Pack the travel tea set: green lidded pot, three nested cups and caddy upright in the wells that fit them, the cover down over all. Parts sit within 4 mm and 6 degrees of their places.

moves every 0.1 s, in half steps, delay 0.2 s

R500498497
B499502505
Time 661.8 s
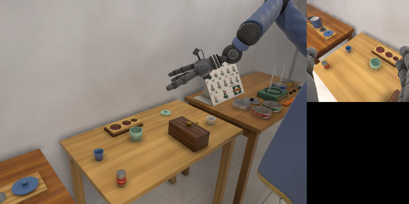C525 R524583484413549508515510598152t500408677i515590678m485590678e655505562

B498508517
B496516532
B494524547
R494502492 B492530559
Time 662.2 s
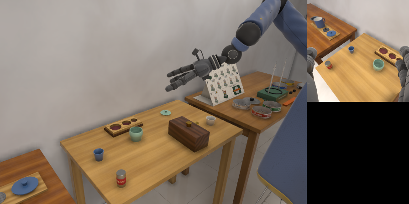C525 R519583474413549503509510599152t500408677i515590678m485590678e645505559

B491533566
B490534569
B490534569
B491532564
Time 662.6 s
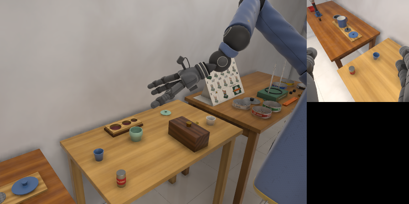C525 R501583434414549487491510599152t500408677i515590678m485590678e610505542

B493527554
B495520541
B497513525
hold
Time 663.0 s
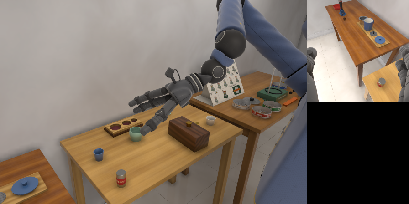C525 R492583398417549474475509596152t500408677i515590678m485590678e582505522

hold
hold
hold
hold
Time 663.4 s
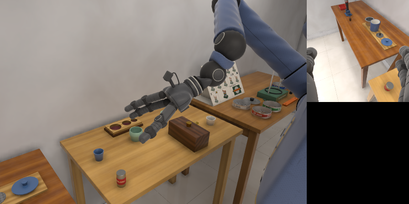C525 R492583395418549472473510596152t500408677i515590678m485590678e580505520

R500504513494504495500t500501500i500499500m500499500
R499510536486510491500t500510500i500490500m500490500
R497518566476518485500t500512500i500488500m500488500
R496524586466526479500t500511499i500489499m500489499
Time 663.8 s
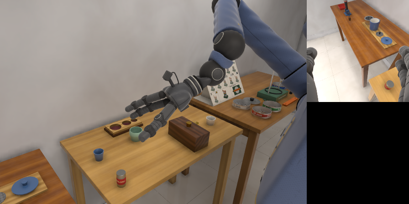C525 R492584399418551472477515596152t500412677i515587679m485587679e581507524

R496528598458534472500t500508499i500490499m500490499
R494530600453540468500t500507500i500489500m500489500e537554586
R495530595452542470500t500506500i500488500m500488500e539550578
R495532593454544471500t500506500i500488500m500488500
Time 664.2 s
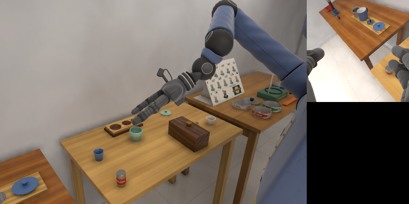C525 R491590420423558475506546589124t500425677i515571678m485571678e587518542

R495532590455546470500t500507500i500488500m500488500
R495530587456548468500t500508500i500489500m500489500
R494530584456550471500t500509500i500495500m500495500
R496530583458552472500t500509500i500496500m500496500
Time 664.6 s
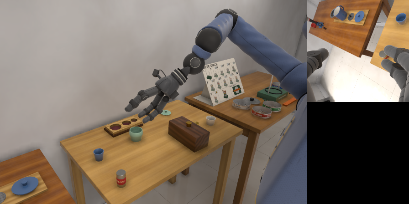C525 R490598440429567478545567560100t500434677i515556678m485556678e595528556

R497530581461554472500t500509500e527532536
R495530580462554473500t500501500i500496500m500496500e525528529
R495532577464556475500t500510500i500488500m500488500e521534531
R494532579464558475500t500503500i500500501m500500501e518534528
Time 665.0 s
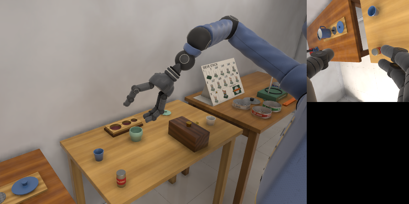C525 R489605459436575483574566514087t500443677i515552678m485552678e600536564

R494534579465558476500t500511499i500495499m500495499e518530525
R495536580467558477500t500499500i500506500m500506500e516530521
R497538578468560479500t500497500
R497542578471562478500i500505500m500505500
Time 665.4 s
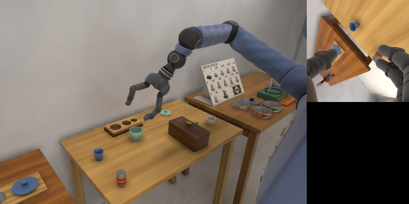C525 R488613477444582487580549464074t500451676i515547678m485547678e604542569

R494544579473564480500t500498500
R494548581473564480500
R496556583474564481500e507532514
R497562581477564483500e510504506
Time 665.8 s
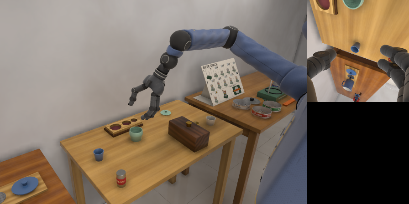C525 R487623495453588492558524422084t500446677i515552678m485552678e606550573

R496572573482562485500e502510504
R496578564483558486500e492536506
R496588541488546490500e488552508
R500588521492532494500
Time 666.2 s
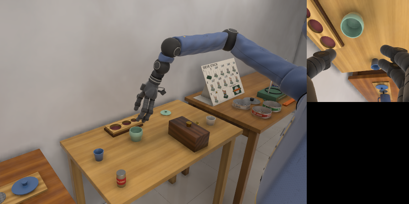C525 R486639511462593497519504402084t500446677i515552678m485552678e606554574

R500570506497516497500
R501544498
R501520496
hold
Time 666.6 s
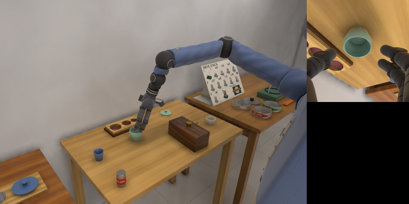C525 R486655515465594498504500400084t500446677i515552678m485552678e604564575

hold
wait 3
R500496494
R499494492
R500496494
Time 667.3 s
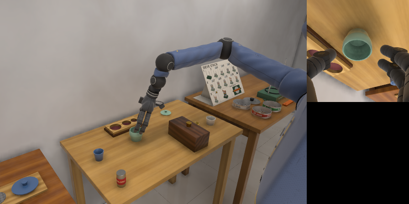C525 R486655514465594498504500400084t500446677i515552678m485552678e604564575

hold
hold
R492506501
R486516504
R486532504501502498500
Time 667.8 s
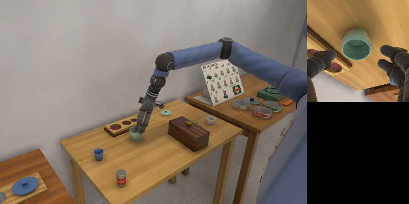C525 R486655514465594498504500400084t500446677i515552678m485552678e603565575

R490542502t500504500i500496500m500496500
R494538500t500505500i500495500m500495500
R500526500t500505500i500495500m500495500e500516503
R501514498t500505500i500495500m500495500
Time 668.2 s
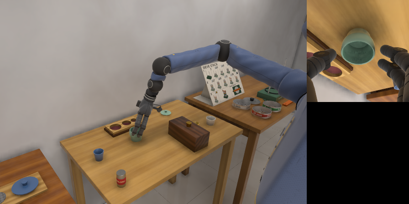C525 R483663515466594499503500400080t500448677i515551678m485551678e601569574

R500504497t500505500i500495500m500495500
Rt500505500i500495500m500495500
Rt500505500i500495500m500495500
Rt500501500i500499500m500499500
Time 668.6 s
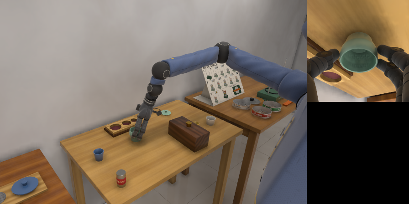C525 R483666515465594499503500400068t500454677i515545678m485544678e601570574

Rt500505499i500497499m500497499
Rt500509498i500494499m500494499
Rt500511498i500492499m500492499
R501494498
R501482498i500491499m500492499
R498466499
R485446506500504500500
R467436517500510500500
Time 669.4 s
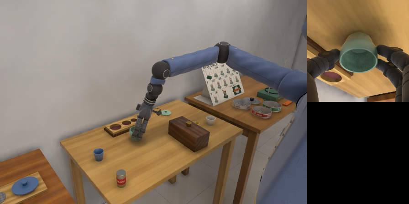C525 R483664516465594499503500400065t500456676i515544678m485543678e601568574

R445444532500516500500
R428460539500518500500e461484472
R419478547502520501500e455488467
R419488547502520501500e447498463
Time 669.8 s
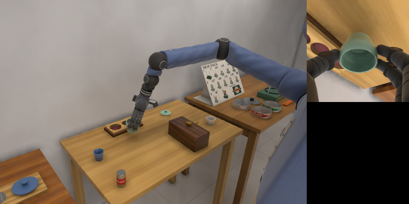C525 R474653521465594501495500400065t500456676i515544678m485543678e596563570

R424500543502518501500e450510466
R435510537502514501500e458512470
R458520525502510501500e470518480
R480520512
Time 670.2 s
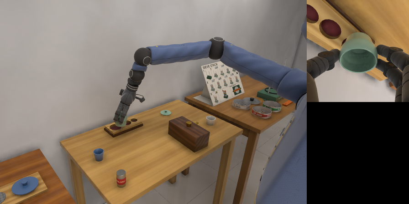C525 R457652531466594506482499402065t500456676i515544678m485543678e585563562

R493512502503502503500
hold
hold
hold
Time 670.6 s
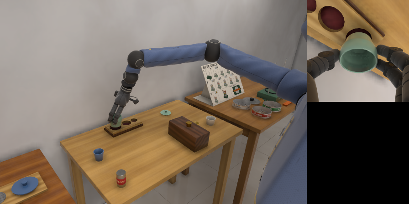C525 R452656534466594508478500402065t500456676i515544678m485543678e583565561

R500506500498500499500
R500516500
R498524499
R500524497
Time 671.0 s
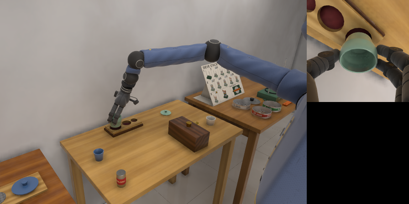C525 R452657534466594507478499402065t500456676i515544678m485543678e583566561

R500520497
R501512498
R501504498
hold
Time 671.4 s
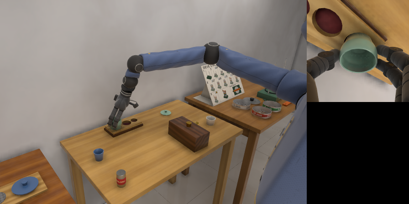C525 R452662534466594507478499402065t500456676i515544678m485543678e582569561

hold
R500500497t500505500i500496500m500496500
Rt500499500i500499500m500499500
Rt500498500i500501500m500502500
R500496497t500498500i500503500m500503500
R501480498t500497500i500504500m500504500
R501460498501500498500t500494500i500506500m500505500
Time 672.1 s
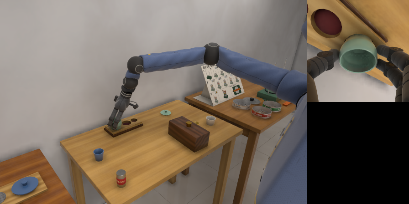C525 R452663534466594507478499402069t500453676i515545678m485545678e582569561

R510438506500500497500t500495500i500504500
R524430515498500496500t500505500i500495500m500495500e517446501
R549444538497500495500t500512500i500488500m500488500e538444517
R571468555496500492500t500512500i500488500m500488500e553448527
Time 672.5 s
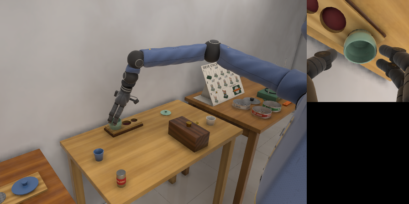C525 R454652536468594507478499402076t500450677i515549678m485548678e585561562

R582488564496500489500t500512500i500488500m500488500e559464532
R582494564496500489500t500512500i500488500m500488500e558480533
R582502564496500489500t500512500i500488500m500488500e556472526
R584506565496500486500t500511500i500488500m500488500e552474523
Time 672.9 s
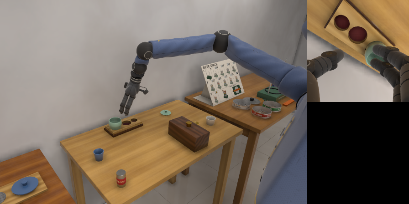C525 R471648549473596504478498402045t500466677i515533678m485533678e598552569

R584504565496500486500t500503499i500498499m500498499e550488524
R583508562496500486500t500502500i500498500m500498500e546502526
R582510564496500486500t500502500i500498500m500498500e546502523
R582514564496500486500t500506499i500495499m500495499e541482514
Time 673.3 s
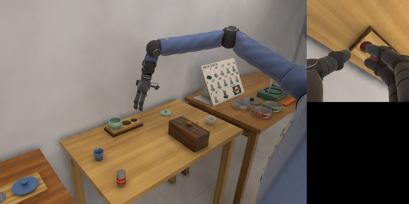C525 R489650564482598501478497402028t500474676i515525678m485525678e611548575

R582516564495500488500t500501500i500499500m500499500e538480511
R581516563495500488500t500503499i500497499m500497499e538494514
R582522564498500487500t500499501i500499501m500500501
R579524561498500487500t500502500i500499500m500499500
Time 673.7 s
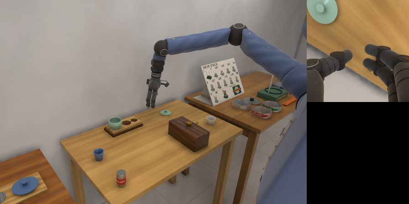C525 R507654578491600497478495403021t500478676i515522677m485521677e621545578

R574528558498500490500t500506498i500496499m500496499
R565532547496500492500t500499500i500500501m500500501
R545532530498500493500t500497501i500501501m500501501
R521528515
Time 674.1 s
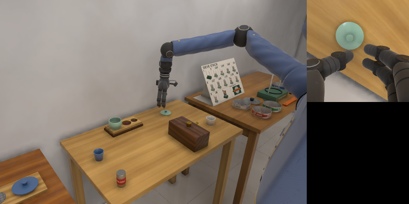C525 R523661591498600495478494403016t500481675i515519677m485519677e630549583

R506516502m500501500
R501502498
Re493494496
hold
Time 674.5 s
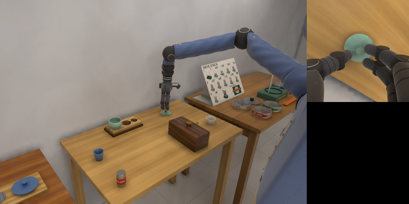C525 R526666593499600494478494403021t500478677i515521678m485521678e631551584

hold
hold
R503502497
R504506495
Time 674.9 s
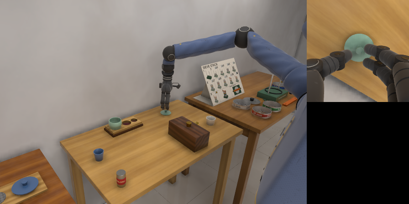C525 R526665593499600495478495403021t500478677i515521678m485521678e631550583

R502508494502498501500
R501508496
R500508497
R500508497
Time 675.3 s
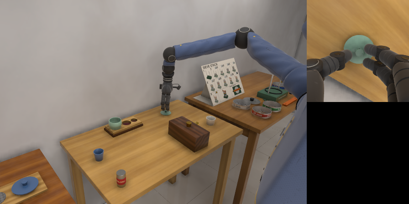C525 R526668593499600495479495402021t500478677i515521678m485521678e631551584

R500508497
R501508498
R501508498
R501508498
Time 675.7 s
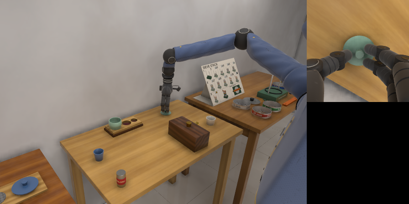C525 R526670593499600495479495402021t500478677i515521678m485521678e631552584

R500504497
R500496497
hold
hold
R501498496
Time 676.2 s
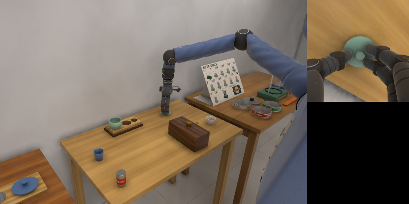C525 R526671593499600495479495402021t500478676i515521678m485521678e631553584

hold
hold
Rt500504500i500495500m500495500
Rt500505500
Rt500505500i500494500m500495500
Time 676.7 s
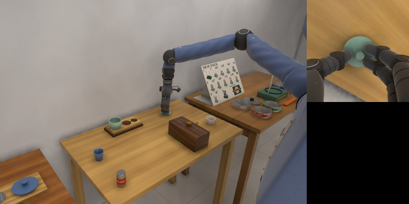C525 R526671593499600495479495402021t500477677i515521678m485521678e631553584

Rt500505500i500494500m500494500
R500498497t500505500i500494500
Rt500505500i500494500m500494500
Rt500502500i500498499m500499499
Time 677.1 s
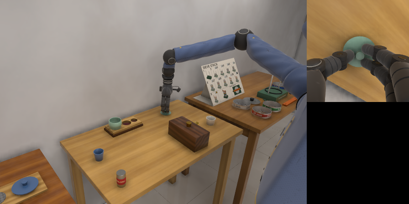C525 R526671593499600495479495402009t500483677i515514679m485515679e631553584

Rt500503498i500497498m500497498
Rt500506497i500495497m500495497
Rt500507496i500493497m500493497
Rt500507497m500494498
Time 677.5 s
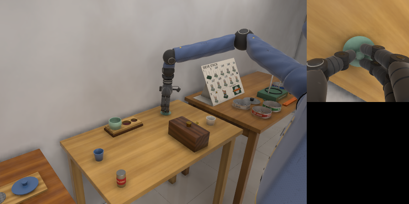C525 R526671593499600495479495402005t500486676i515512678m485513678e631553584

hold
Rt500506498
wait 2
R498480496
R491460489
R465448470
R441448453
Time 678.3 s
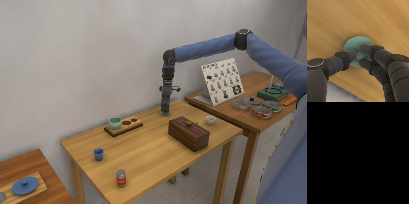C525 R526669593499600495478495402003t500486676i515511677m485513678e631551584

R422452440e426482467
R415458433e415478458
R413464432e412464446
R413468432500502500500e411470444
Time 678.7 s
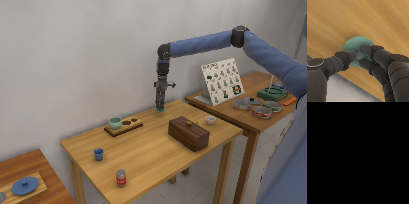C525 R512659582499600495479495402003t500486676i515511677m485513678e617546577

R415466431e416484448
R413472429e418498449
R412474431e416502445
R412478431e414508441
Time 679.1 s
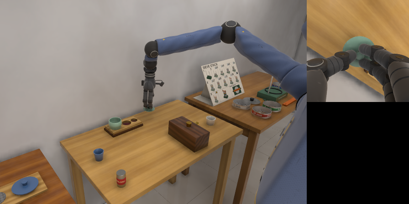C525 R494652568499600495478495403003t500486676i515511677m485513678e599540565

R412478431i500496499e414508435
R412480428e414508428
R412482428e413496414
R413488429e414500409
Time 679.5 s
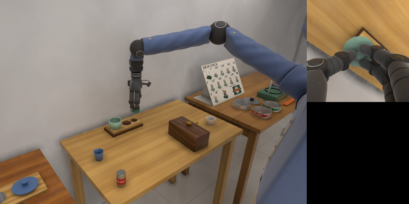C525 R475648554500600495478495403003t500486676i515511678m485513678e581540550

R415492433e420518415
R425504440e425530421
R450518460e449534449
R476524479
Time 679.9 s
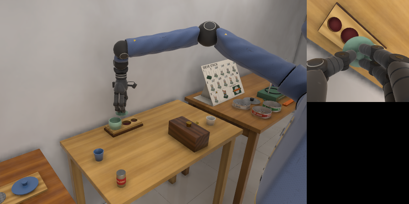C525 R456646539500600495478495403003t500486676i515511678m485513678e564542531

R495516493
hold
hold
hold
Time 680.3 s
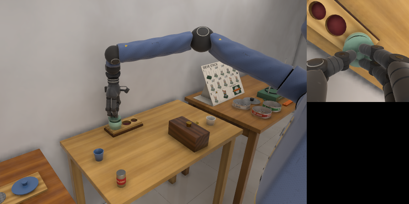C525 R451651535500600495478495403003t500486676i515511678m485513678e561545529

hold
R501500498
R503498500
hold
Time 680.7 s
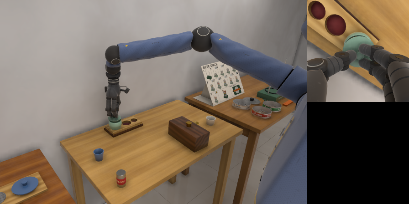C525 R451651535499600495478495403003t500486676i515511678m485513678e561545529

hold
hold
R503500497
R503504497
R505506497
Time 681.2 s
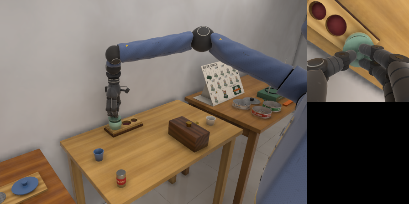C525 R451651536499600495478495403003t500486676i515511678m485513678e561545530

R504506495
R503506497
R501506498
R501508498
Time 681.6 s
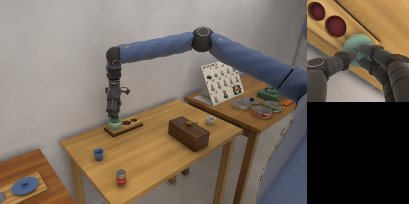C525 R451653535499600495478495403003t500486676i515511678m485513678e562545531

R503508497
R501504496
R500496497
hold
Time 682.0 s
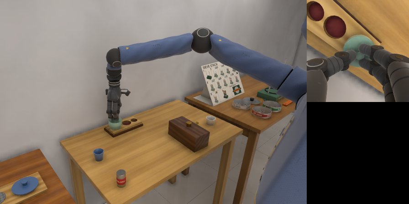C525 R452654535499600495478495403003t500486676i515511678m485513678e562546531

hold
hold
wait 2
Ri500497499
Rt500503499i500499499m500498499
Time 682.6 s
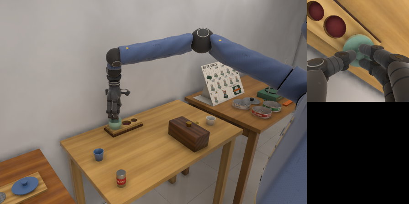C525 R451654535499600495478495403003t500486676i515511678m485513678e561546531

Rt500499500i500501500m500501500
R501496498t500498500i500502500m500502500
R503480497t500497500i500503500m500503500
R507464498t500500499i500501500m500500499
R537456503t500497500i500505500m500503500
R570462510500500503500t500488500i500513500m500512500
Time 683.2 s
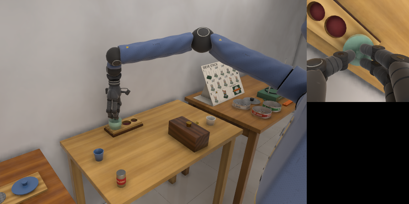C525 R452651536499600495478495403008t500484676i515513678m485515678e562544531

R595470517502500504500t500479501i500521501m500520501
R605480518502500504500t500475500i500526500m500525500
R608486515502500504500t500482500i500519500e599476581
R608490515500500503500m500511500e600480574
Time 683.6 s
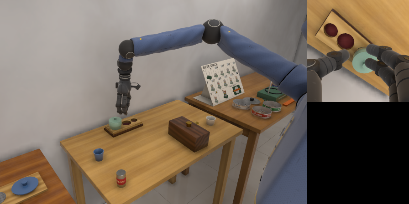C525 R470645539496600497478496403047t500464677i515533678m485533678e581536548

R608490515500500503500e601486569
R609494516502500504500e602494565
R611496518502500504500e604496559
R611496518500500503500e604498554
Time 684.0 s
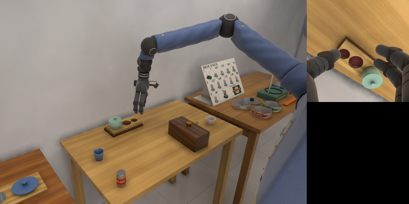C525 R493643543492600499478497403067t500455676i515543678m485544678e604531564

R608496518500500503500e604502551
R606498516502500504500e605506546
R608500515502500504500e609508542
R609498516502500504500e611510536
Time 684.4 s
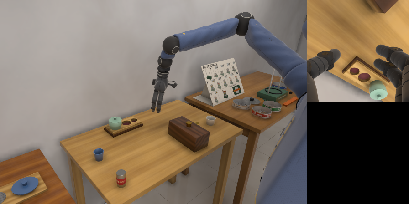C525 R517643547488599500478497403067t500455676i515544678m485544678e628531575

R608500518502500504500e614514533
R608502518502500504500e615518529
R608504515502500504500
R608504515502500504500
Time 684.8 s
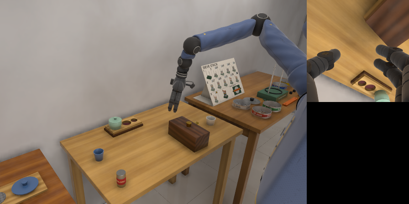C525 R540644551483599502478498403067t500455676i515544678m485544678e654533582

R606506516503500503500
R606508516503500503500e620534510
R606510516502500504500e625540504
R608510515502502504500e631548500
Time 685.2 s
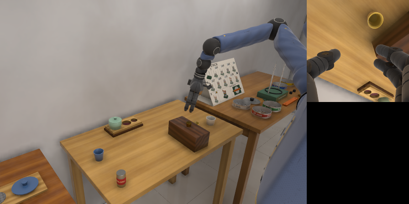C525 R563646555479598504478499402067t500455676i515544678m485544678e680539586

R608514515503502503500
R605522515502500501500
R592532515502500501500
R576540512502500501500
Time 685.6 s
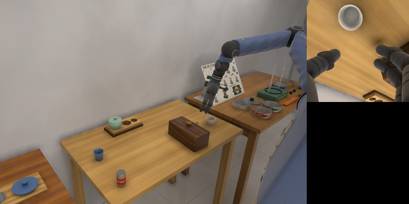C525 R586649559476597505478499403067t500455676i515544678m485544678e708551585

R545542506
R516536500e517522499
R500520497
hold
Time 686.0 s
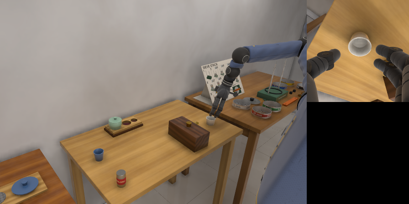C525 R597658561475597505478499403067t500455676i515544678m485544678e720561584

hold
hold
hold
hold
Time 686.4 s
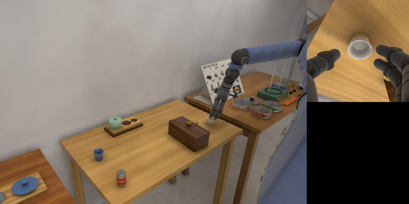C525 R597659561475597505477500403067t500455676i515544678m485544678e720561584

R498496496
R498496496
hold
hold
R494506498
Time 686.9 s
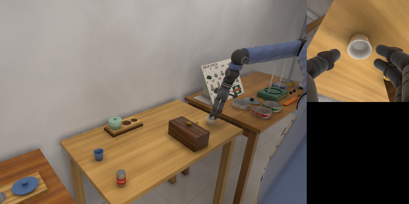C525 R596659561475597505477500403067t500455676i515544678m485544678e720561584

R488516498502500501500
R487526497
R491532498t500504500i500496500m500496500
R495530496t500505500i500495500m500495500
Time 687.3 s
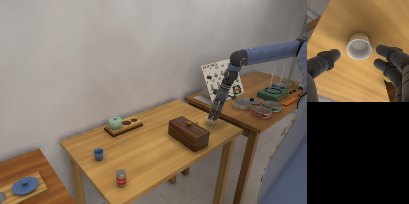C525 R594663561475597506477500403067t500455676i515544678m485544678e717561585

R500520497t500505500i500495500m500495500
R500510497t500505500i500495500m500495500
R500502497t500505500i500495500m500495500
Rt500505500i500495500m500495500
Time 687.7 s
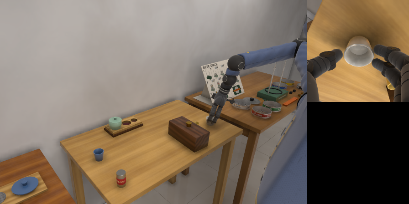C525 R594668561475597506477500403056t500460676i515538678m485539678e716563586

Rt500505500i500495500m500495500
Rt500501500i500499500m500498500
Rt500505499i500497499m500496499
Rt500508498i500494498m500494498
Rt500509497i500493498m500493498
Rt500510498i500493499
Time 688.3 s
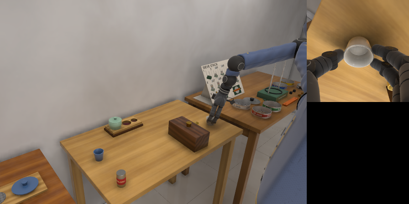C525 R594668561474597506477500403050t500463677i515535678m485535678e716563586

Rm500493499
hold
R503496497
hold
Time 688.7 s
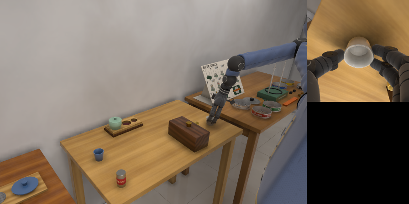C525 R594668561474597506477500403049t500464676i515535678m485535678e716563586

hold
hold
R500478497e507492495
R497458497500498500500e508484494
R488432495500496500500e502476494
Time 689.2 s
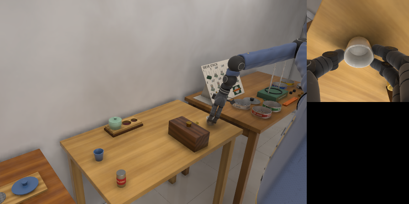C525 R594668561475597506477500403049t500464676i515535678m485535678e716563586

R474418494500496500500e487466497
R444424492500492500500e453454503
R415444489501490498500e419444510
R398460487501488498500e400444510
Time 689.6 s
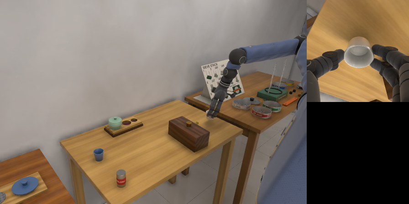C525 R590654560474596505480500402049t500464676i515535678m485535678e711554585

R394470486500486500500e400454507
R394478486499486502500e402464504
R394484486499486502500
R394488486502484501500
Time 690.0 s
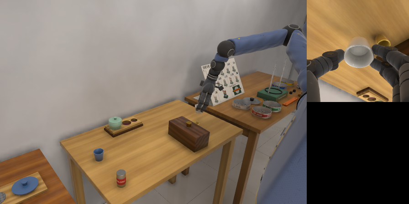C525 R568646558475597503490500401049t500464676i515535678m485535678e688542586

R391490487502484501500
R391492487500484503500e401486493
R392496485500484503500e401490490
R394498486502482501500e401494487
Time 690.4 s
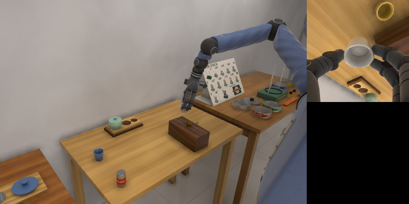C525 R545644555475597500501500400049t500464676i515535678m485535678e664537585

R391500487502482501500e401498484
R391500487500484503500e402504483
R394502486499484502500e405504480
R394504486500484503500
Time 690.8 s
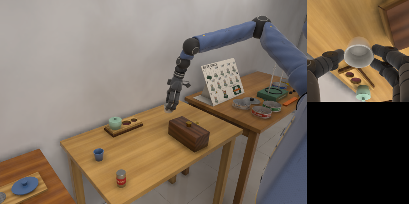C525 R521644553475597496514500401049t500464676i515535678m485535678e642535581

R394508486502486501500
R394510486502486501500
R393512488500486503500
R394514486500488503500e403518460
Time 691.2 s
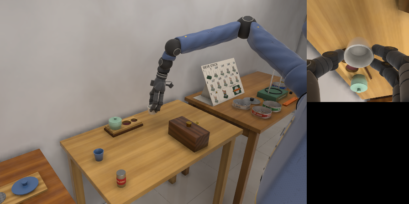C525 R498646550476597493526499403049t500464676i515535678m485535678e620536574

R395518488502488501500
R404524487503490503500
R420532490500492503500
R454536495500494503500
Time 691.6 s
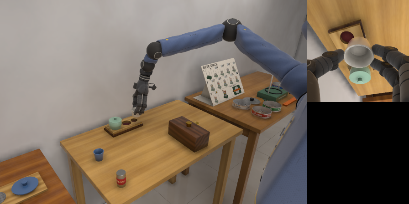C525 R475650547477597490535499406049t500464676i515535678m485535678e599540565

R486532498
R501518498
hold
R501498498
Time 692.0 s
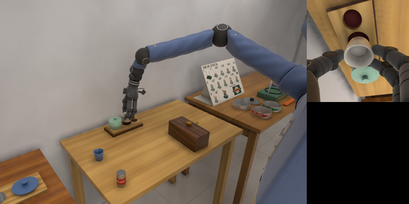C525 R466658547477597490539499408049t500464676i515535678m485535678e593545563

hold
hold
hold
hold
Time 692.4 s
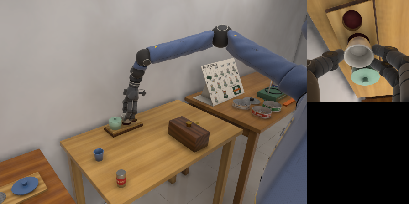C525 R466658547476597490539500408049t500464676i515535678m485535678e593546563

R501498498
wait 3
R500504497503500497500
R498512496
R498520496503500497500
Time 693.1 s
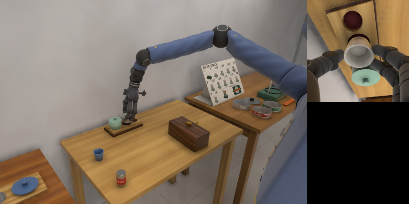C525 R466659547477597490539500408049t500464676i515535678m485535678e592546562

R500522500
R500518500
R501510498e491510498
Re494504498
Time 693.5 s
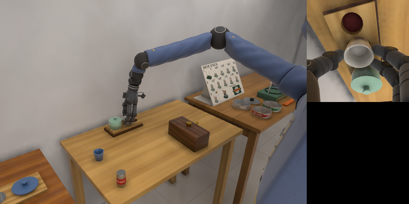C525 R466664547478597491538500408049t500464676i515535678m485535678e590548562

hold
R500498497
hold
hold
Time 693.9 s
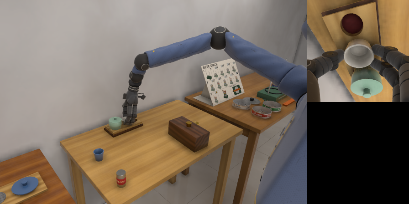C525 R466665547478597491538500408049t500464676i515535678m485535678e590548562

hold
Rt500504499i500496499m500496499
Rt500501500i500499500m500499500
Rt500499500i500502500m500502500
R500496497t500497500i500503500m500503500
R500482497t500496500i500504500m500504500
R500460497t500500499i500501500m500501500
R499434492t500499500i500502500m500502500
R496420481500500497500t500499500i500501500m500501500
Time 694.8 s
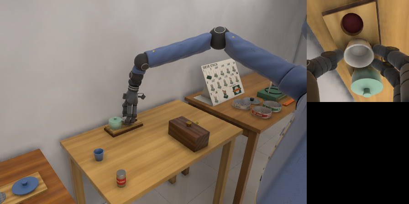C525 R466663547478597491538500408056t500460677i515539678m485539678e591546561

R485426453502498494500e471458457
R472444421504498493500e450466442
R466466401504498493500e439478436
R464482397502498491500
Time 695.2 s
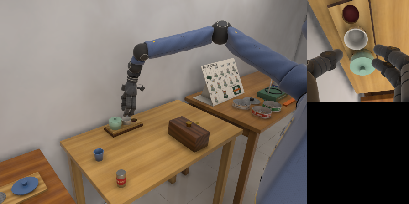C525 R464648540480598492539500408058t500460676i515539678m485539678e586537554

R464492397503496490500
R464496397503496490500
R464502397502496491500
R464506397502496491500e430508415
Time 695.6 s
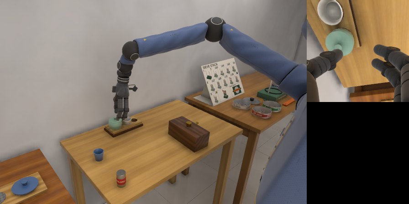C525 R456644519487599494541500409058t500459676i515540678m485539678e572535538

R464510397505496491500
R466512395505498491500
R466518398504498493500
R468524402501498493500
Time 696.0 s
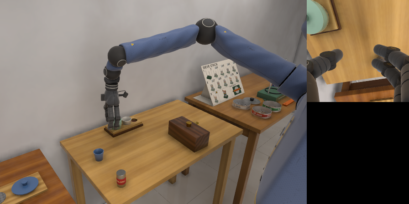C525 R448646497494600496544499410058t500459676i515540678m485539678e558536519

R470530409501498493500
R473534420502498494500
R483532446503498497500
R493528474
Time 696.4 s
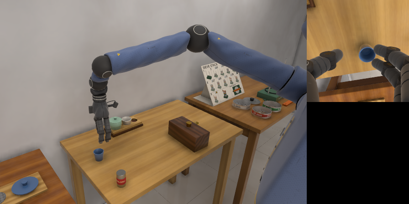C525 R441652477500600497545497411058t500459676i515540678m485539678e547543501

R500516494
hold
hold
hold
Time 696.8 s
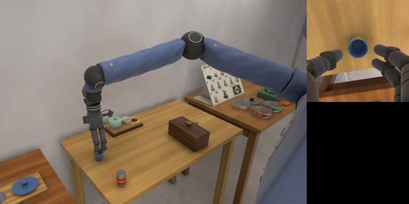C525 R440658472501600498545498411058t500459676i515540678m485539678e545546498

R503504500
R504514501
R503524503
R503528503500498500500t500504500i500495500m500496500
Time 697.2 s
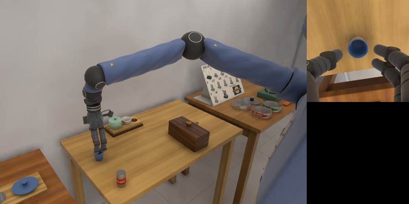C525 R440659472501600498545498411058t500459676i515540678m485539678e545547499

R504524501m500495500
R503516500t500505500i500495500m500495500e495508493
R501508498t500505500i500495500m500495500e495506490
R503502497t500505500i500495500m500495500e494508492
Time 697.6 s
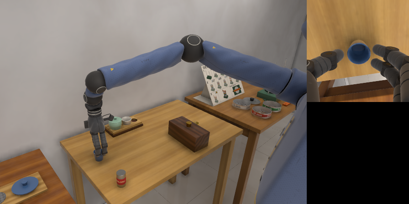C525 R440665472501600498546497411051t500463676i515536678m485536678e544550499

Rt500505500i500495500m500495500e495508496
Rt500499500i500494500m500495500
Rt500502499i500498499m500498499
Rt500505499i500497499m500497499
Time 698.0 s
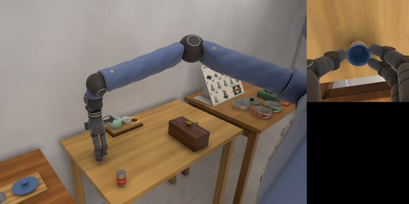C525 R440666472501600498546497411042t500466677i515530679m485531679e544550499

Rt500510498i500496499m500496499
Rt500509498i500495499m500495499
R501494498i500494498m500494498
R503480500
R505464507
R512448529m500494499
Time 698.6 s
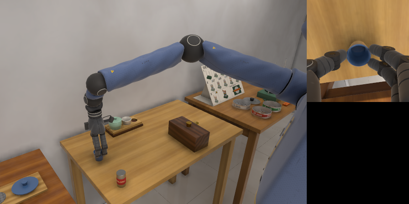C525 R440665472501600498546497411040t500468676i515530678m485531678e544549499

R522442555
R528442576
R533448585
R535454589
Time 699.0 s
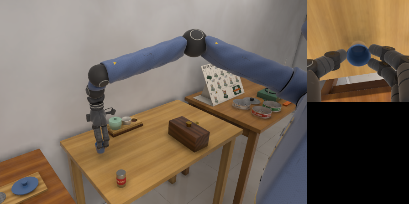C525 R443655481501600498546498411040t500468676i515530678m485531678e550541506

R533456591501500498500
R533460591
R535462592
R535466595
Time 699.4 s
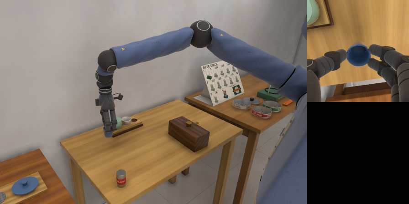C525 R450645500501600498546498411040t500468676i515530678m485531678e559534518

R535472595e532484537
R535476595e530486533
R534478596e528492534
R534490596e527502536
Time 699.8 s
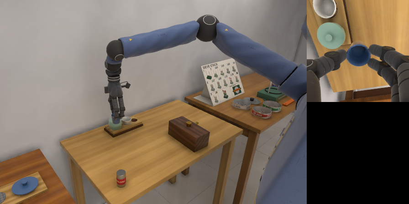C525 R457639521501600498546498411040t500468676i515530678m485531678e567529528

R535504592e522510536
R527532570e511526533
R517552548e502538528
R507554519e494538516
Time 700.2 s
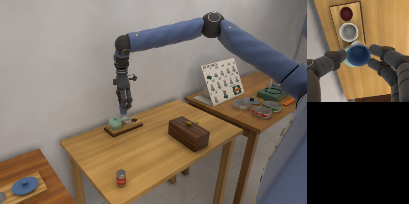C525 R464639542501600498546498411040t500468676i515530678m485531678e573530537

R502536504
R503518497
hold
hold
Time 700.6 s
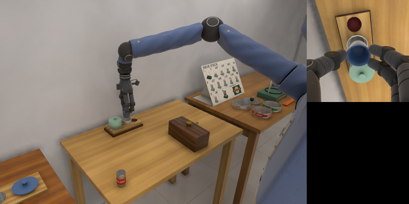C525 R466649547501600498546498411040t500468676i515530678m485531678e573535539

R500496497
hold
hold
hold
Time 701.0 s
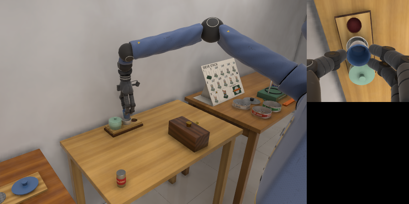C525 R466649547501600498546498411040t500468676i515530678m485531678e573535539

R500496494
hold
hold
hold
R500506500
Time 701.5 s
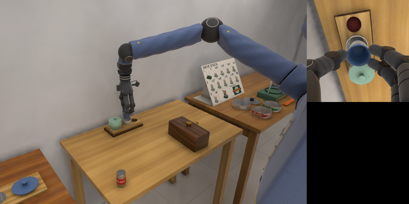C525 R466649546501600498546498411040t500468676i515530678m485531678e573535539

R499514502
R497524500
R498528499
R501530498
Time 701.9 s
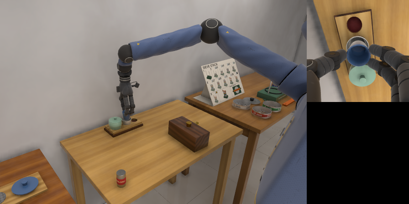C525 R465653547501600498546498411040t500468676i515530678m485531678e572537540

R501526498
R500520497
R500512497
R503506497
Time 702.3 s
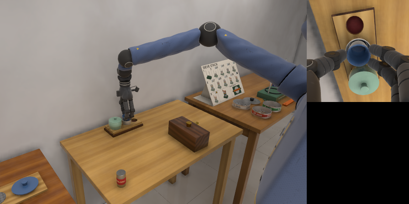C525 R465659547501600498546498411040t500468676i515530678m485531678e571541541

R503500497
hold
R500496497
Rt500506498i500496499m500495499
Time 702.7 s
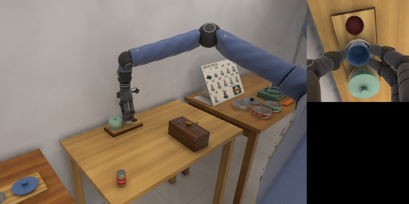C525 R465660547501600498546498411040t500468676i515530678m485531678e572542541

Rt500502500i500499500m500498500
Rt500499500i500501500m500501500
Rt500498500i500502500m500502500
R501494498t500497500i500503500m500503500
R501478498t500496500i500504500m500504500
R508460496t500499500i500502500m500502500
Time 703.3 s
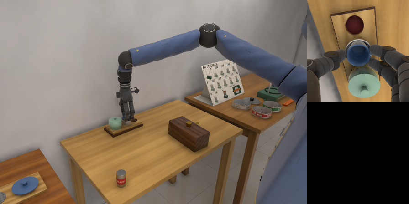C525 R465660547501600498546498411044t500466677i515532678m485532678e571542541

R538450495
R573450494e561454539
R597456493500502500500e581452553
R609466492e589462556
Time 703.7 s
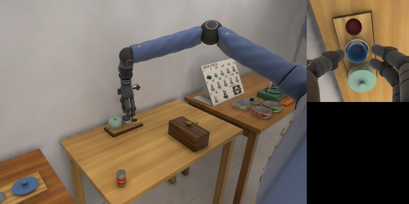C525 R471652547501600499546498411049t500464677i515535678m485535678e580534546

R611474492e590470555
R611478492
R611480492
R613484493
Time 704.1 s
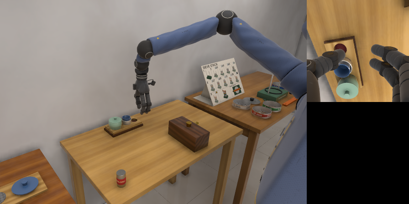C525 R494646545500600499545499411048t500464677i515535678m485535678e601525558

R614486492e591486540
R614488492e592486536
R614492492e592492536
R614494492e594498535
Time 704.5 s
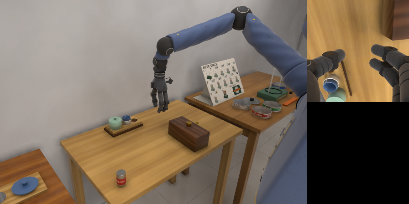C525 R518643544500600499545499411048t500464677i515535678m485535678e622521567

R614498492e594504532
R614502492e593508529
R614512492e593514529
R609522492e587520527
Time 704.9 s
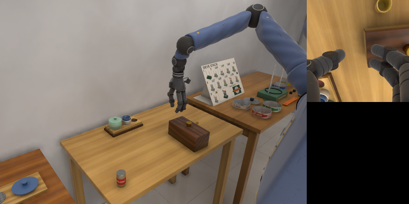C525 R542642543500600499545499411048t500464677i515535678m485535678e644520574

R592542494
R568554494
R537554497
R513542498
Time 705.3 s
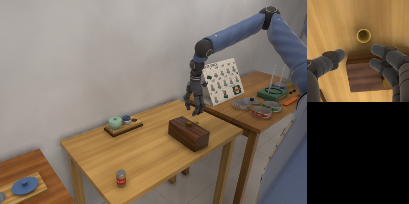C525 R564649542500600498545498411048t500464677i515535678m485535678e659526580

R500522497
hold
R501498496
hold
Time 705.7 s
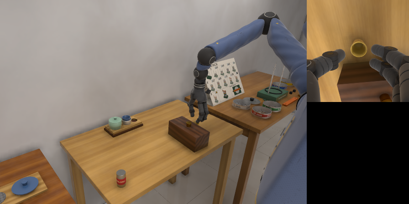C525 R567657542501600498545498411048t500464677i515535678m485535678e658530582

hold
R501506498
R501514498
R501524498e493512505
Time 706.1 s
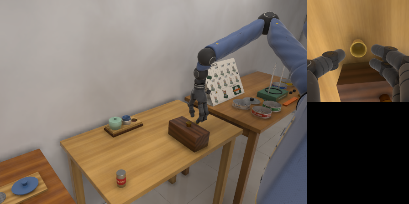C525 R567657542501600498545498411048t500464677i515535678m485535678e658530582

R500528497t500504500i500496500m500495500
R500522497t500505500i500495500
R503516497500498500500t500505500i500495500m500495500
R503508497t500505500i500495500m500495500e501520508
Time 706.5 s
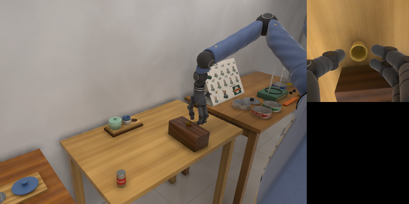C525 R567663542501600498545498411044t500466677i515533678m485533678e656532583

R500502497t500505500i500495500m500495500e504524511
Rt500505500i500495500m500495500
R500498497t500501500i500495500m500499500
Rt500502499i500499499m500498499
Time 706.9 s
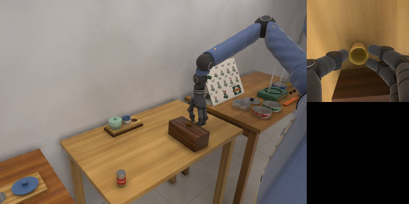C525 R567665542501600498546498411033t500472677i515527678m485527678e656535584

Rt500505499i500498499m500496499
Rt500508497i500496498m500494498
Rt500508497i500495498m500494498
R500494497t500508498i500494499m500493498
R500478497
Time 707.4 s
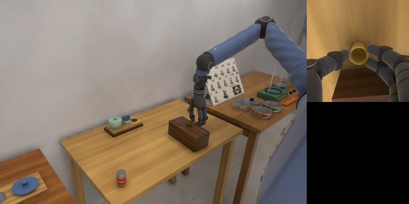C525 R567665542501600498546498411030t500473676i515526678m485526678e656536584

R500456497
R500426497
R494404498e524454481
R476396498e506446474
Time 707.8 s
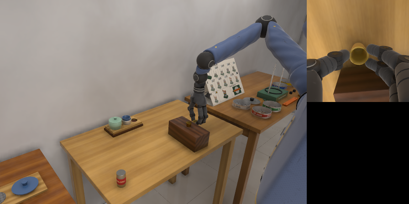C525 R567659542501600498546498411030t500473677i515526678m485526678e659532583

R452400498e479450472
R425420499e449458473
R407440502e427468472
R395458503e414478472
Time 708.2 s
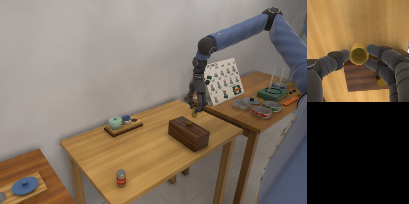C525 R560638542501600498546498411030t500473677i515526678m485526678e655520576

R390470504e407486471
R388482502e404494471
R388490502e402502470
R387498501e402508467
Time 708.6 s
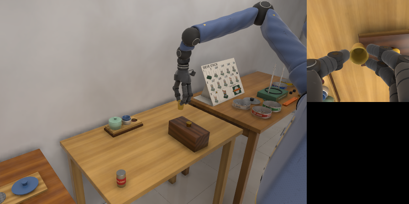C525 R537630544502600498546497411030t500473677i515526678m485526678e635516569

R387502504e402512464
R387506504e400518463
R388510502503502503500e400524460
R388516502e400528457
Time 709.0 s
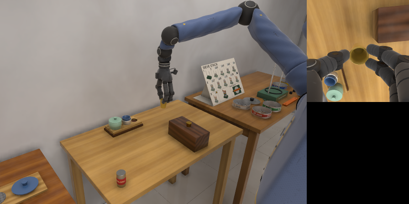C525 R512630545502600497546497411030t500473677i515526678m485526678e613517561

R390520504e400534455
R391524505e399540449
R392530503e400546445
R400536504e405552446
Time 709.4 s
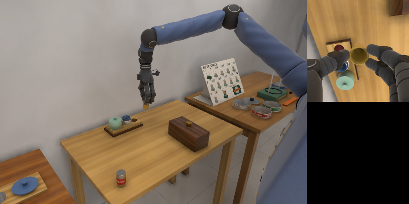C525 R488634546502600498546497411030t500473677i515526678m485526678e591523550

R412538505
R443540502
R474534499
R494518500
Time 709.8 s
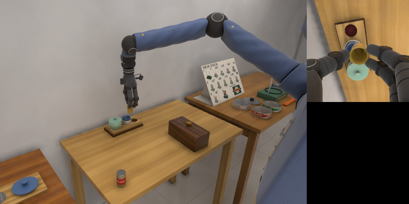C525 R467642547502600498546497411030t500473677i515526678m485526678e574533539

R500506500
R501498498
hold
hold
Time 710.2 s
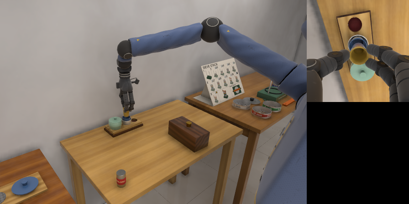C525 R465646547501600498545498411030t500473677i515526678m485526678e573535539

hold
R501498498
R503498500
hold
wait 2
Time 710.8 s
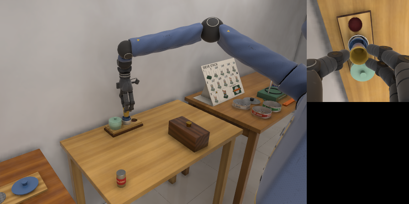C525 R466646547501600499545498411030t500473677i515526678m485526678e573535540

R501504496
R501514496
R501526498
R501530498
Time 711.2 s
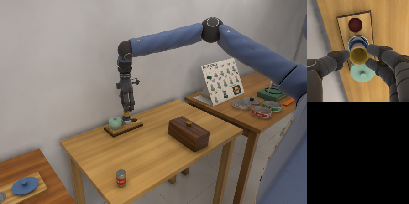C525 R466648547501600499546498411030t500473677i515526678m485526678e573536540

R500530497
R501528496
R500520497
R501512498
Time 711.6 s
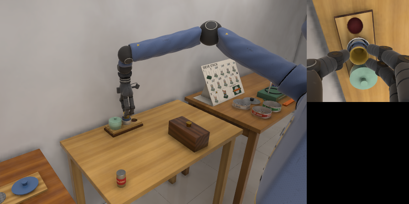C525 R466655547501600499545498411030t500473677i515526678m485526678e572540542

hold
R501500496
hold
hold
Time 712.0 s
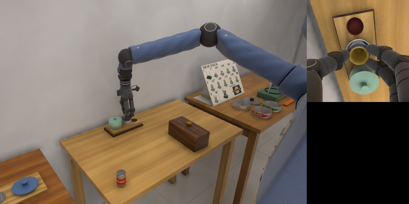C525 R466657547501600499545498411030t500473677i515526678m485526678e572541542

Rt500506498i500495498m500496499
Rt500502500i500498500m500498500
Rt500499500i500501500m500501500
R501494498t500498500i500502500m500502500
R501480498t500497500i500504500m500503500
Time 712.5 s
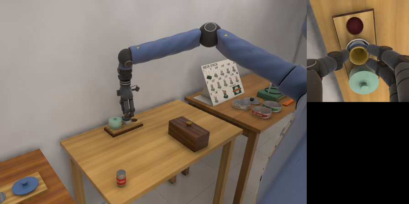C525 R466657547501600499545498411032t500472677i515526678m485527678e572541542

R501464490t500501500i500500499m500500499
R504458459497500503500t500496500i500504500m500504500
R506460424498500506500t500494500i500506500m500506500e513474500
R509468406498500506500
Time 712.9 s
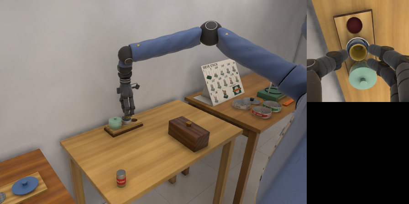C525 R466651544500600498545498411036t500470677i515528678m485529678e574538542

R508476394496500507500
R509486393496500507500
R509488393496500507500t500499500
R509490390494500508500
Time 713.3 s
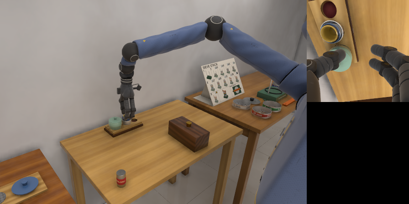C525 R468646522495600497545499411047t500465677i515534678m485534678e578533543

R509492390492500509500e502504504
R509494390494500510500
R509494390495498509500
R509496390495498509500
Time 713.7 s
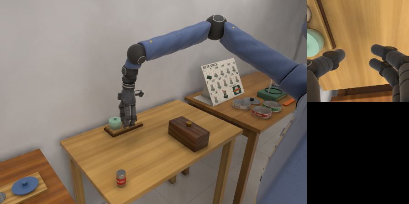C525 R470645499488599493545499411048t500464677i515534678m485534678e579532544

R508498391494500510500
R508498391494500510500
R509500390495500509500e479510485
R510502388495500509500e476508479
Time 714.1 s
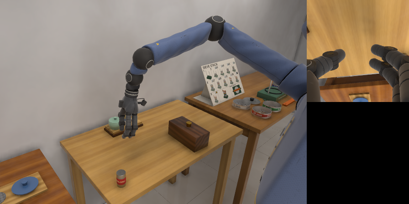C525 R471645476481598490546500411048t500464677i515534678m485534678e576534542

R509504390495500509500e472512477
R509506390494498508500e471514473
R508510391494498508500e466518469
R507514399496500507500
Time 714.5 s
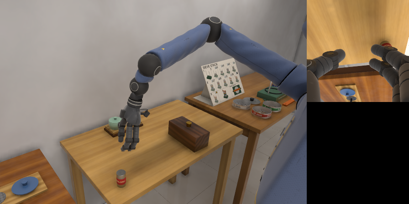C525 R473646452475596487546500411048t500464677i515534678m485534678e570535536

R508518410498500506500
R506524437
R504524467497500503500
R502516486
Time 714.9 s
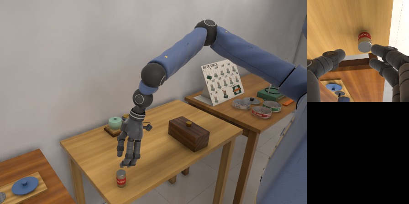C525 R475650434471595485546500411048t500464677i515534678m485534678e563538529

hold
hold
hold
R495508496
R491520495
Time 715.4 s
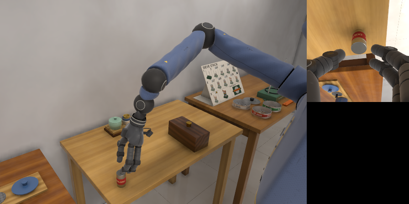C525 R475652432470594484546500411048t500464677i515534678m485534678e562541529

R491536492
R492542494502500501500t500505500i500496500m500496500
R497538495t500506500i500495500m500495500e486522491
R500526497t500506500i500495500m500495500
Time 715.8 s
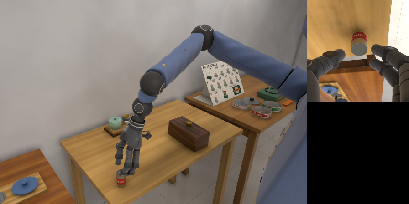C525 R473658431470594484546499411048t500464677i515534678m485534678e559545527

R501514498t500506500i500495500m500495500
Rt500506500i500495500m500495500
Rt500506500i500495500m500495500
Rt500501500i500499500m500495500
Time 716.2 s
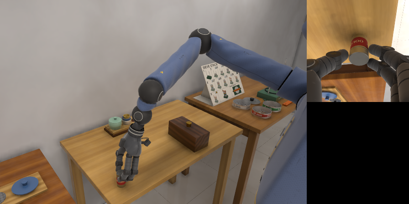C525 R473663431470594485546500411034t500472677i515528678m485528678e559547527

Rt500504498i500498499m500498499
Rt500507497i500495498m500496498
Rt500511496i500492498m500494498
Rt500511497i500492498m500493498
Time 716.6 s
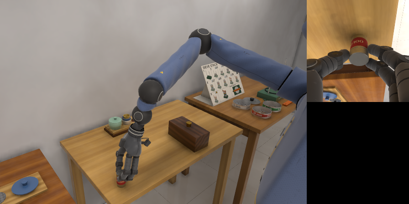C525 R473663431470594485546500411031t500474677i515527678m485526678e559547527

R501496498
R500482500
R501464508m500492498
R503454537501498498500t500509497
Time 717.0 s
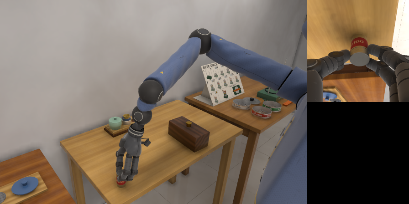C525 R473663432470594485546500411029t500475677i515527678m485526678e559546527

R503452568
R504454592500498500500e553478558
R504460600e558482562
R505464603500498500500e558486559
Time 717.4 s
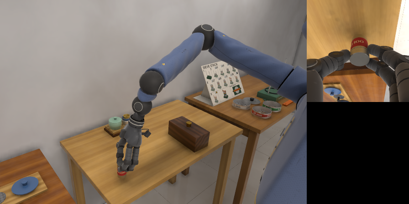C525 R473654442470594485547500412029t500475677i515527678m485526678e567541536

R503468602e556488555
R503472602501498498500e553494552
R503472602e552496549
R505472603500498500500e554492545
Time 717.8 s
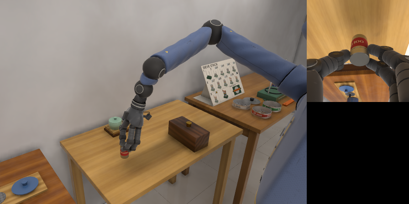C525 R474647464470594484548500412029t500475677i515527678m485526678e580538548

R505474603500498500500e552492541
R505476603501498498500e547498537
R502478603501498498500e545498533
R503478605e544500532
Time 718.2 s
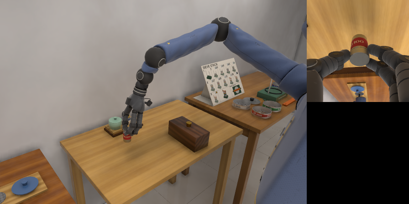C525 R474641487471594483549500413029t500475677i515527678m485526678e592536557

R503480605500498500500e542496528
R505482603e536502525
R503482605503498500500e533502523
R505488606503498500500e529504519
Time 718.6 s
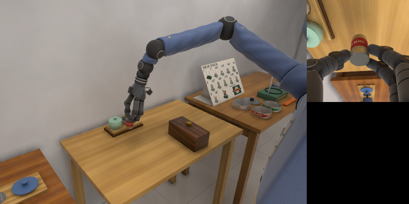C525 R475637511471594482551499414029t500475677i515527678m485526678e601535564

R503490605503498500500e526504516
R506496605501498498500e521508515
R503500605500498500500e517510514
R503514602
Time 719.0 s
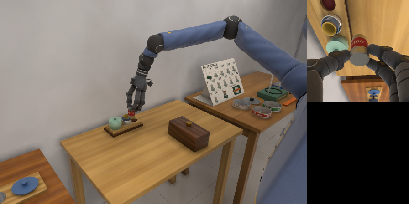C525 R475635534472594482552500415029t500475677i515527678m485526678e607535568

R504530592
R504558558503500500500
R500574521
R500566500
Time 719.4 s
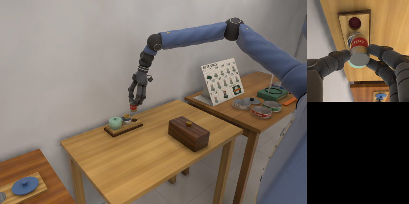C525 R476641555472594482553499415029t500475677i515527678m485526678e609540571

R501544496
R503518497
R501502496
R500496497e494500498
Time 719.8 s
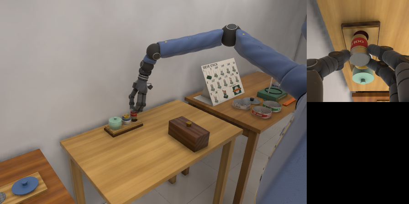C525 R476654557472594482553500415029t500475677i515527678m485526678e608546573

Re494500498
R500496497
hold
hold
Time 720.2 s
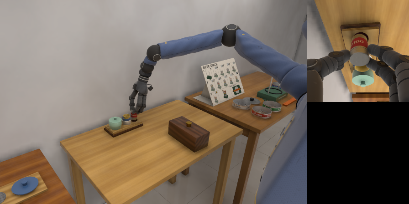C525 R476654557472594483553500415029t500475677i515527678m485526678e608546572

hold
R500494494
hold
R500496497
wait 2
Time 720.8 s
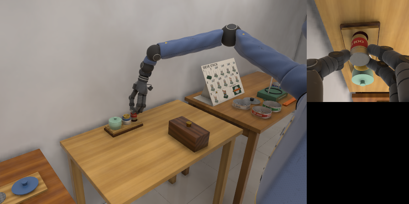C525 R476654556472594483553500415029t500475677i515527678m485526678e608546572

R500498497
R501502496498498499500
R501506496
R501508496497500500500
R501506498
R501506498
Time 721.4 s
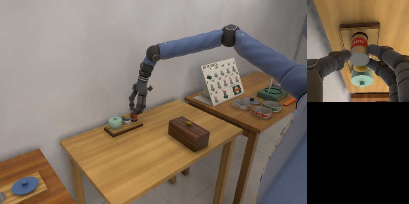C525 R476655556473594482554499416029t500475677i515527678m485526678e607547573

R500506497
R501508496
R503508497
R501508498
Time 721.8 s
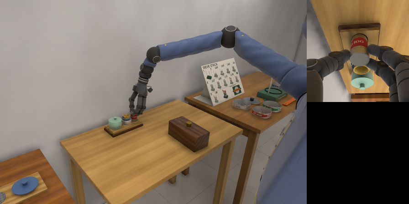C525 R476657556472594481554499416029t500475677i515527678m485526678e607548573

R500506497
R500506497
R500504497
hold
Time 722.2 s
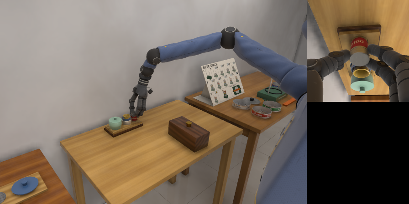C525 R476659556472594481554499416029t500475677i515527678m485526678e607550573

R501496498i500491497
hold
hold
hold
hold
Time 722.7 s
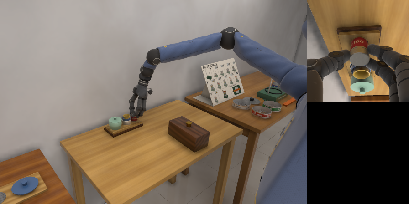C525 R476660556472594481554499416030t500475677i515527678m485526678e607550573

hold
R500498497t500505499i500495499m500496499
Rt500501500i500499500m500499500
Rt500499500i500501500m500501500
R500494497t500497500i500503500m500503500
R500480497t500496500i500504500m500504500
R504462495501502498500t500501500i500499500m500499500
R517444489500510497500t500499500i500499500m500499500
R535436477498520493500i500498500m500499500
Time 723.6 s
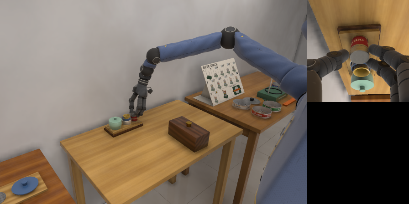C525 R476656556472594481553499415036t500471677i515530678m485529678e608548573

R561444465498532490500
R578456454498542487500e547476513
R585468449496550486500e547480513
R582472449496552486500e541484511
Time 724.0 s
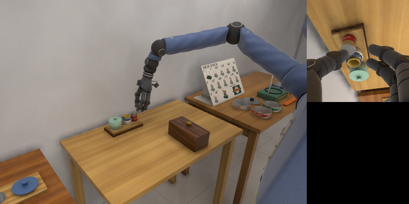C525 R488645550474596486533495406035t500471677i515528678m485528678e617541575

R580478452496552486500e535488508
R578480454498552487500e529488506
R578482454499554489500e526490506
R577484452499554489500e523488504
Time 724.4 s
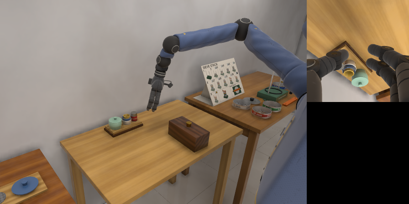C525 R506640540478597493493491401035t500471677i515528678m485528678e626537578

R576486454498554490500e520482498
R576486454499554492500e520458488
R580488452501552493500e520454486
R581490451501552493500e520450480
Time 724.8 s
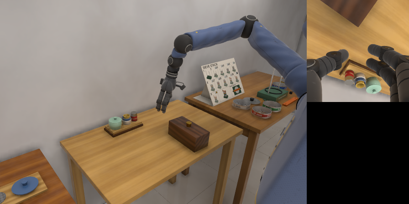C525 R522637531483598500454492411035t500471677i515528678m485528678e632531577

R585494449502554494500e518448479
R586494447501552496500e515458482
R582502449503546497500e512472489
R574510455503540497500e510462479
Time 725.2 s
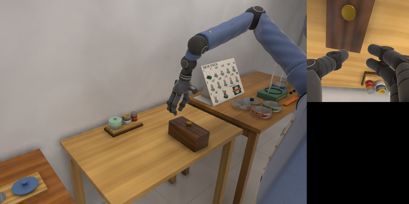C525 R541636521487599508424495436035t500471677i515528678m485528678e636520573

R551518470501526498500e503470481
R525522482500514497500e497492495
R509516492500506497500e493508505
Re499508504
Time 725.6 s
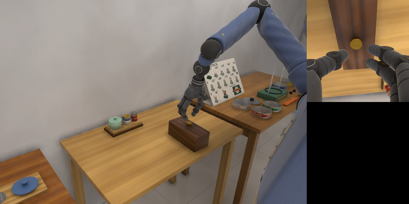C525 R552640515490599512412497453035t500471677i515528678m485528678e637515569

hold
hold
R503508497
R504520498
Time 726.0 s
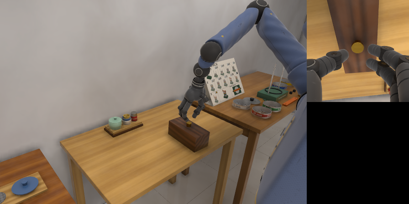C525 R553641515491599512411497454035t500471677i515528678m485528678e636515569

R506532500499500502500
R503536500t500505500i500496500m500496500
R503530500t500506500i500495500m500495500
R500522497t500506500i500495500m500495500e492514506
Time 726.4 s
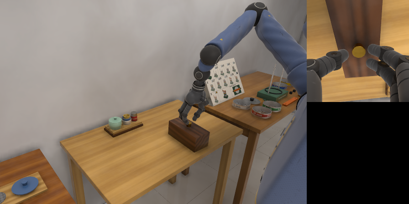C525 R554647515490599511411496454033t500472677i515527678m485527678e635520571

R501510496t500506500i500495500m500495500
R501502496t500506500i500495500m500499500
R501500498t500501500i500495500
Ri500499500
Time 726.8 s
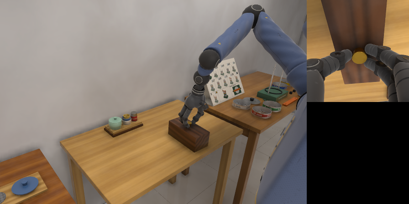C525 R554651515490599511411496454022t500478677i515521678m485523678e633521572

Rt500509497i500495498m500492498
R500498497t500515494i500491496m500488496
Rt500516494i500490496m500488496
Rm500488496
R500494497
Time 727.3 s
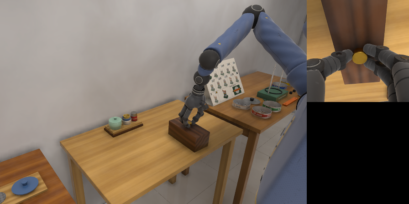C525 R554651515490599511411496454019t500480677i515519678m485523678e633521572

R498480499500498500500
R492464501500494500500
R468450507500484500500
R440446515501472498500t500515494m500487496e501482490
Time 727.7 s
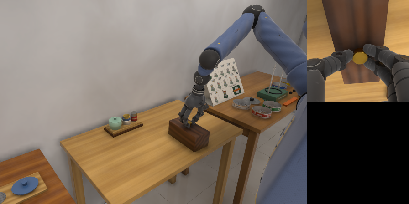C525 R553649515490599511412496453018t500480677i515519677m485523678e635520572

R421450522501464498500t500517493i500489496m500485495e489484488
R413456526500458500500t500519492i500488496m500484495e483490489
R413462529500456500500i500487495m500483494e481496492
R417466527500456500500e476498491
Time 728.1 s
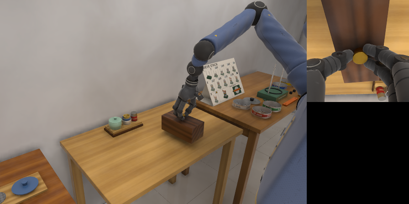C525 R540639519488599509424497435018t500481676i515519677m485523678e632516569

R420468524502456501500e473498488
R421470522500454503500e472498487
R424474522502454501500e468498486
R424474522502456501500e463498485
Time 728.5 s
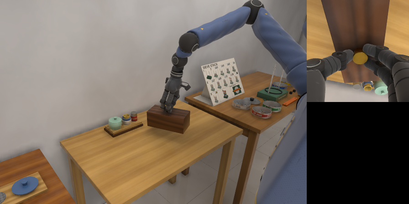C525 R521632525487599504450497413017t500481676i515519677m485523678e626515565

R424476522502456501500e459498481
R424476522500456500500e458498478
R424478522499454502500e451500474
R421478522500454503500e446500471
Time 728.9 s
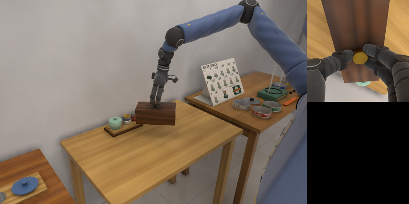C525 R505627531486599499482496402017t500481676i515519677m485523678e617513560

R418478525502456501500e439500464
R414480524502456501500e431504458
R410482526502456501500e423508451
R407484526502456501500e414512443
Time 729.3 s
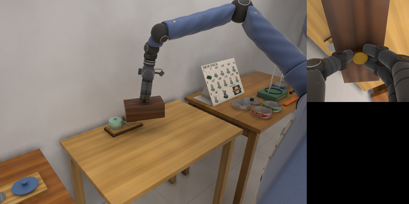C525 R487623536487599493516496401017t500481676i515519677m485523678e604512552

R410490526502460501500
R418498523502468501500e417542456
R446514515502480501500e441548479
R476522506502490501500
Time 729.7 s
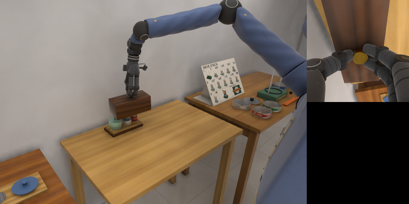C525 R467621542490599490545495411017t500481676i515519677m485523678e586517540

R497514500502496501500
hold
R501496496
R498496496502500501500
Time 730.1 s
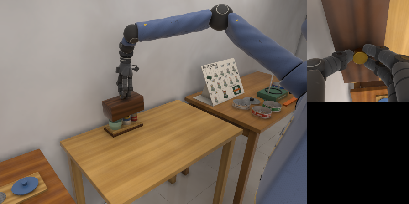C525 R462625544490599489552496415017t500481676i515519677m485523678e582520539

hold
R501498498
R503508500496500505500
R502520501494498508500
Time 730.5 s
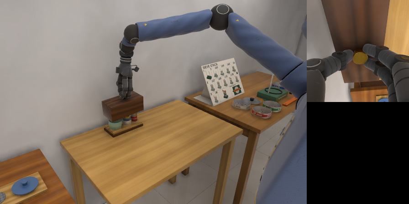C525 R462625544490599490552496415017t500481676i515519677m485523678e582520539

R505536504495498506500
R503548500
R500550497499500502500
R500546497
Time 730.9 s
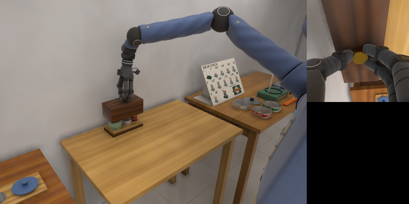C525 R462632545486598486553496415017t500481676i515519677m485523678e585526546

R501534498
R503520497
R503508497
hold
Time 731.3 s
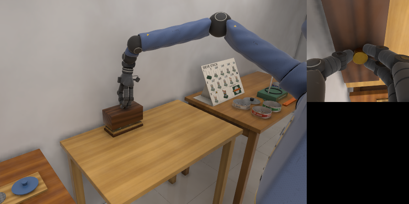C525 R462641545486598486553495415017t500481676i515519677m485523678e584530548

hold
hold
R500498497
R500502497499500502500
R501504498
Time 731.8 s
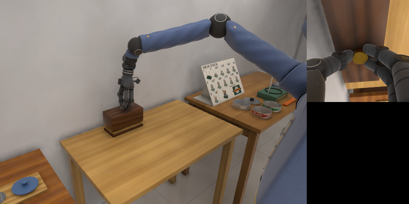C525 R462642545486598486553495415017t500481676i515519677m485523678e584531549

R501506498
R500506497
R501506496i500488496m500482493
R503506497
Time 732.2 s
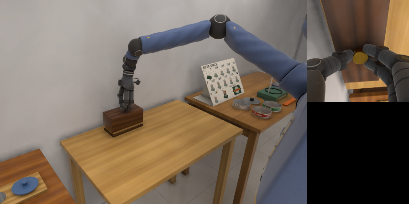C525 R462644545485598485553495415017t500481676i515519677m485523678e585532550

R501506498
R501506498
R500506497
R500504497
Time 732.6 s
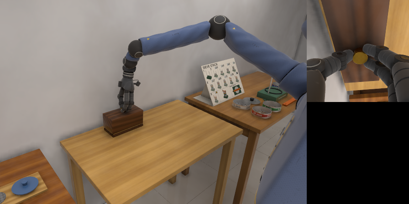C525 R462646545485598485553495415017t500481676i515518677m485523678e584534550

hold
hold
hold
hold
R501498498
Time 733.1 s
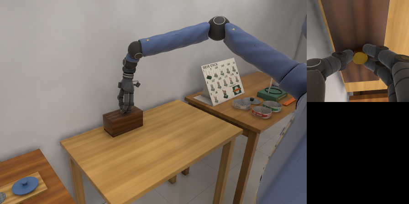C525 R462647545485598485553495415017t500481676i515518677m485523678e584534550

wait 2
R501500498500498500500t500510496i500494498m500491497
Rt500499500i500499500m500499500
Rt500498500i500501500m500501500
R500498497t500497500i500503500m500503500
R500484497t500497500i500504500m500504500
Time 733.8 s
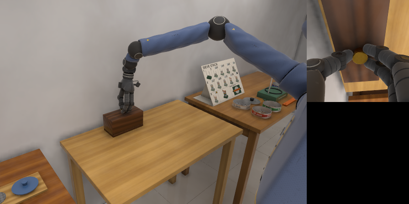C525 R462647545485598485554495416020t500479677i515519677m485524678e584534550

R504466495t500501500i500501500m500500499e502484491
R516444490499502504500t500491500i500509500m500507500e526468503
R531430485499502507500t500483500i500517500m500515500e549464520
R546420479498502512500t500477500i500522500m500521500
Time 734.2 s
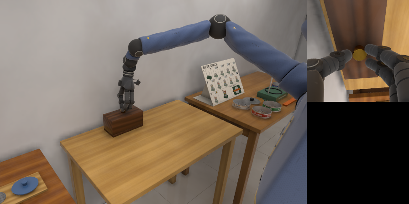C525 R463642544484598485553495416027t500476677i515524677m485527678e587530550

R555422475497500513500m500514500
R558430475497500513500m500506500
R553440474495500512500
R541460479496500507500i500501501
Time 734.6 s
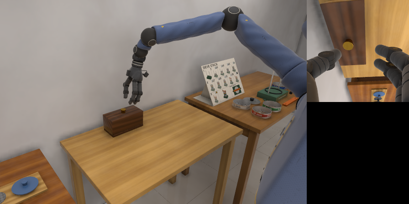C525 R474625540475595484553500415068t500454677i515544678m485545678e606521559

R527480486497500503500
R513494490
hold
hold
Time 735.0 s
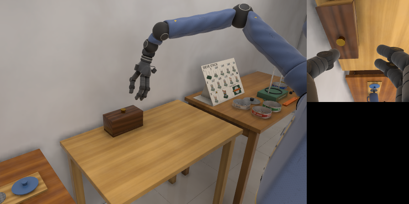C525 R481620537471594482553500415070t500453677i515546678m485545678e615520563

hold
hold
hold
hold
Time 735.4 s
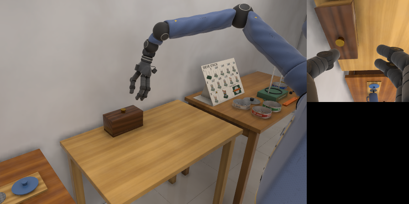C525 R481620537471594482553500415070t500453677i515545678m485545678e615520564

hold
hold
hold
hold
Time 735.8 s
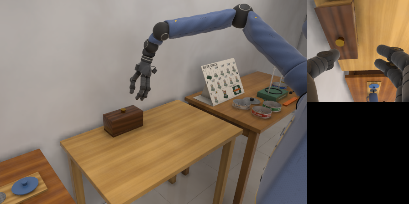C525 R481620537471594482553500415070t500453677i515545678m485545678e615520564

hold
hold
hold
hold
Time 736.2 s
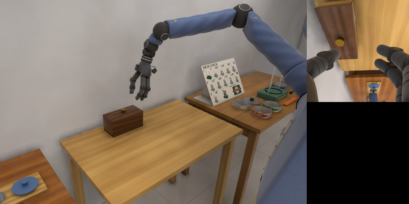C525 R481620537471594482553500415070t500453677i515545678m485545678e615520564

done
